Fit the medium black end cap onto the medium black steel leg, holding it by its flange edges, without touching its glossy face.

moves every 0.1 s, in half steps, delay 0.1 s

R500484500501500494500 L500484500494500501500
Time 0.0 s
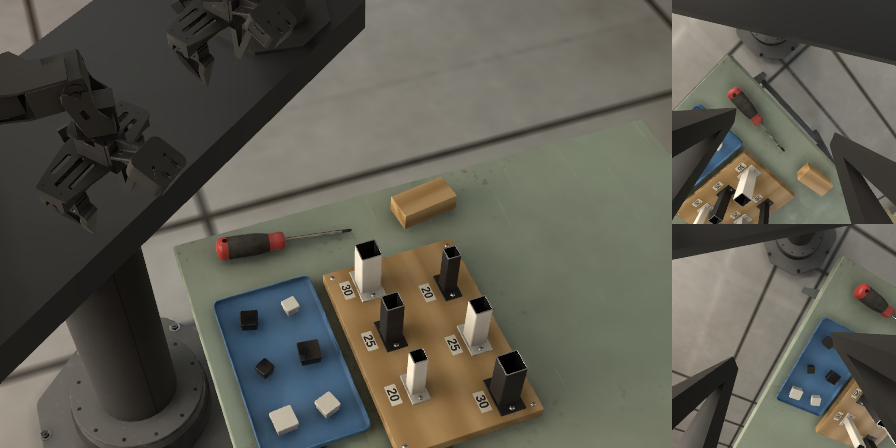C550 R434712431498600499557501582066 L462712493500600502557498582066

L501488494492504499500
L501496484489510496496
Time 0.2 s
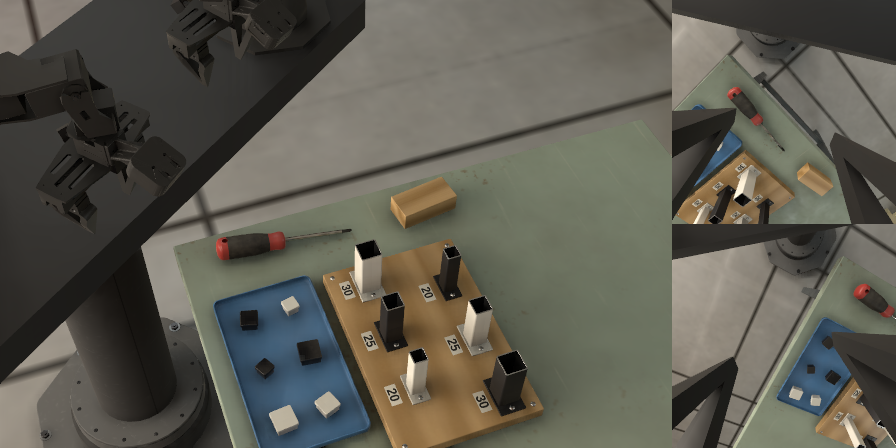C550 R434712431498600499557501582066 L462712493500600502557499582066

L503508472485518491500
L506524458480526488500
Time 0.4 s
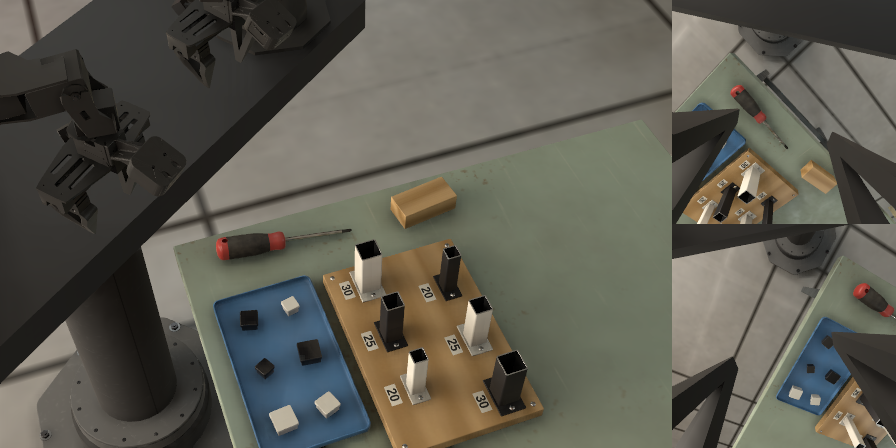C550 R434712431498600499557501582066 L463713491502600498560500580062

L505534448476532485500
L507540442472534485496
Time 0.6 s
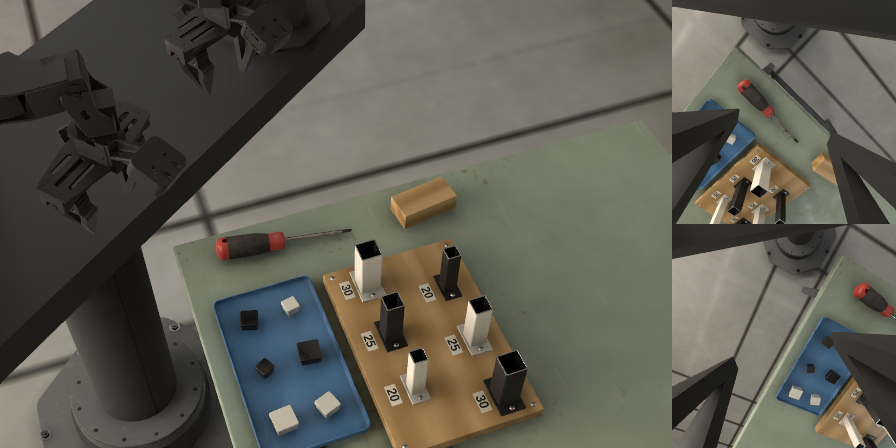C550 R434712431498600499557501582066 L463716487505600493566502575062

L507540440472534485500
L507542440472534485500
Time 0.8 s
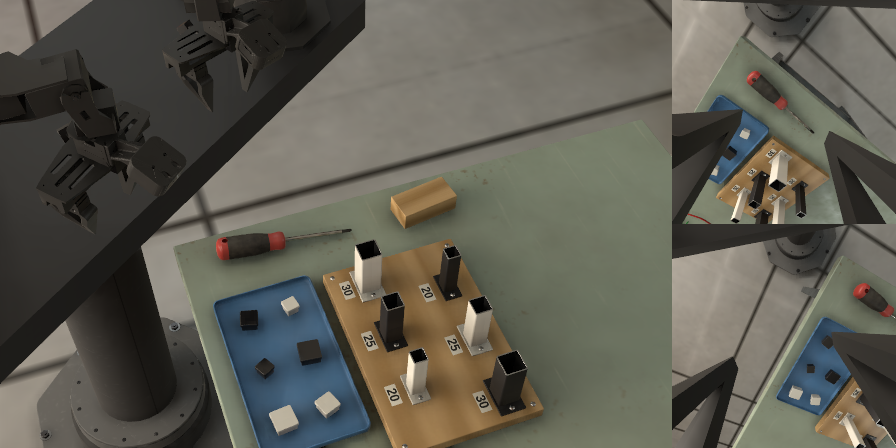C550 R434712431498600499557501582066 L464720482508599485573504568058

L509542439472534485500
L512542437470534484496
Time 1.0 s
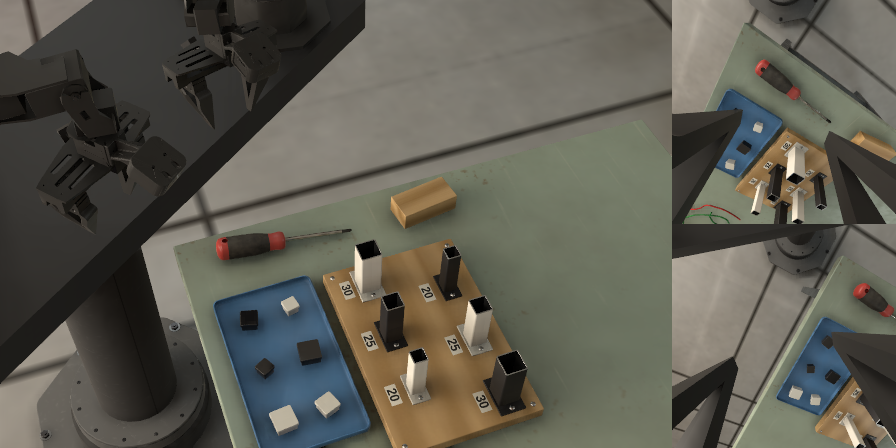C550 R434712431498600499557501582066 L465724478510597478579505561058

L512542437470534484500
L514544437470532484500
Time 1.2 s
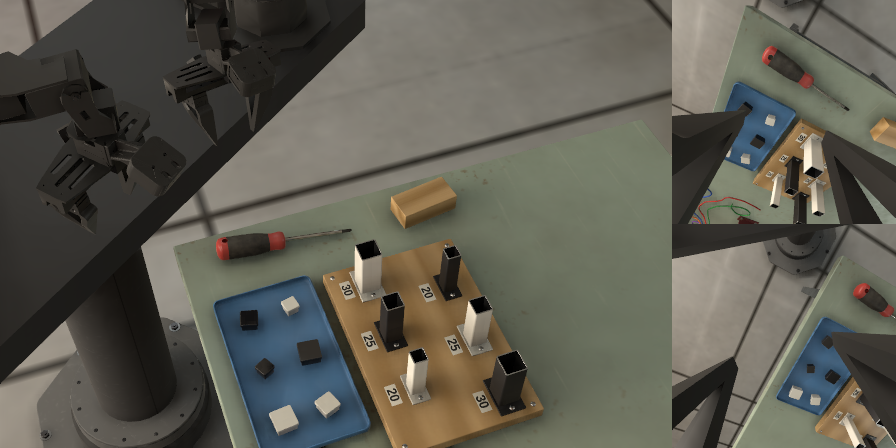C550 R434712431498600499557501582066 L466728473512594469585506552054

L514546435470532484500
L517550432470532484496
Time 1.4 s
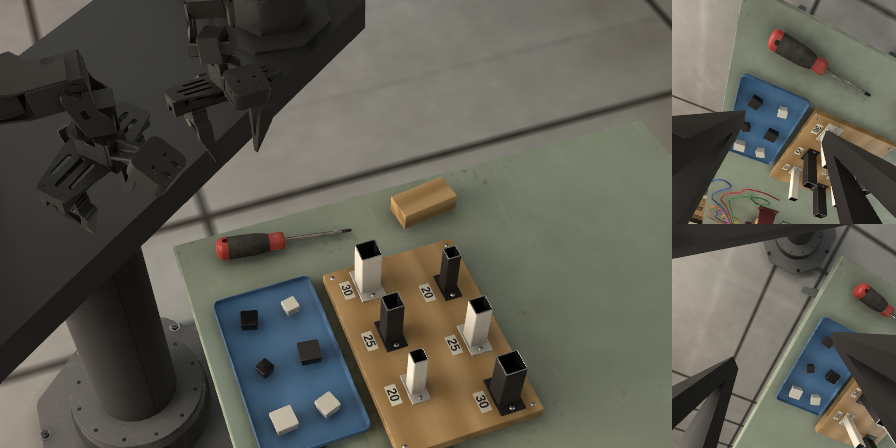C550 R434712431498600499557501582066 L466732468512591462590506544054

L519554428470532484500
L520558426470532484500
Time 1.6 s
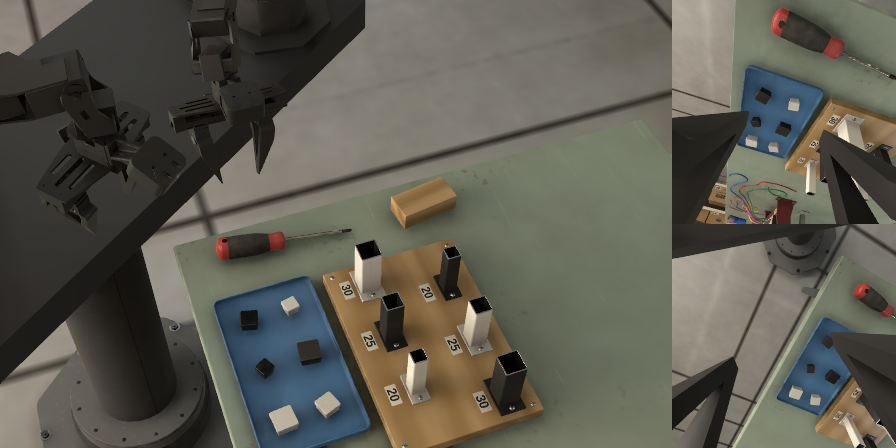C550 R434712431498600499557501582066 L467737463512588454594505534050

L519560420470532484500
L516558411468532486496
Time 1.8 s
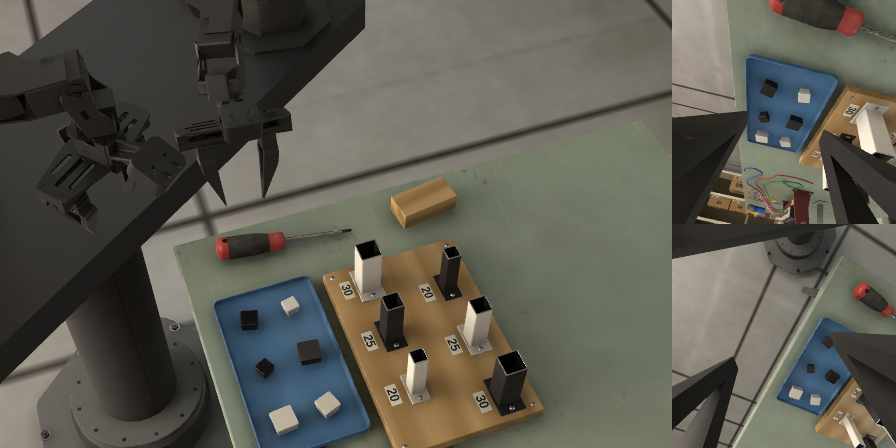C550 R434712431498600499557501582066 L468743457511584447597503525050

L515560409470528486500
L514564415474524489500
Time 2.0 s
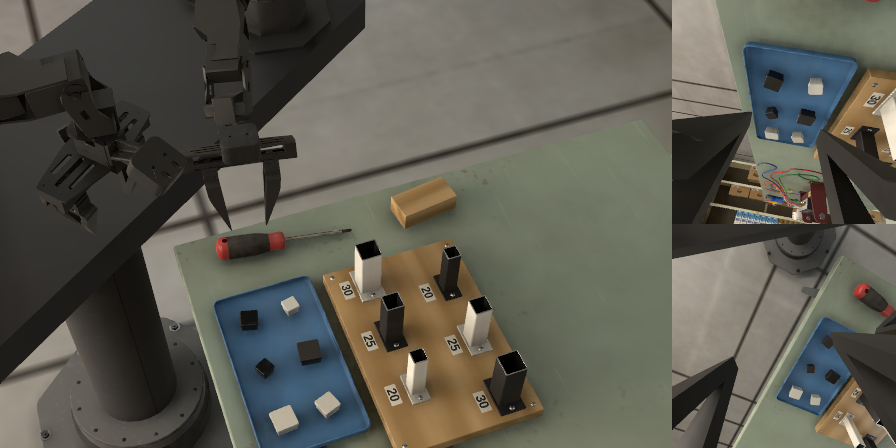C550 R434712431498600499557501582066 L469749451509579440599501517046

L511554429479516492500
L509534441485510495496
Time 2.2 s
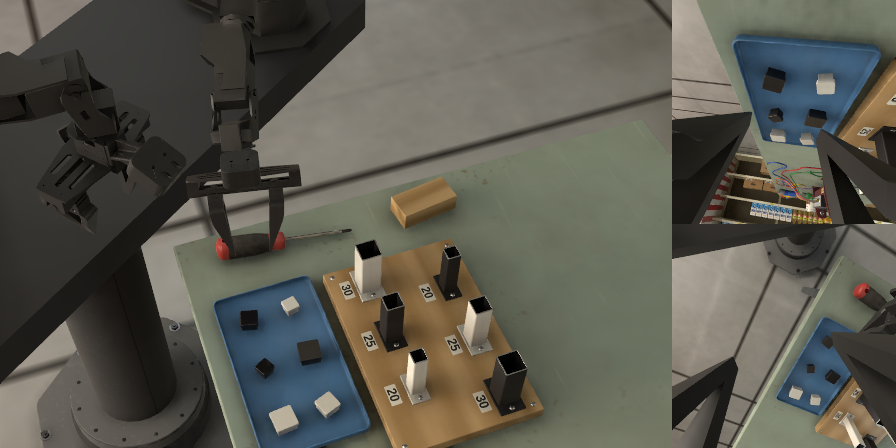C550 R434712431498600499557501582066 L470756446508577436599499511046

L506514456
L504496466
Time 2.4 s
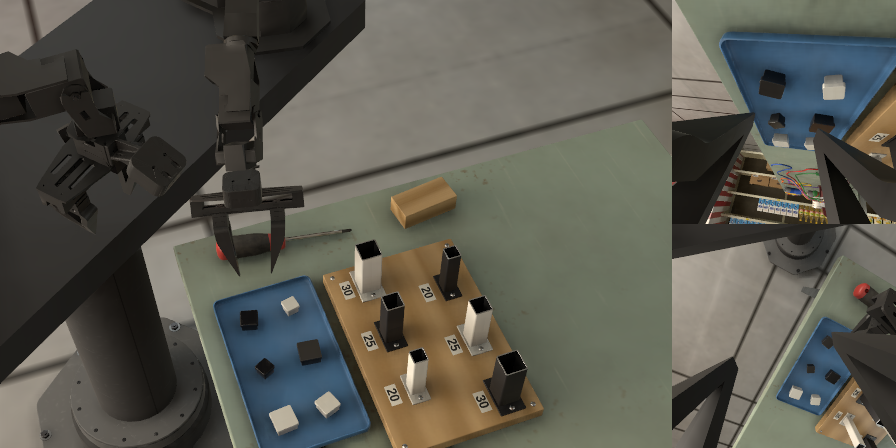C550 R434712431498600499557501582066 L470760443507576435600499509042

L504484476490502500500
L506478481
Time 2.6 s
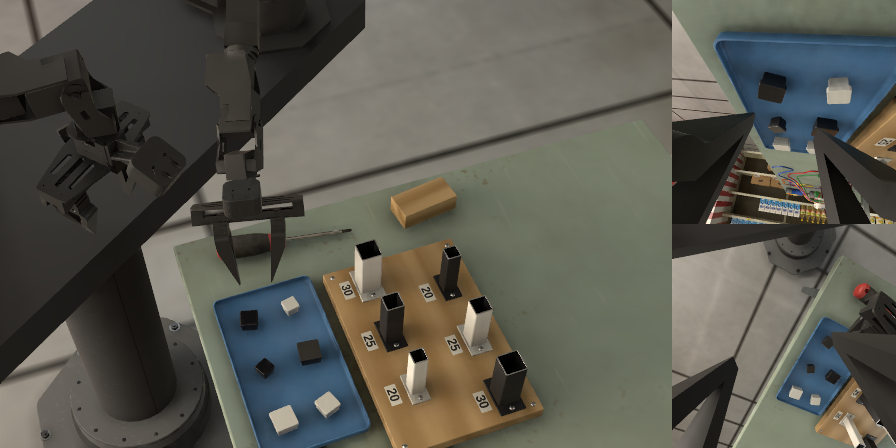C550 R434712431498600499557501582066 L470762442507576435600498509042

hold
hold
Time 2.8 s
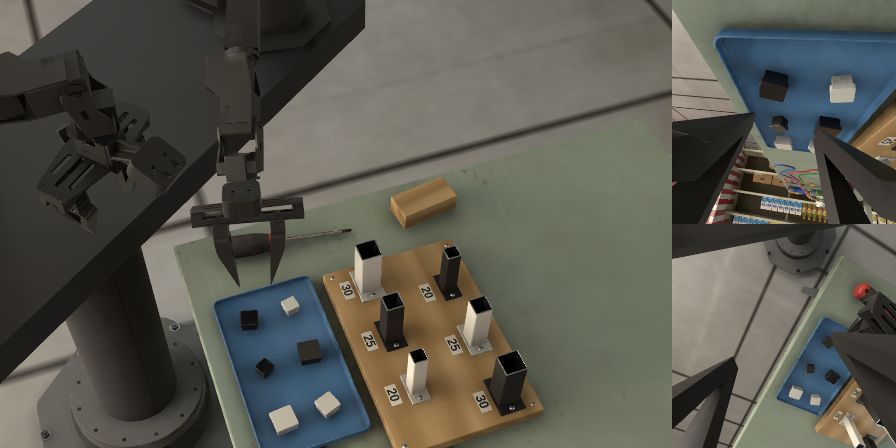C550 R434712431498600499557501582066 L470762441506575434600499508042

L504480487
L492492478491500502500
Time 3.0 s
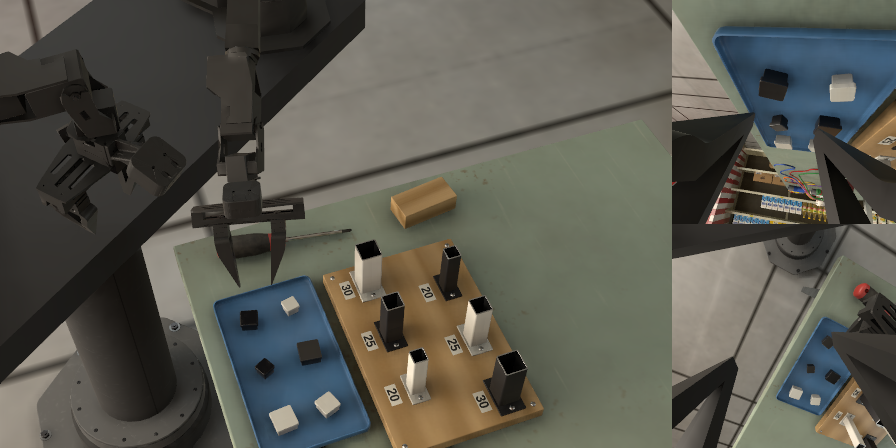C550 R434712431498600499557501582066 L470762441506575434600499508042

L481506468487502504500
L475516459485502505500
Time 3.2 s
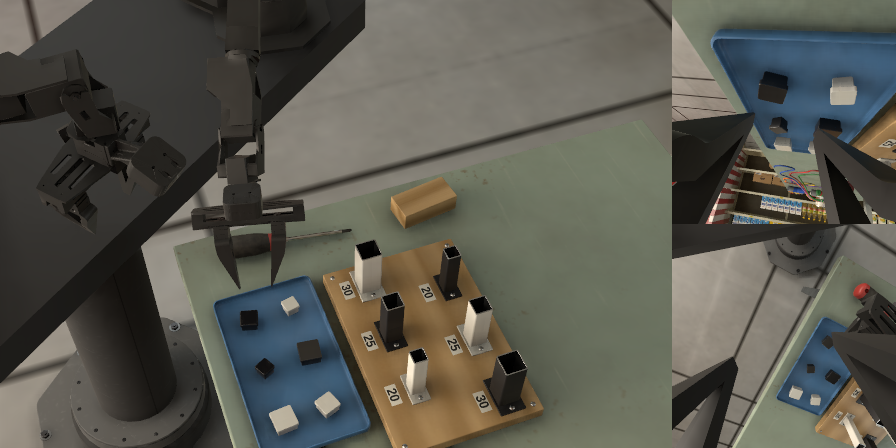C550 R434712431498600499557501582066 L470764440506574433600500509042

L472520454483502503500
L477514457
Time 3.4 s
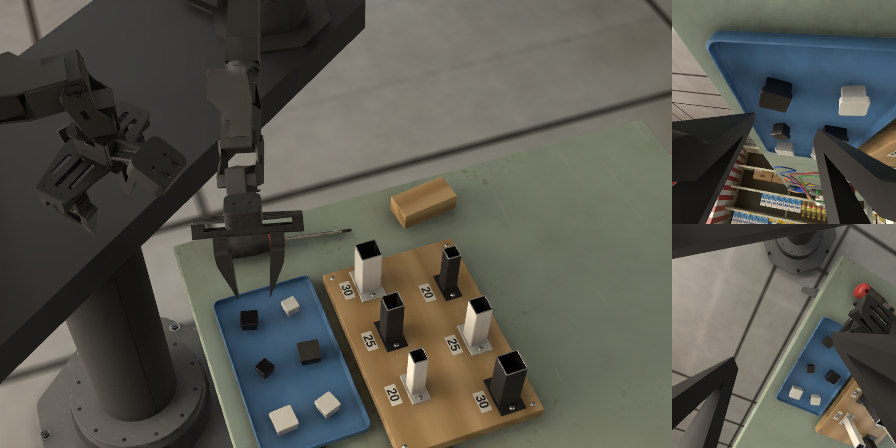C550 R434712431498600499557501582066 L468768438505573432600501509042

L484506463
L491492470
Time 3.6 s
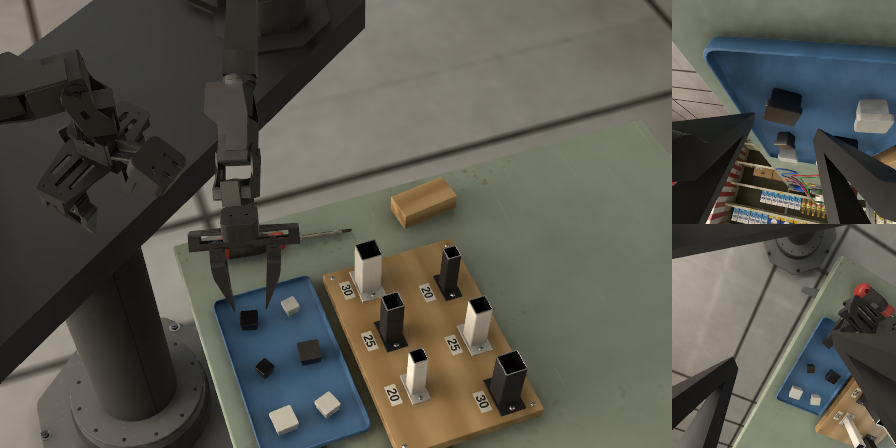C550 R434712431498600499557501582066 L467771436505572431600501509042

L494484477491502502500
hold
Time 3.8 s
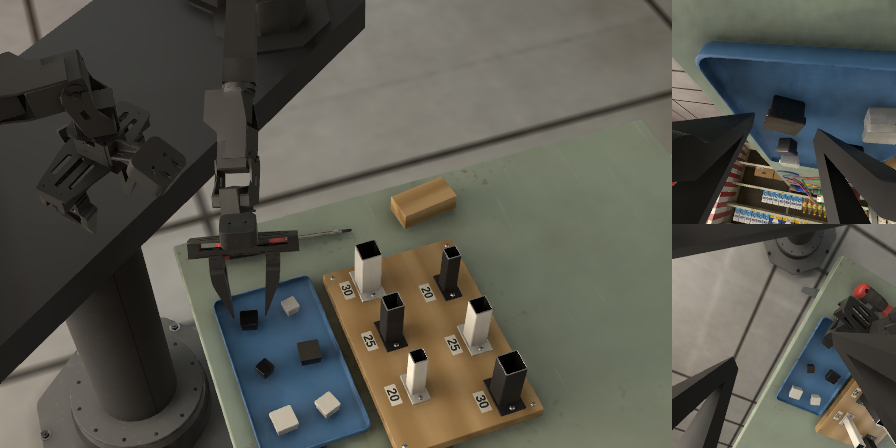C550 R434712431498600499557501582066 L467772435505572431600501508042

hold
L499472484492500501500
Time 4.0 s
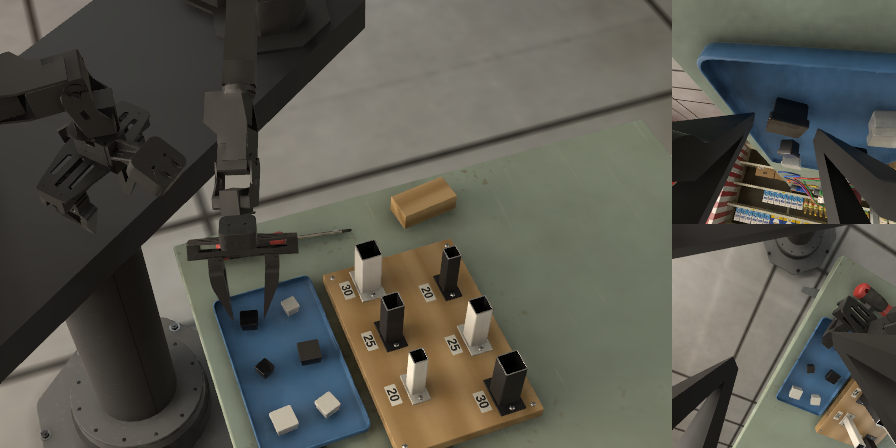C550 R434712431498600499557501582066 L466772435504572430600502508042

hold
hold
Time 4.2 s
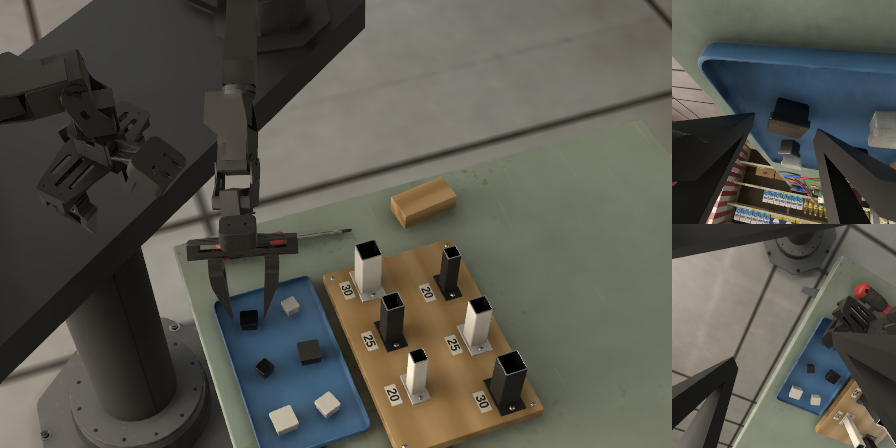C550 R434712431498600499557501582066 L466772435504571430600502508042

L497470483
L497470481
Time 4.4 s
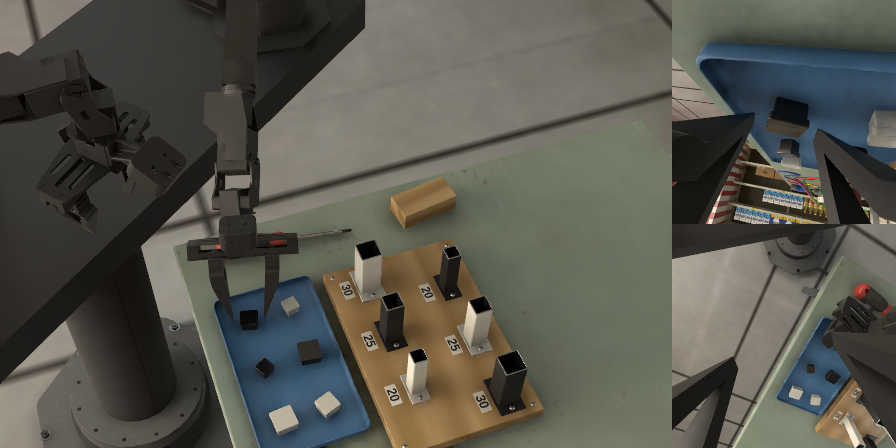C550 R434712431498600499557501582066 L466772435504571430600502508042

L497468481491500502500
L497470483
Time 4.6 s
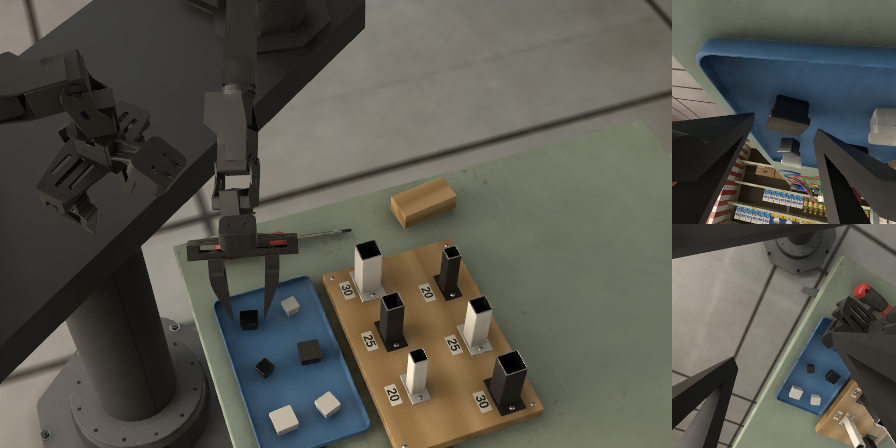C550 R434712431498600499557501582066 L466772434504571430600502508042

L497472485492502501500
hold
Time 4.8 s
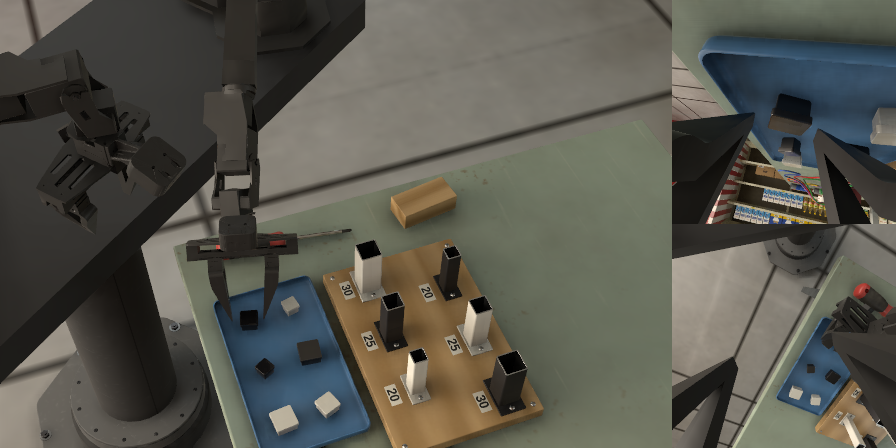C550 R434712431498600499557501582066 L466772434504571430600502508042

L499472486
hold
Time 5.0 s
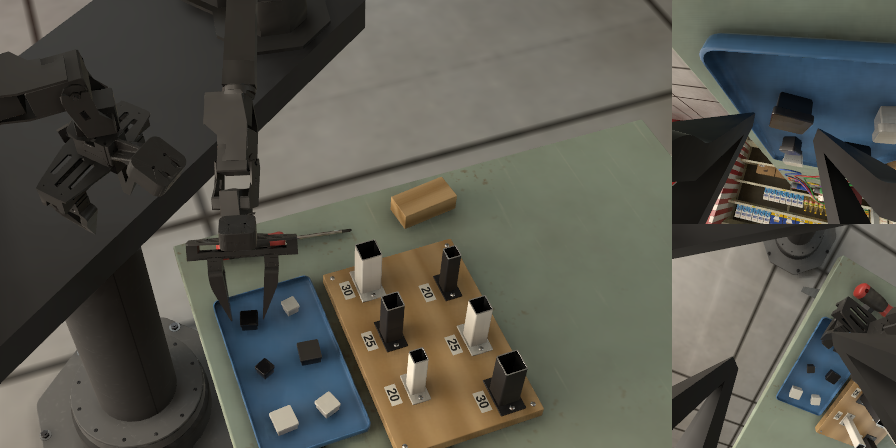C550 R434712431498600499557501582066 L466772434504571429600502508042

L498474487492500501460
L498474487492500501460
L498474487494500501460
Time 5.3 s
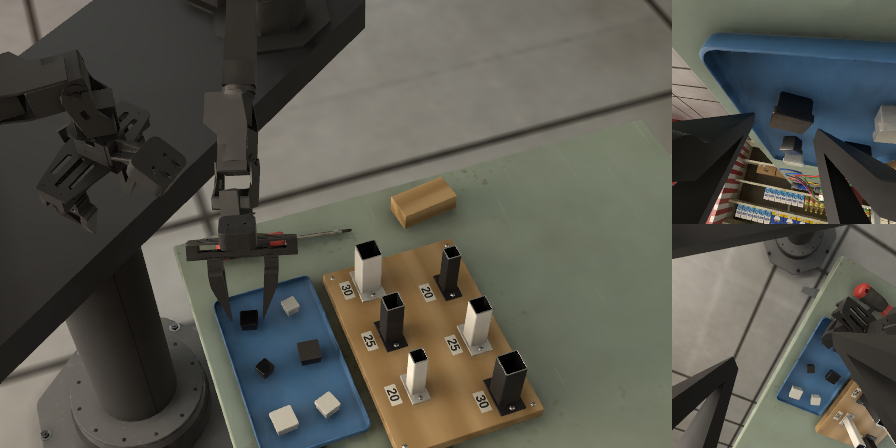C550 R434712431498600499557501582066 L466772434504570429600502508025

hold
L498470489
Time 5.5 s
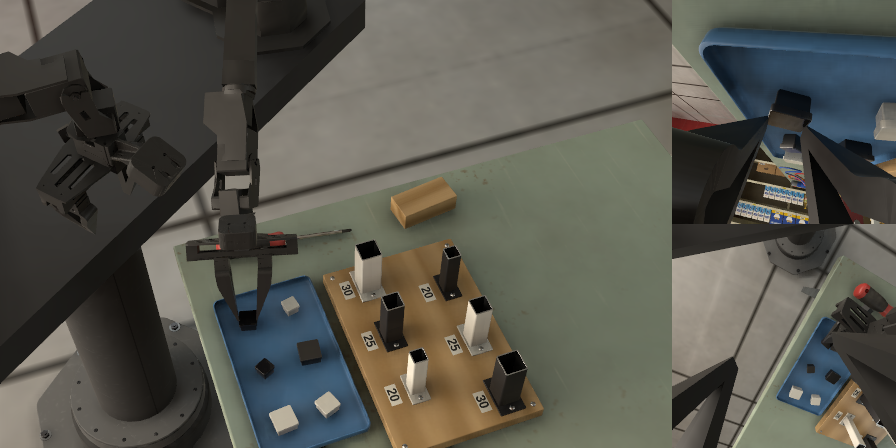C550 R434712431498600499557501582066 L466771434504570429600502508024

L499440484488500500500
L498410479484500501500
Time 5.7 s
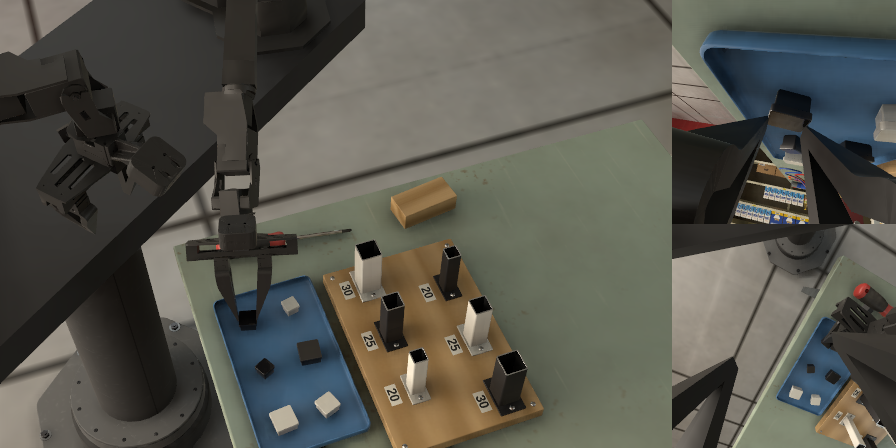C550 R434712431498600499557501582066 L466772434504570429600503508024

L498402477482500501500
hold
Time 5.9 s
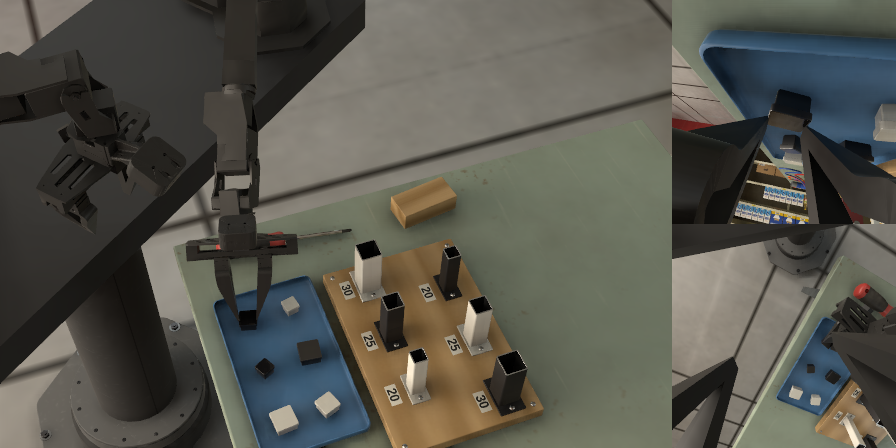C550 R434712431498600499557501582066 L466770434504570428600503508024

hold
hold
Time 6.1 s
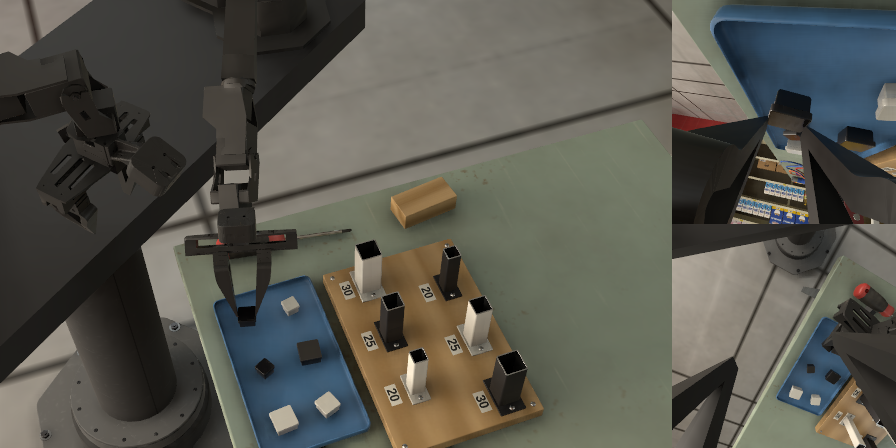C550 R434712431498600499557501582066 L466767433504568427600503508024

L505412485
L515386484487496502500
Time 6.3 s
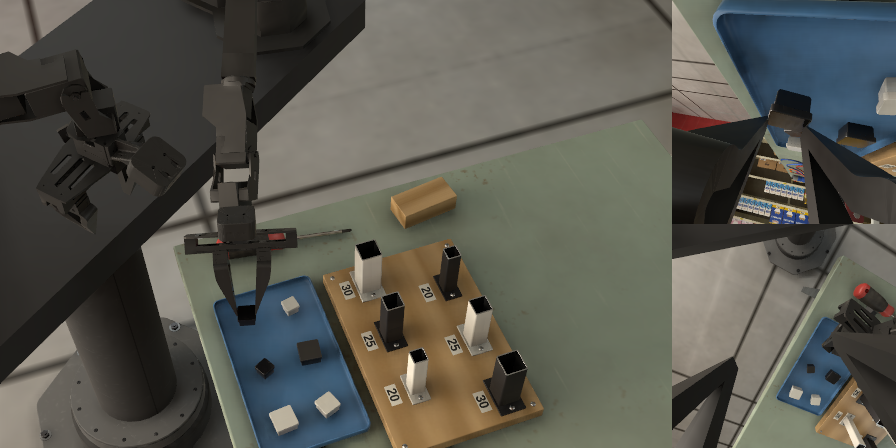C550 R434712431498600499557501582066 L466767433504568427600503508024

L533354484487492502500
L555334486487490502500
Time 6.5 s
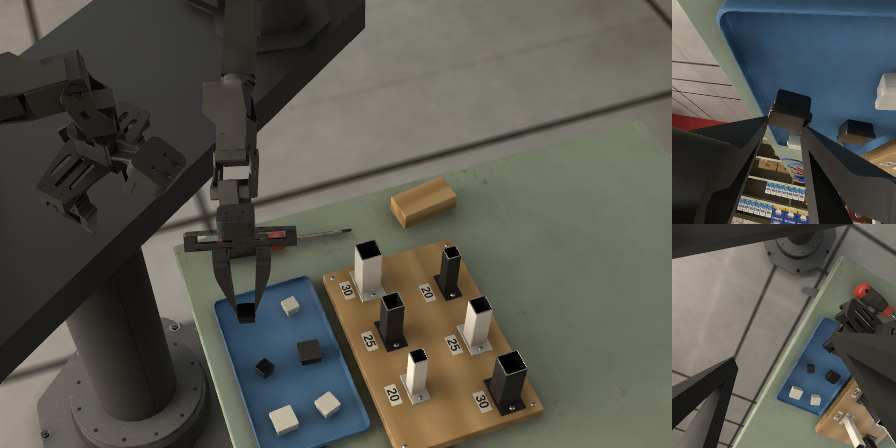C550 R434712431498600499557501582066 L466764433504569428600503508024

L581330488488486500500
L601338492490484500500
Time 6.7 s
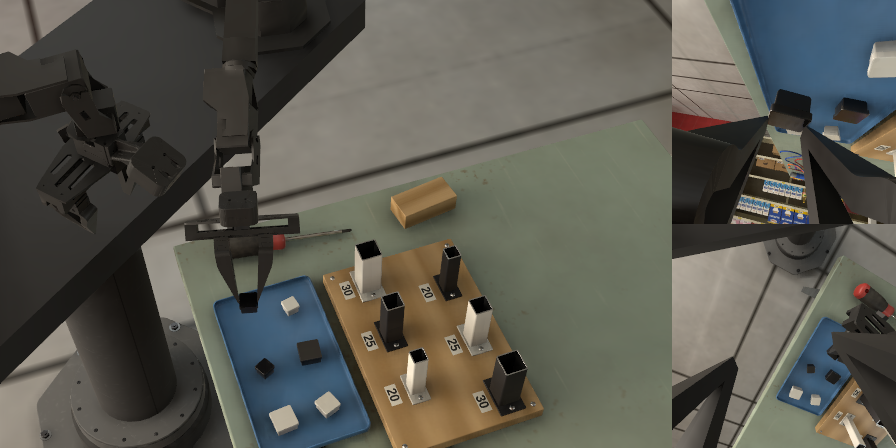C550 R434712431498600499557501582066 L470756433505569428599503510024

L615352495490482498500
L624370498492480499500
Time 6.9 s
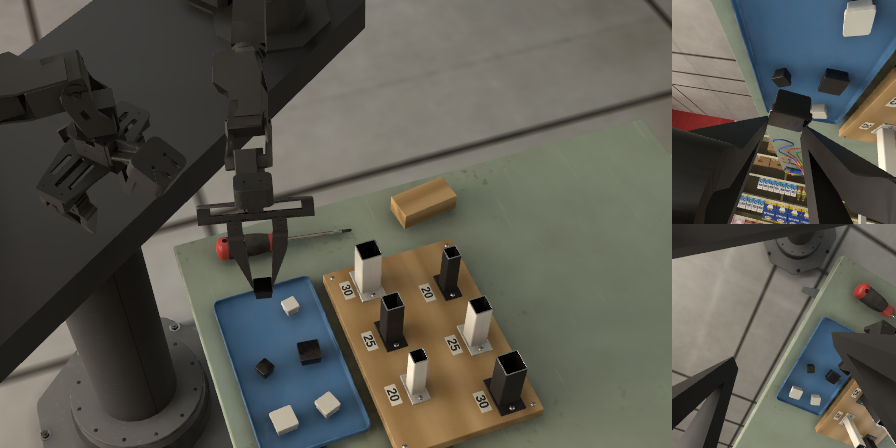C550 R434712431498600499557501582066 L477748433509569429599502514024

L631400498496480499500
L633428496498480498500
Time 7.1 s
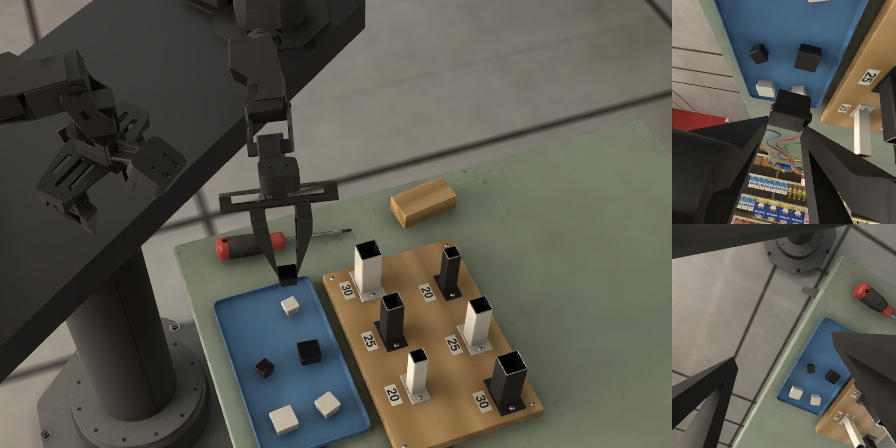C550 R434712431498600499557501582066 L487743434513570430598502519024

L634442492498480498500
L630462491500480498500
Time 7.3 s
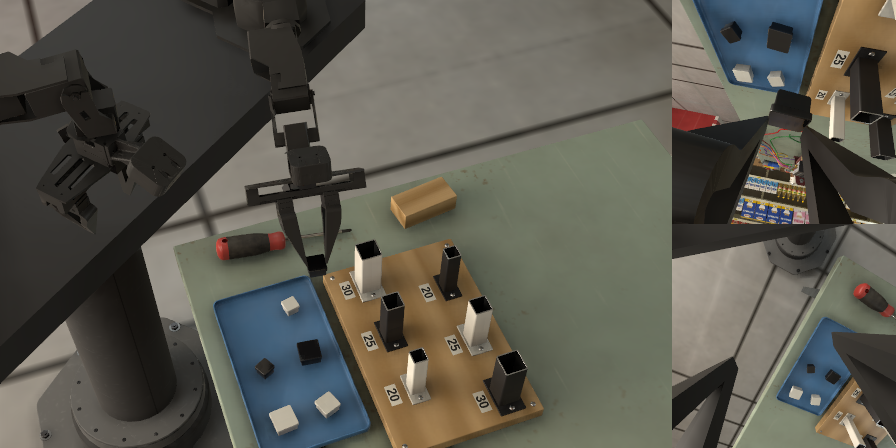C550 R434712431498600499557501582066 L497738434517571431597501525024

L614472488500482498500
L596476485498484498500
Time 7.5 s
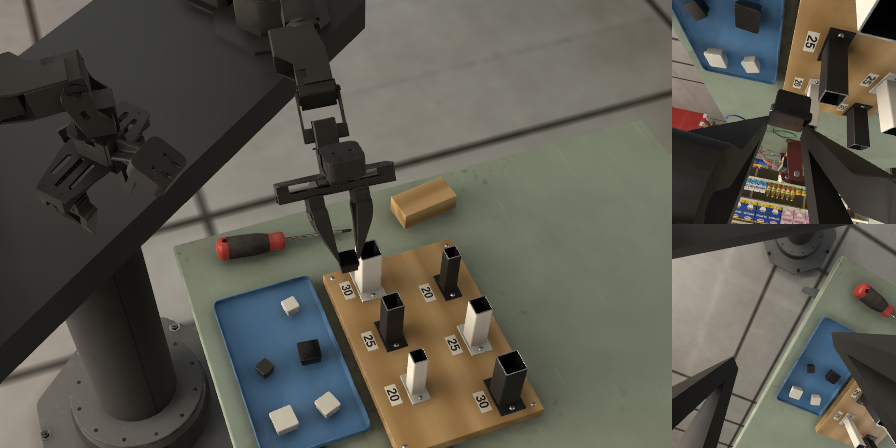C550 R434712431498600499557501582066 L507738433520572434595500530024

L570482482
L544486480495494495500
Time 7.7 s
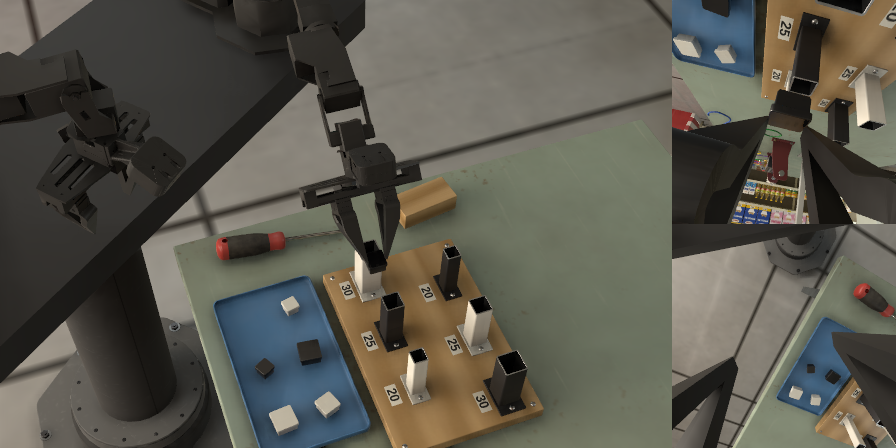C550 R434712431498600499557501582066 L514739433523573436594500534024

L526484480
hold
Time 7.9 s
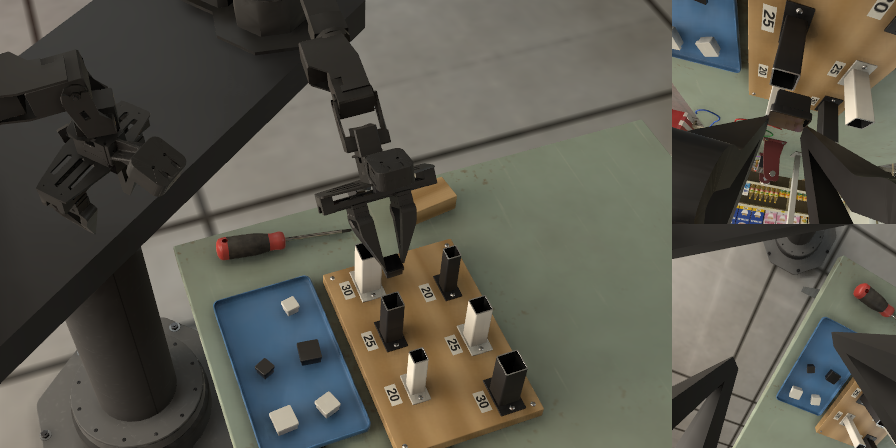C550 R434712431498600499557501582066 L517741432525573437594499535024

L508472487
hold
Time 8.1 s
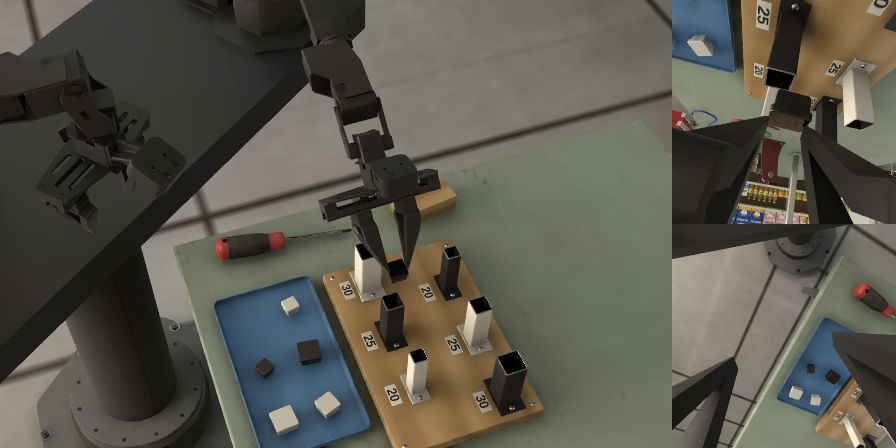C550 R434712431498600499557501582066 L518741431525573437594499535024

hold
hold
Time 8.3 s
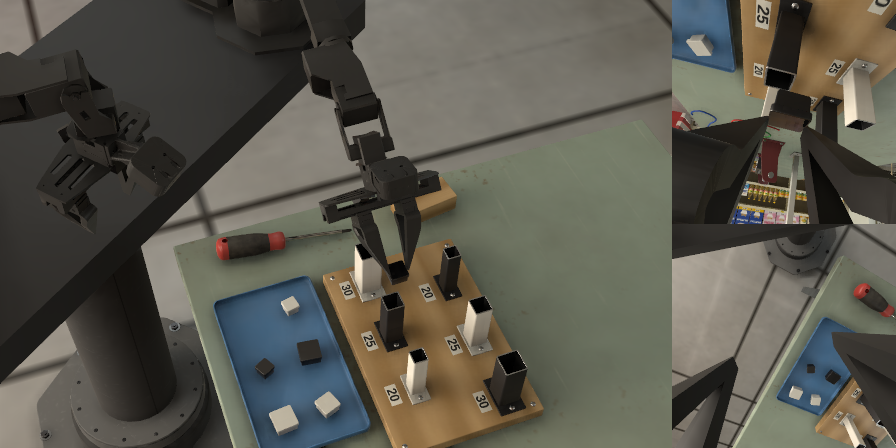C550 R434712431498600499557501582066 L518742431525573437593499535024

L499478484
L493490474492502497500
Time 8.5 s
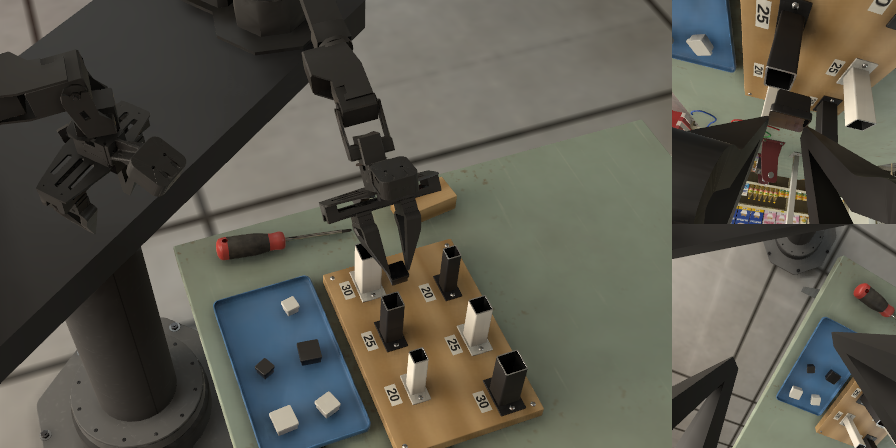C550 R434712431498600499557501582066 L518742431525573437593498536024

L488502467
L484504465492504497500
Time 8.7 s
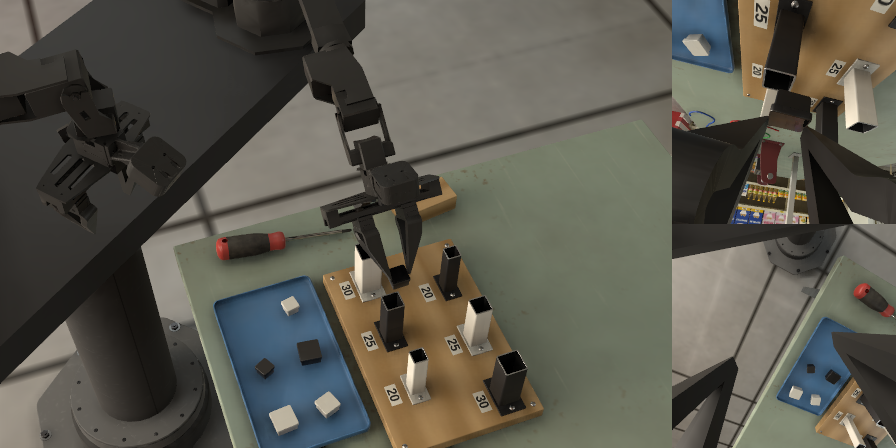C550 R434712431498600499557501582066 L518744429526573437593498535024

L485498469
L490488476
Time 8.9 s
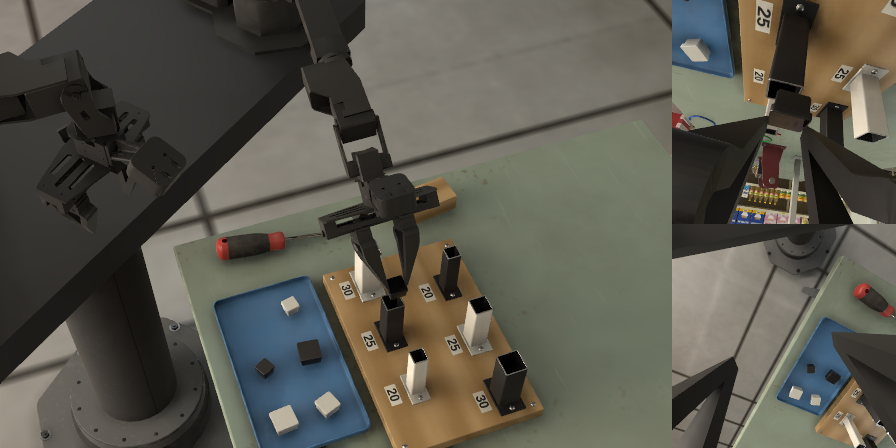C550 R434712431498600499557501582066 L517747427525573437594498535024

L493480482
L493476484
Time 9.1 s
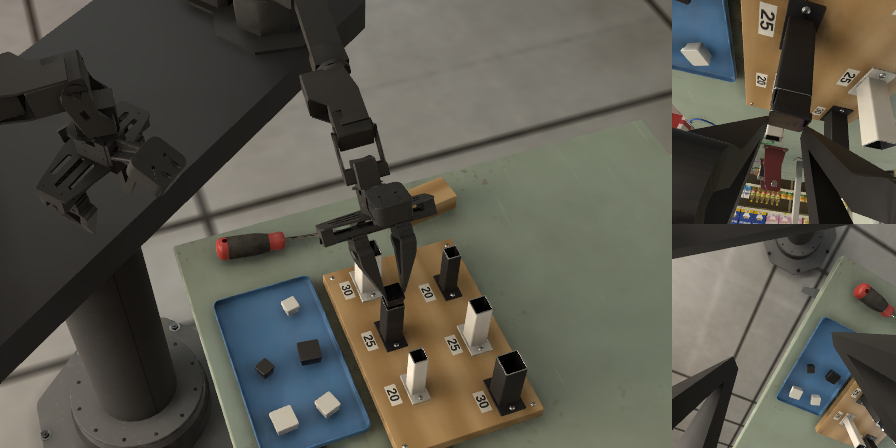C550 R434712431498600499557501582066 L517748427525573436594498534024

L483478483494502499500
L479480482
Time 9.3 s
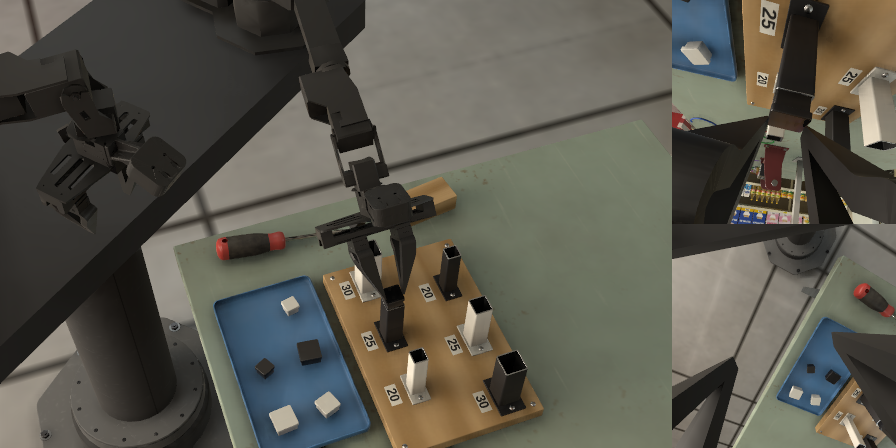C550 R434712431498600499557501582066 L517749426525573436594497534024

L476490487498504502500
L475502491500504502500
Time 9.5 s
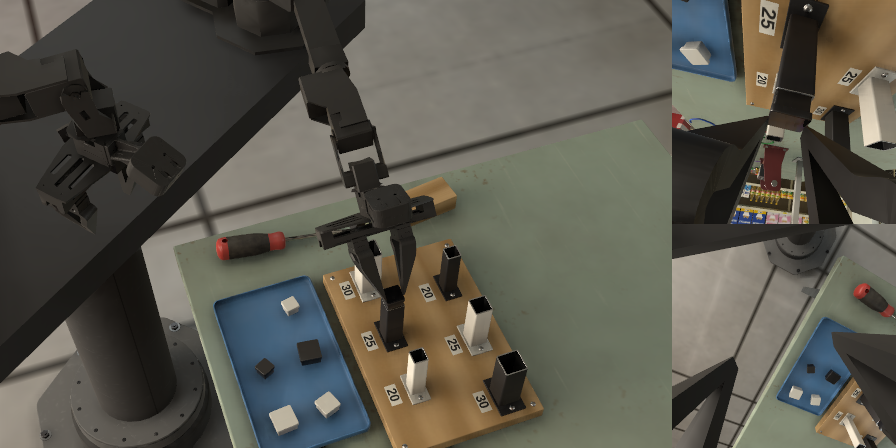C550 R434712431498600499557501582066 L517748426526573437594497535024

L477506492
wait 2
L483528503504502503500
L492550513507500505500
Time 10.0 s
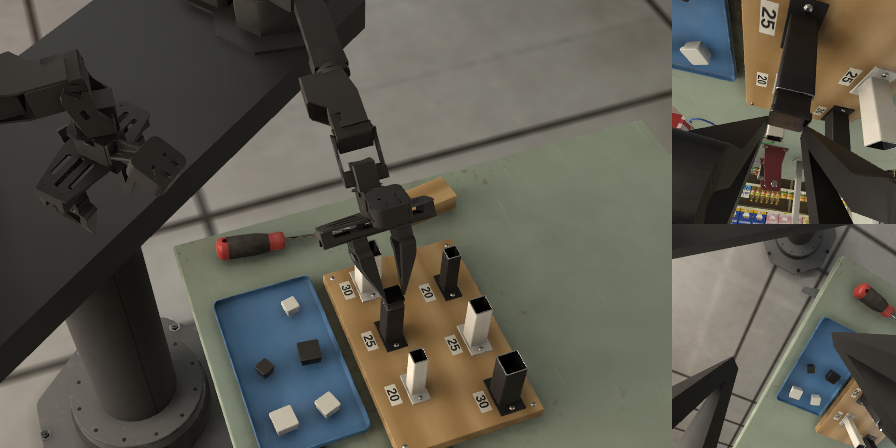C550 R434712431498600499557501582066 L517749426525573437594497535024

L492570519509500508500
L492584523510500510500
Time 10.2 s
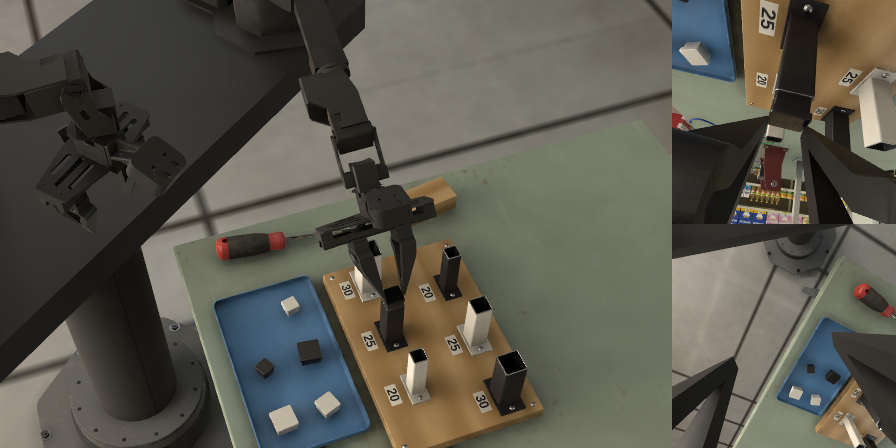C550 R434712431498600499557501582066 L517749426525573436594498534024

L491594527512500512500
L490602531
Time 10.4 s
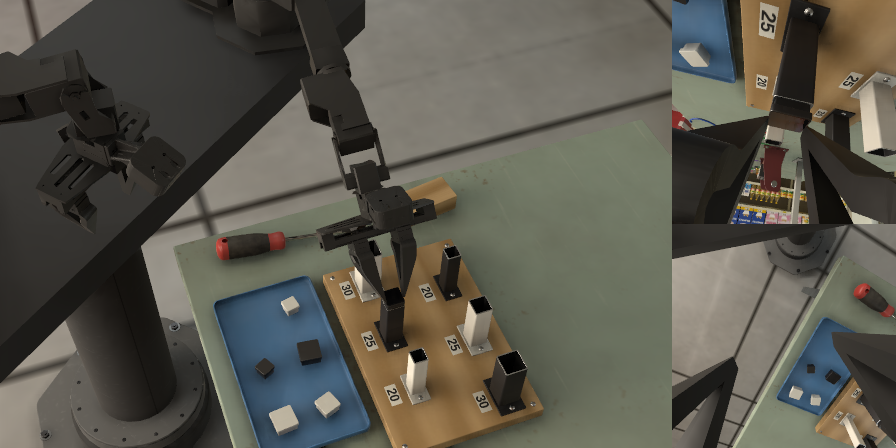C550 R434712431498600499557501582066 L517750426524572435594500534024

L490598531516500511500
L489596528
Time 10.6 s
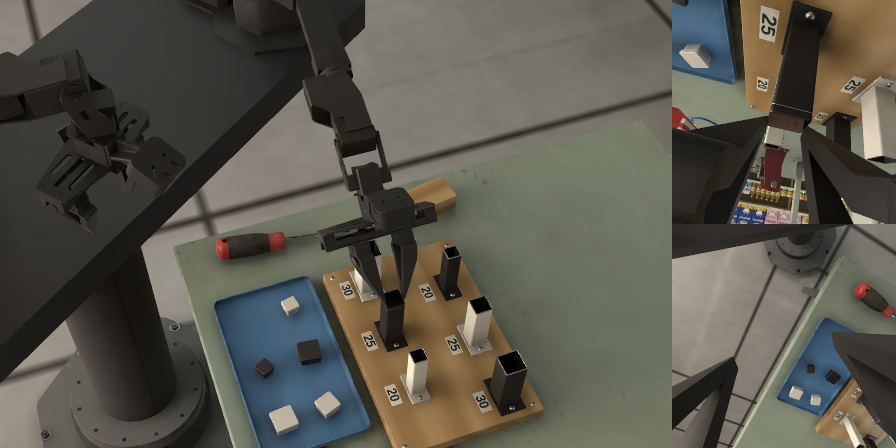C550 R434712431498600499557501582066 L517751426523571433594502534024

hold
L489590528
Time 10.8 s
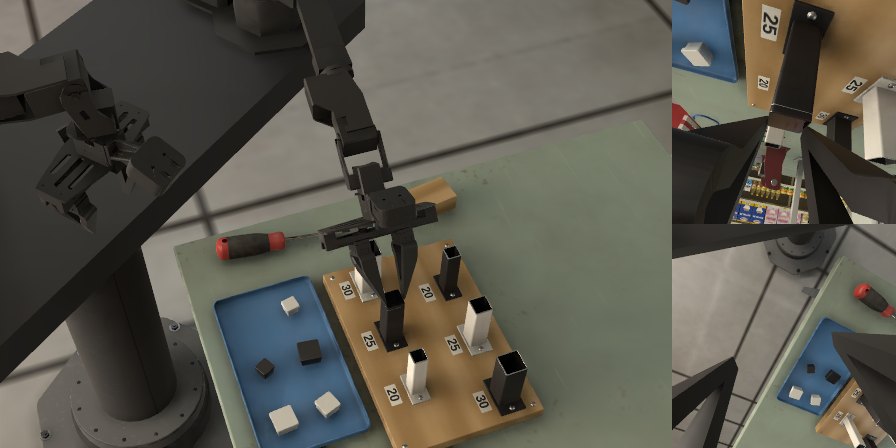C550 R434712431498600499557501582066 L517751426522571433594503534024

L493552517511500504500
L495506503502500500500
L497462495494500499500
L498428487486500497500
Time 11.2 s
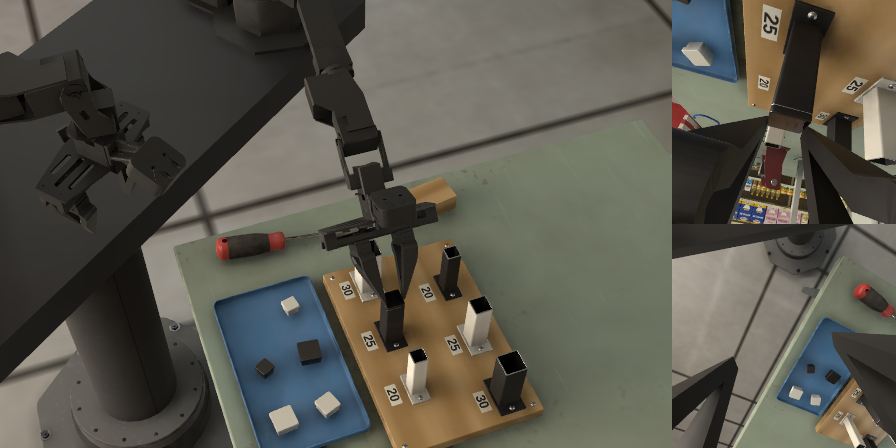C550 R434712431498600499557501582066 L517751427522571433594503534024

L499420486
L499420486484500497500
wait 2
L501420486485500495519
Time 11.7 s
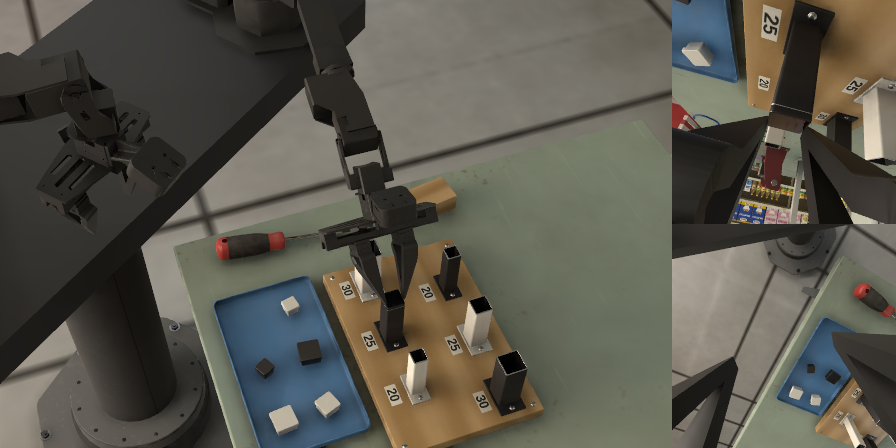C550 R434712431498600499557501582066 L517751427522571433594503534024

hold
hold
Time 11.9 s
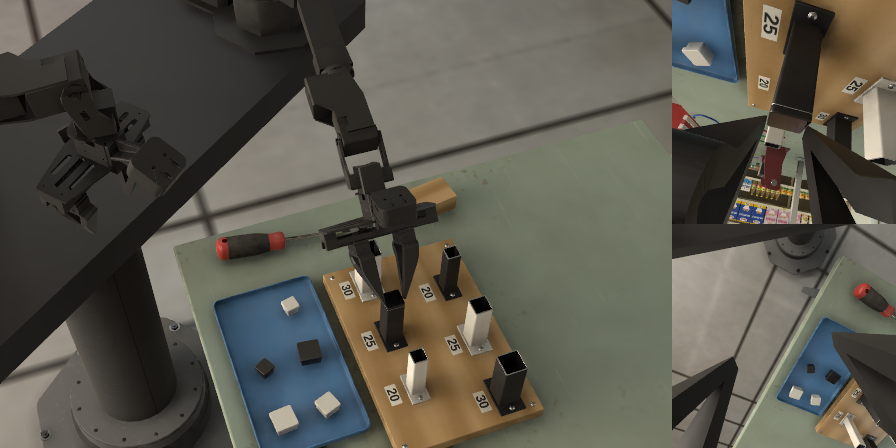C550 R434712431498600499557501582066 L517751427523571433594503534043

hold
L496422487
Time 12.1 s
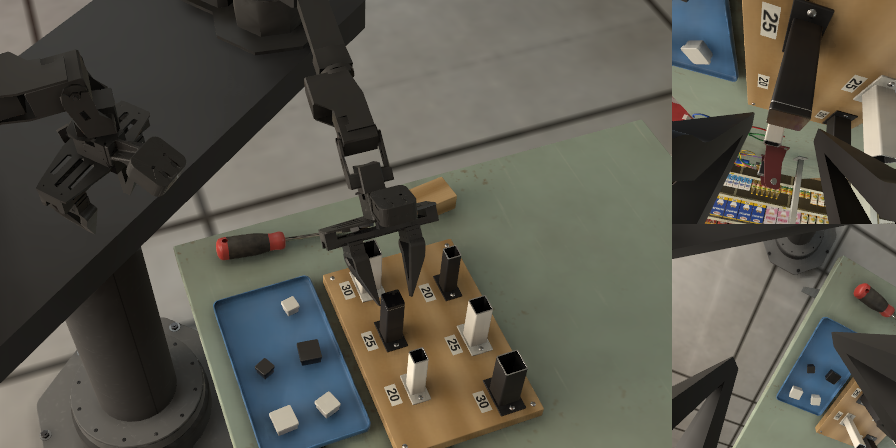C550 R434712431498600499557501582066 L517751426523570433594502534043

L491418496488502500500
L484412507490502500500
L480392521
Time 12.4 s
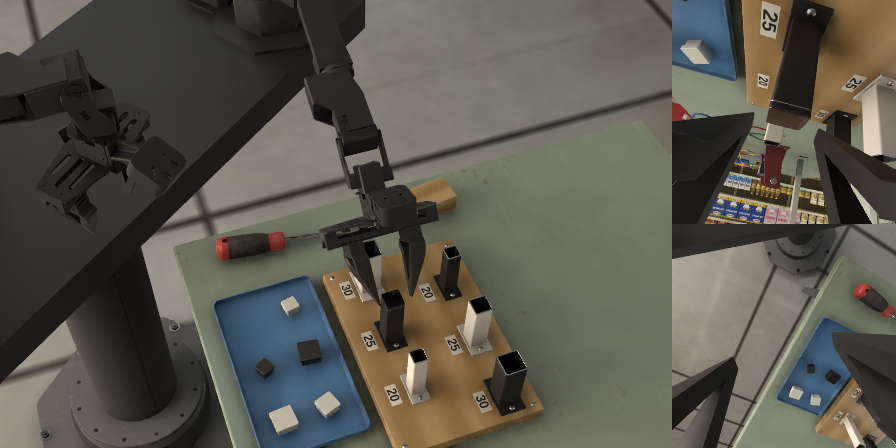C550 R434712431498600499557501582066 L517750427522570433594503534043

L475378534
L471364550
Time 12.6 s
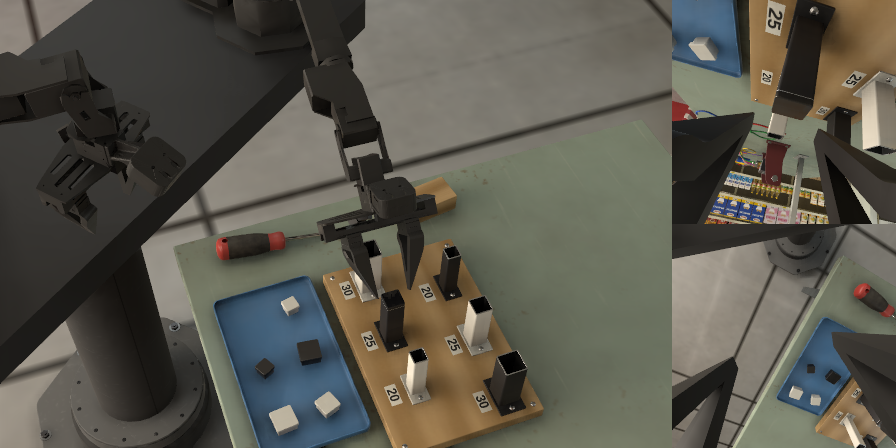C550 R434712431498600499557501582066 L516746429522571433594503534043

L469356559
L471366560491500496500
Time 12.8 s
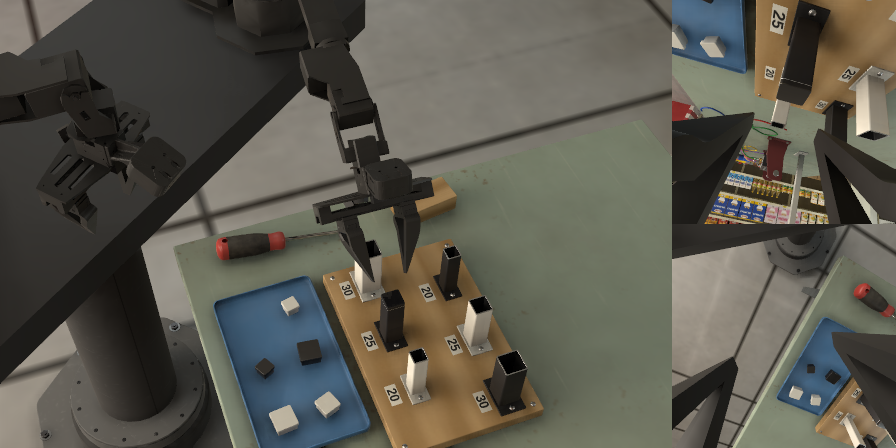C550 R434712431498600499557501582066 L514740433522571433594503534043

L474386552
L481414535
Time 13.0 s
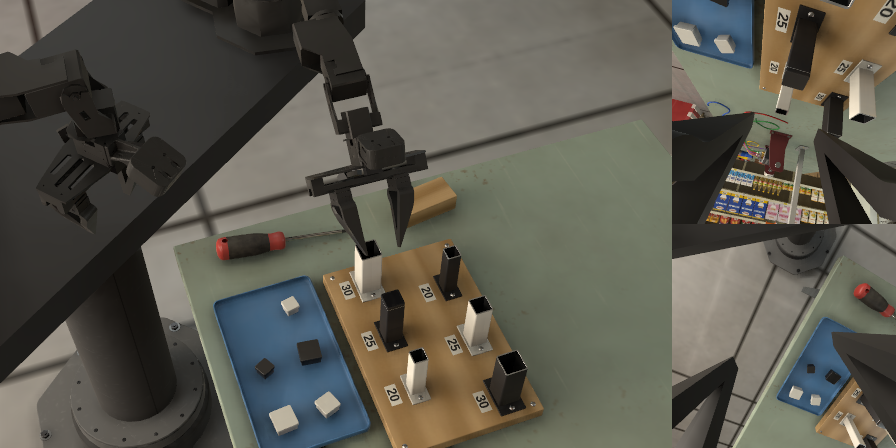C550 R434712431498600499557501582066 L512732437522570432594503534043

L486434520
hold
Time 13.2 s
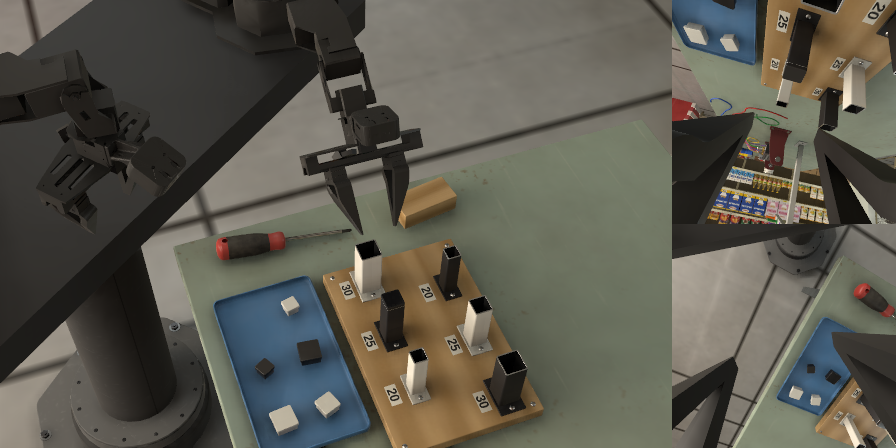C550 R434712431498600499557501582066 L511729440523570432594503534043

hold
hold
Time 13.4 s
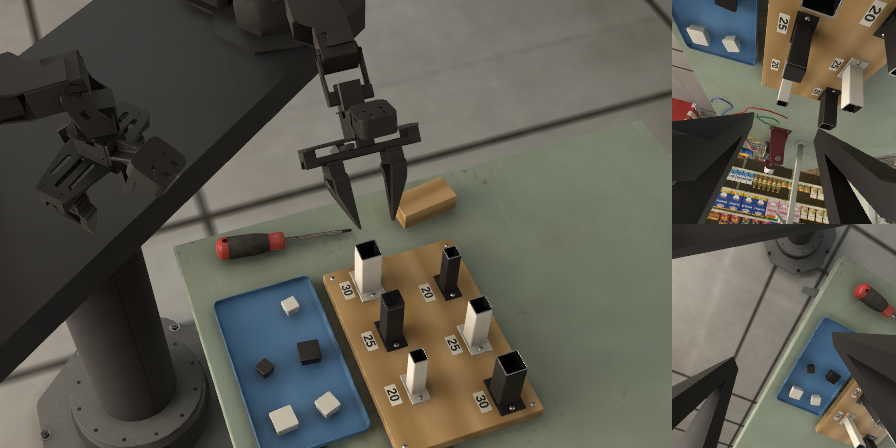C550 R434712431498600499557501582066 L511729441523570433594503534043

hold
hold
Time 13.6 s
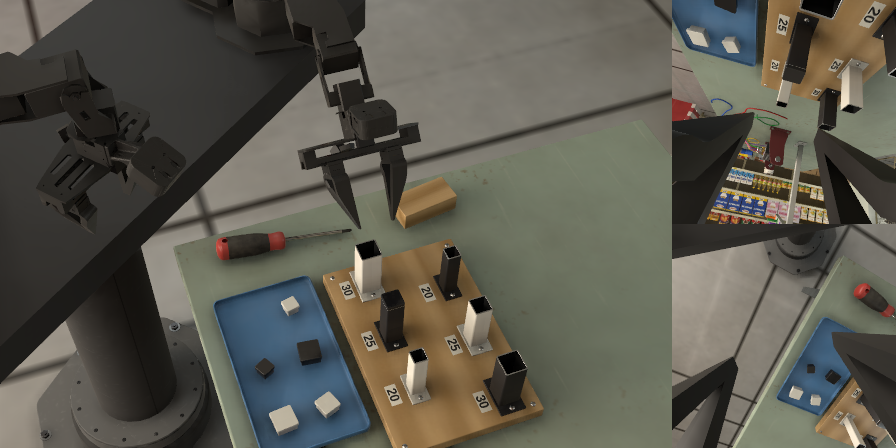C550 R434712431498600499557501582066 L511729441523570433594503534043

hold
hold
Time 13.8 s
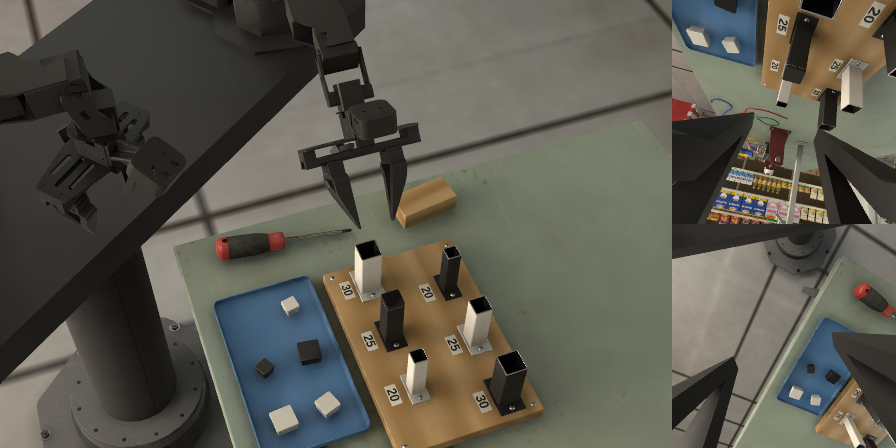C550 R434712431498600499557501582066 L511729441523570433594503534043

hold
hold
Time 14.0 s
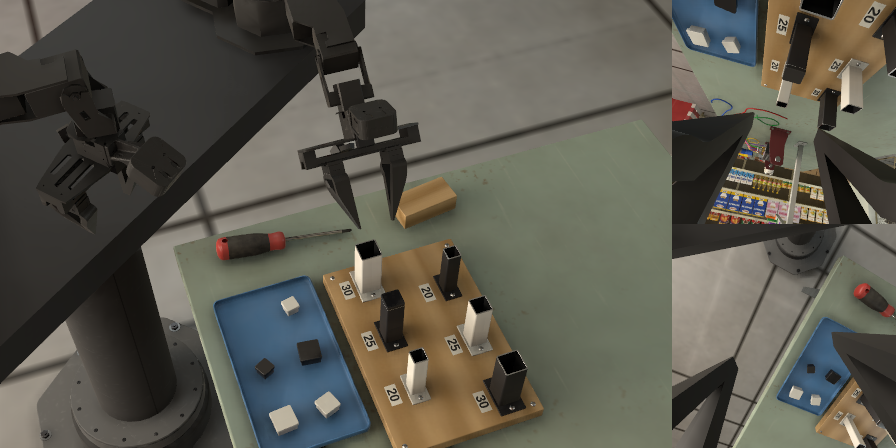C550 R434712431498600499557501582066 L511729441523570433594503534043

hold
hold
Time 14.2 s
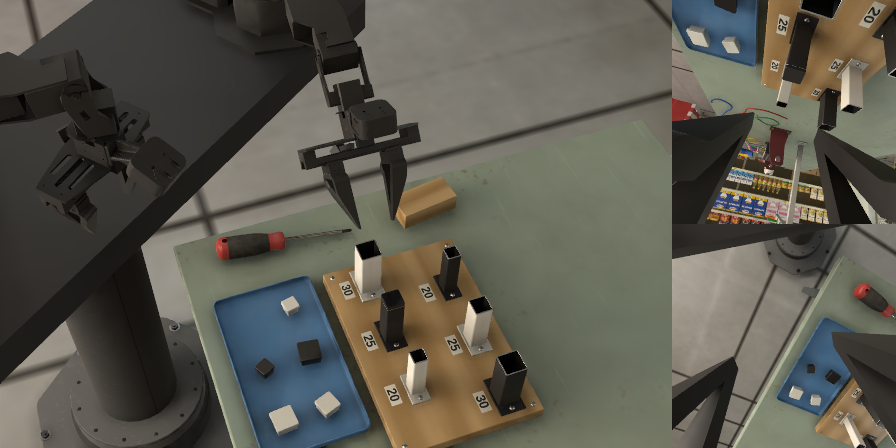C550 R434712431498600499557501582066 L511729441523570433594503534043

done
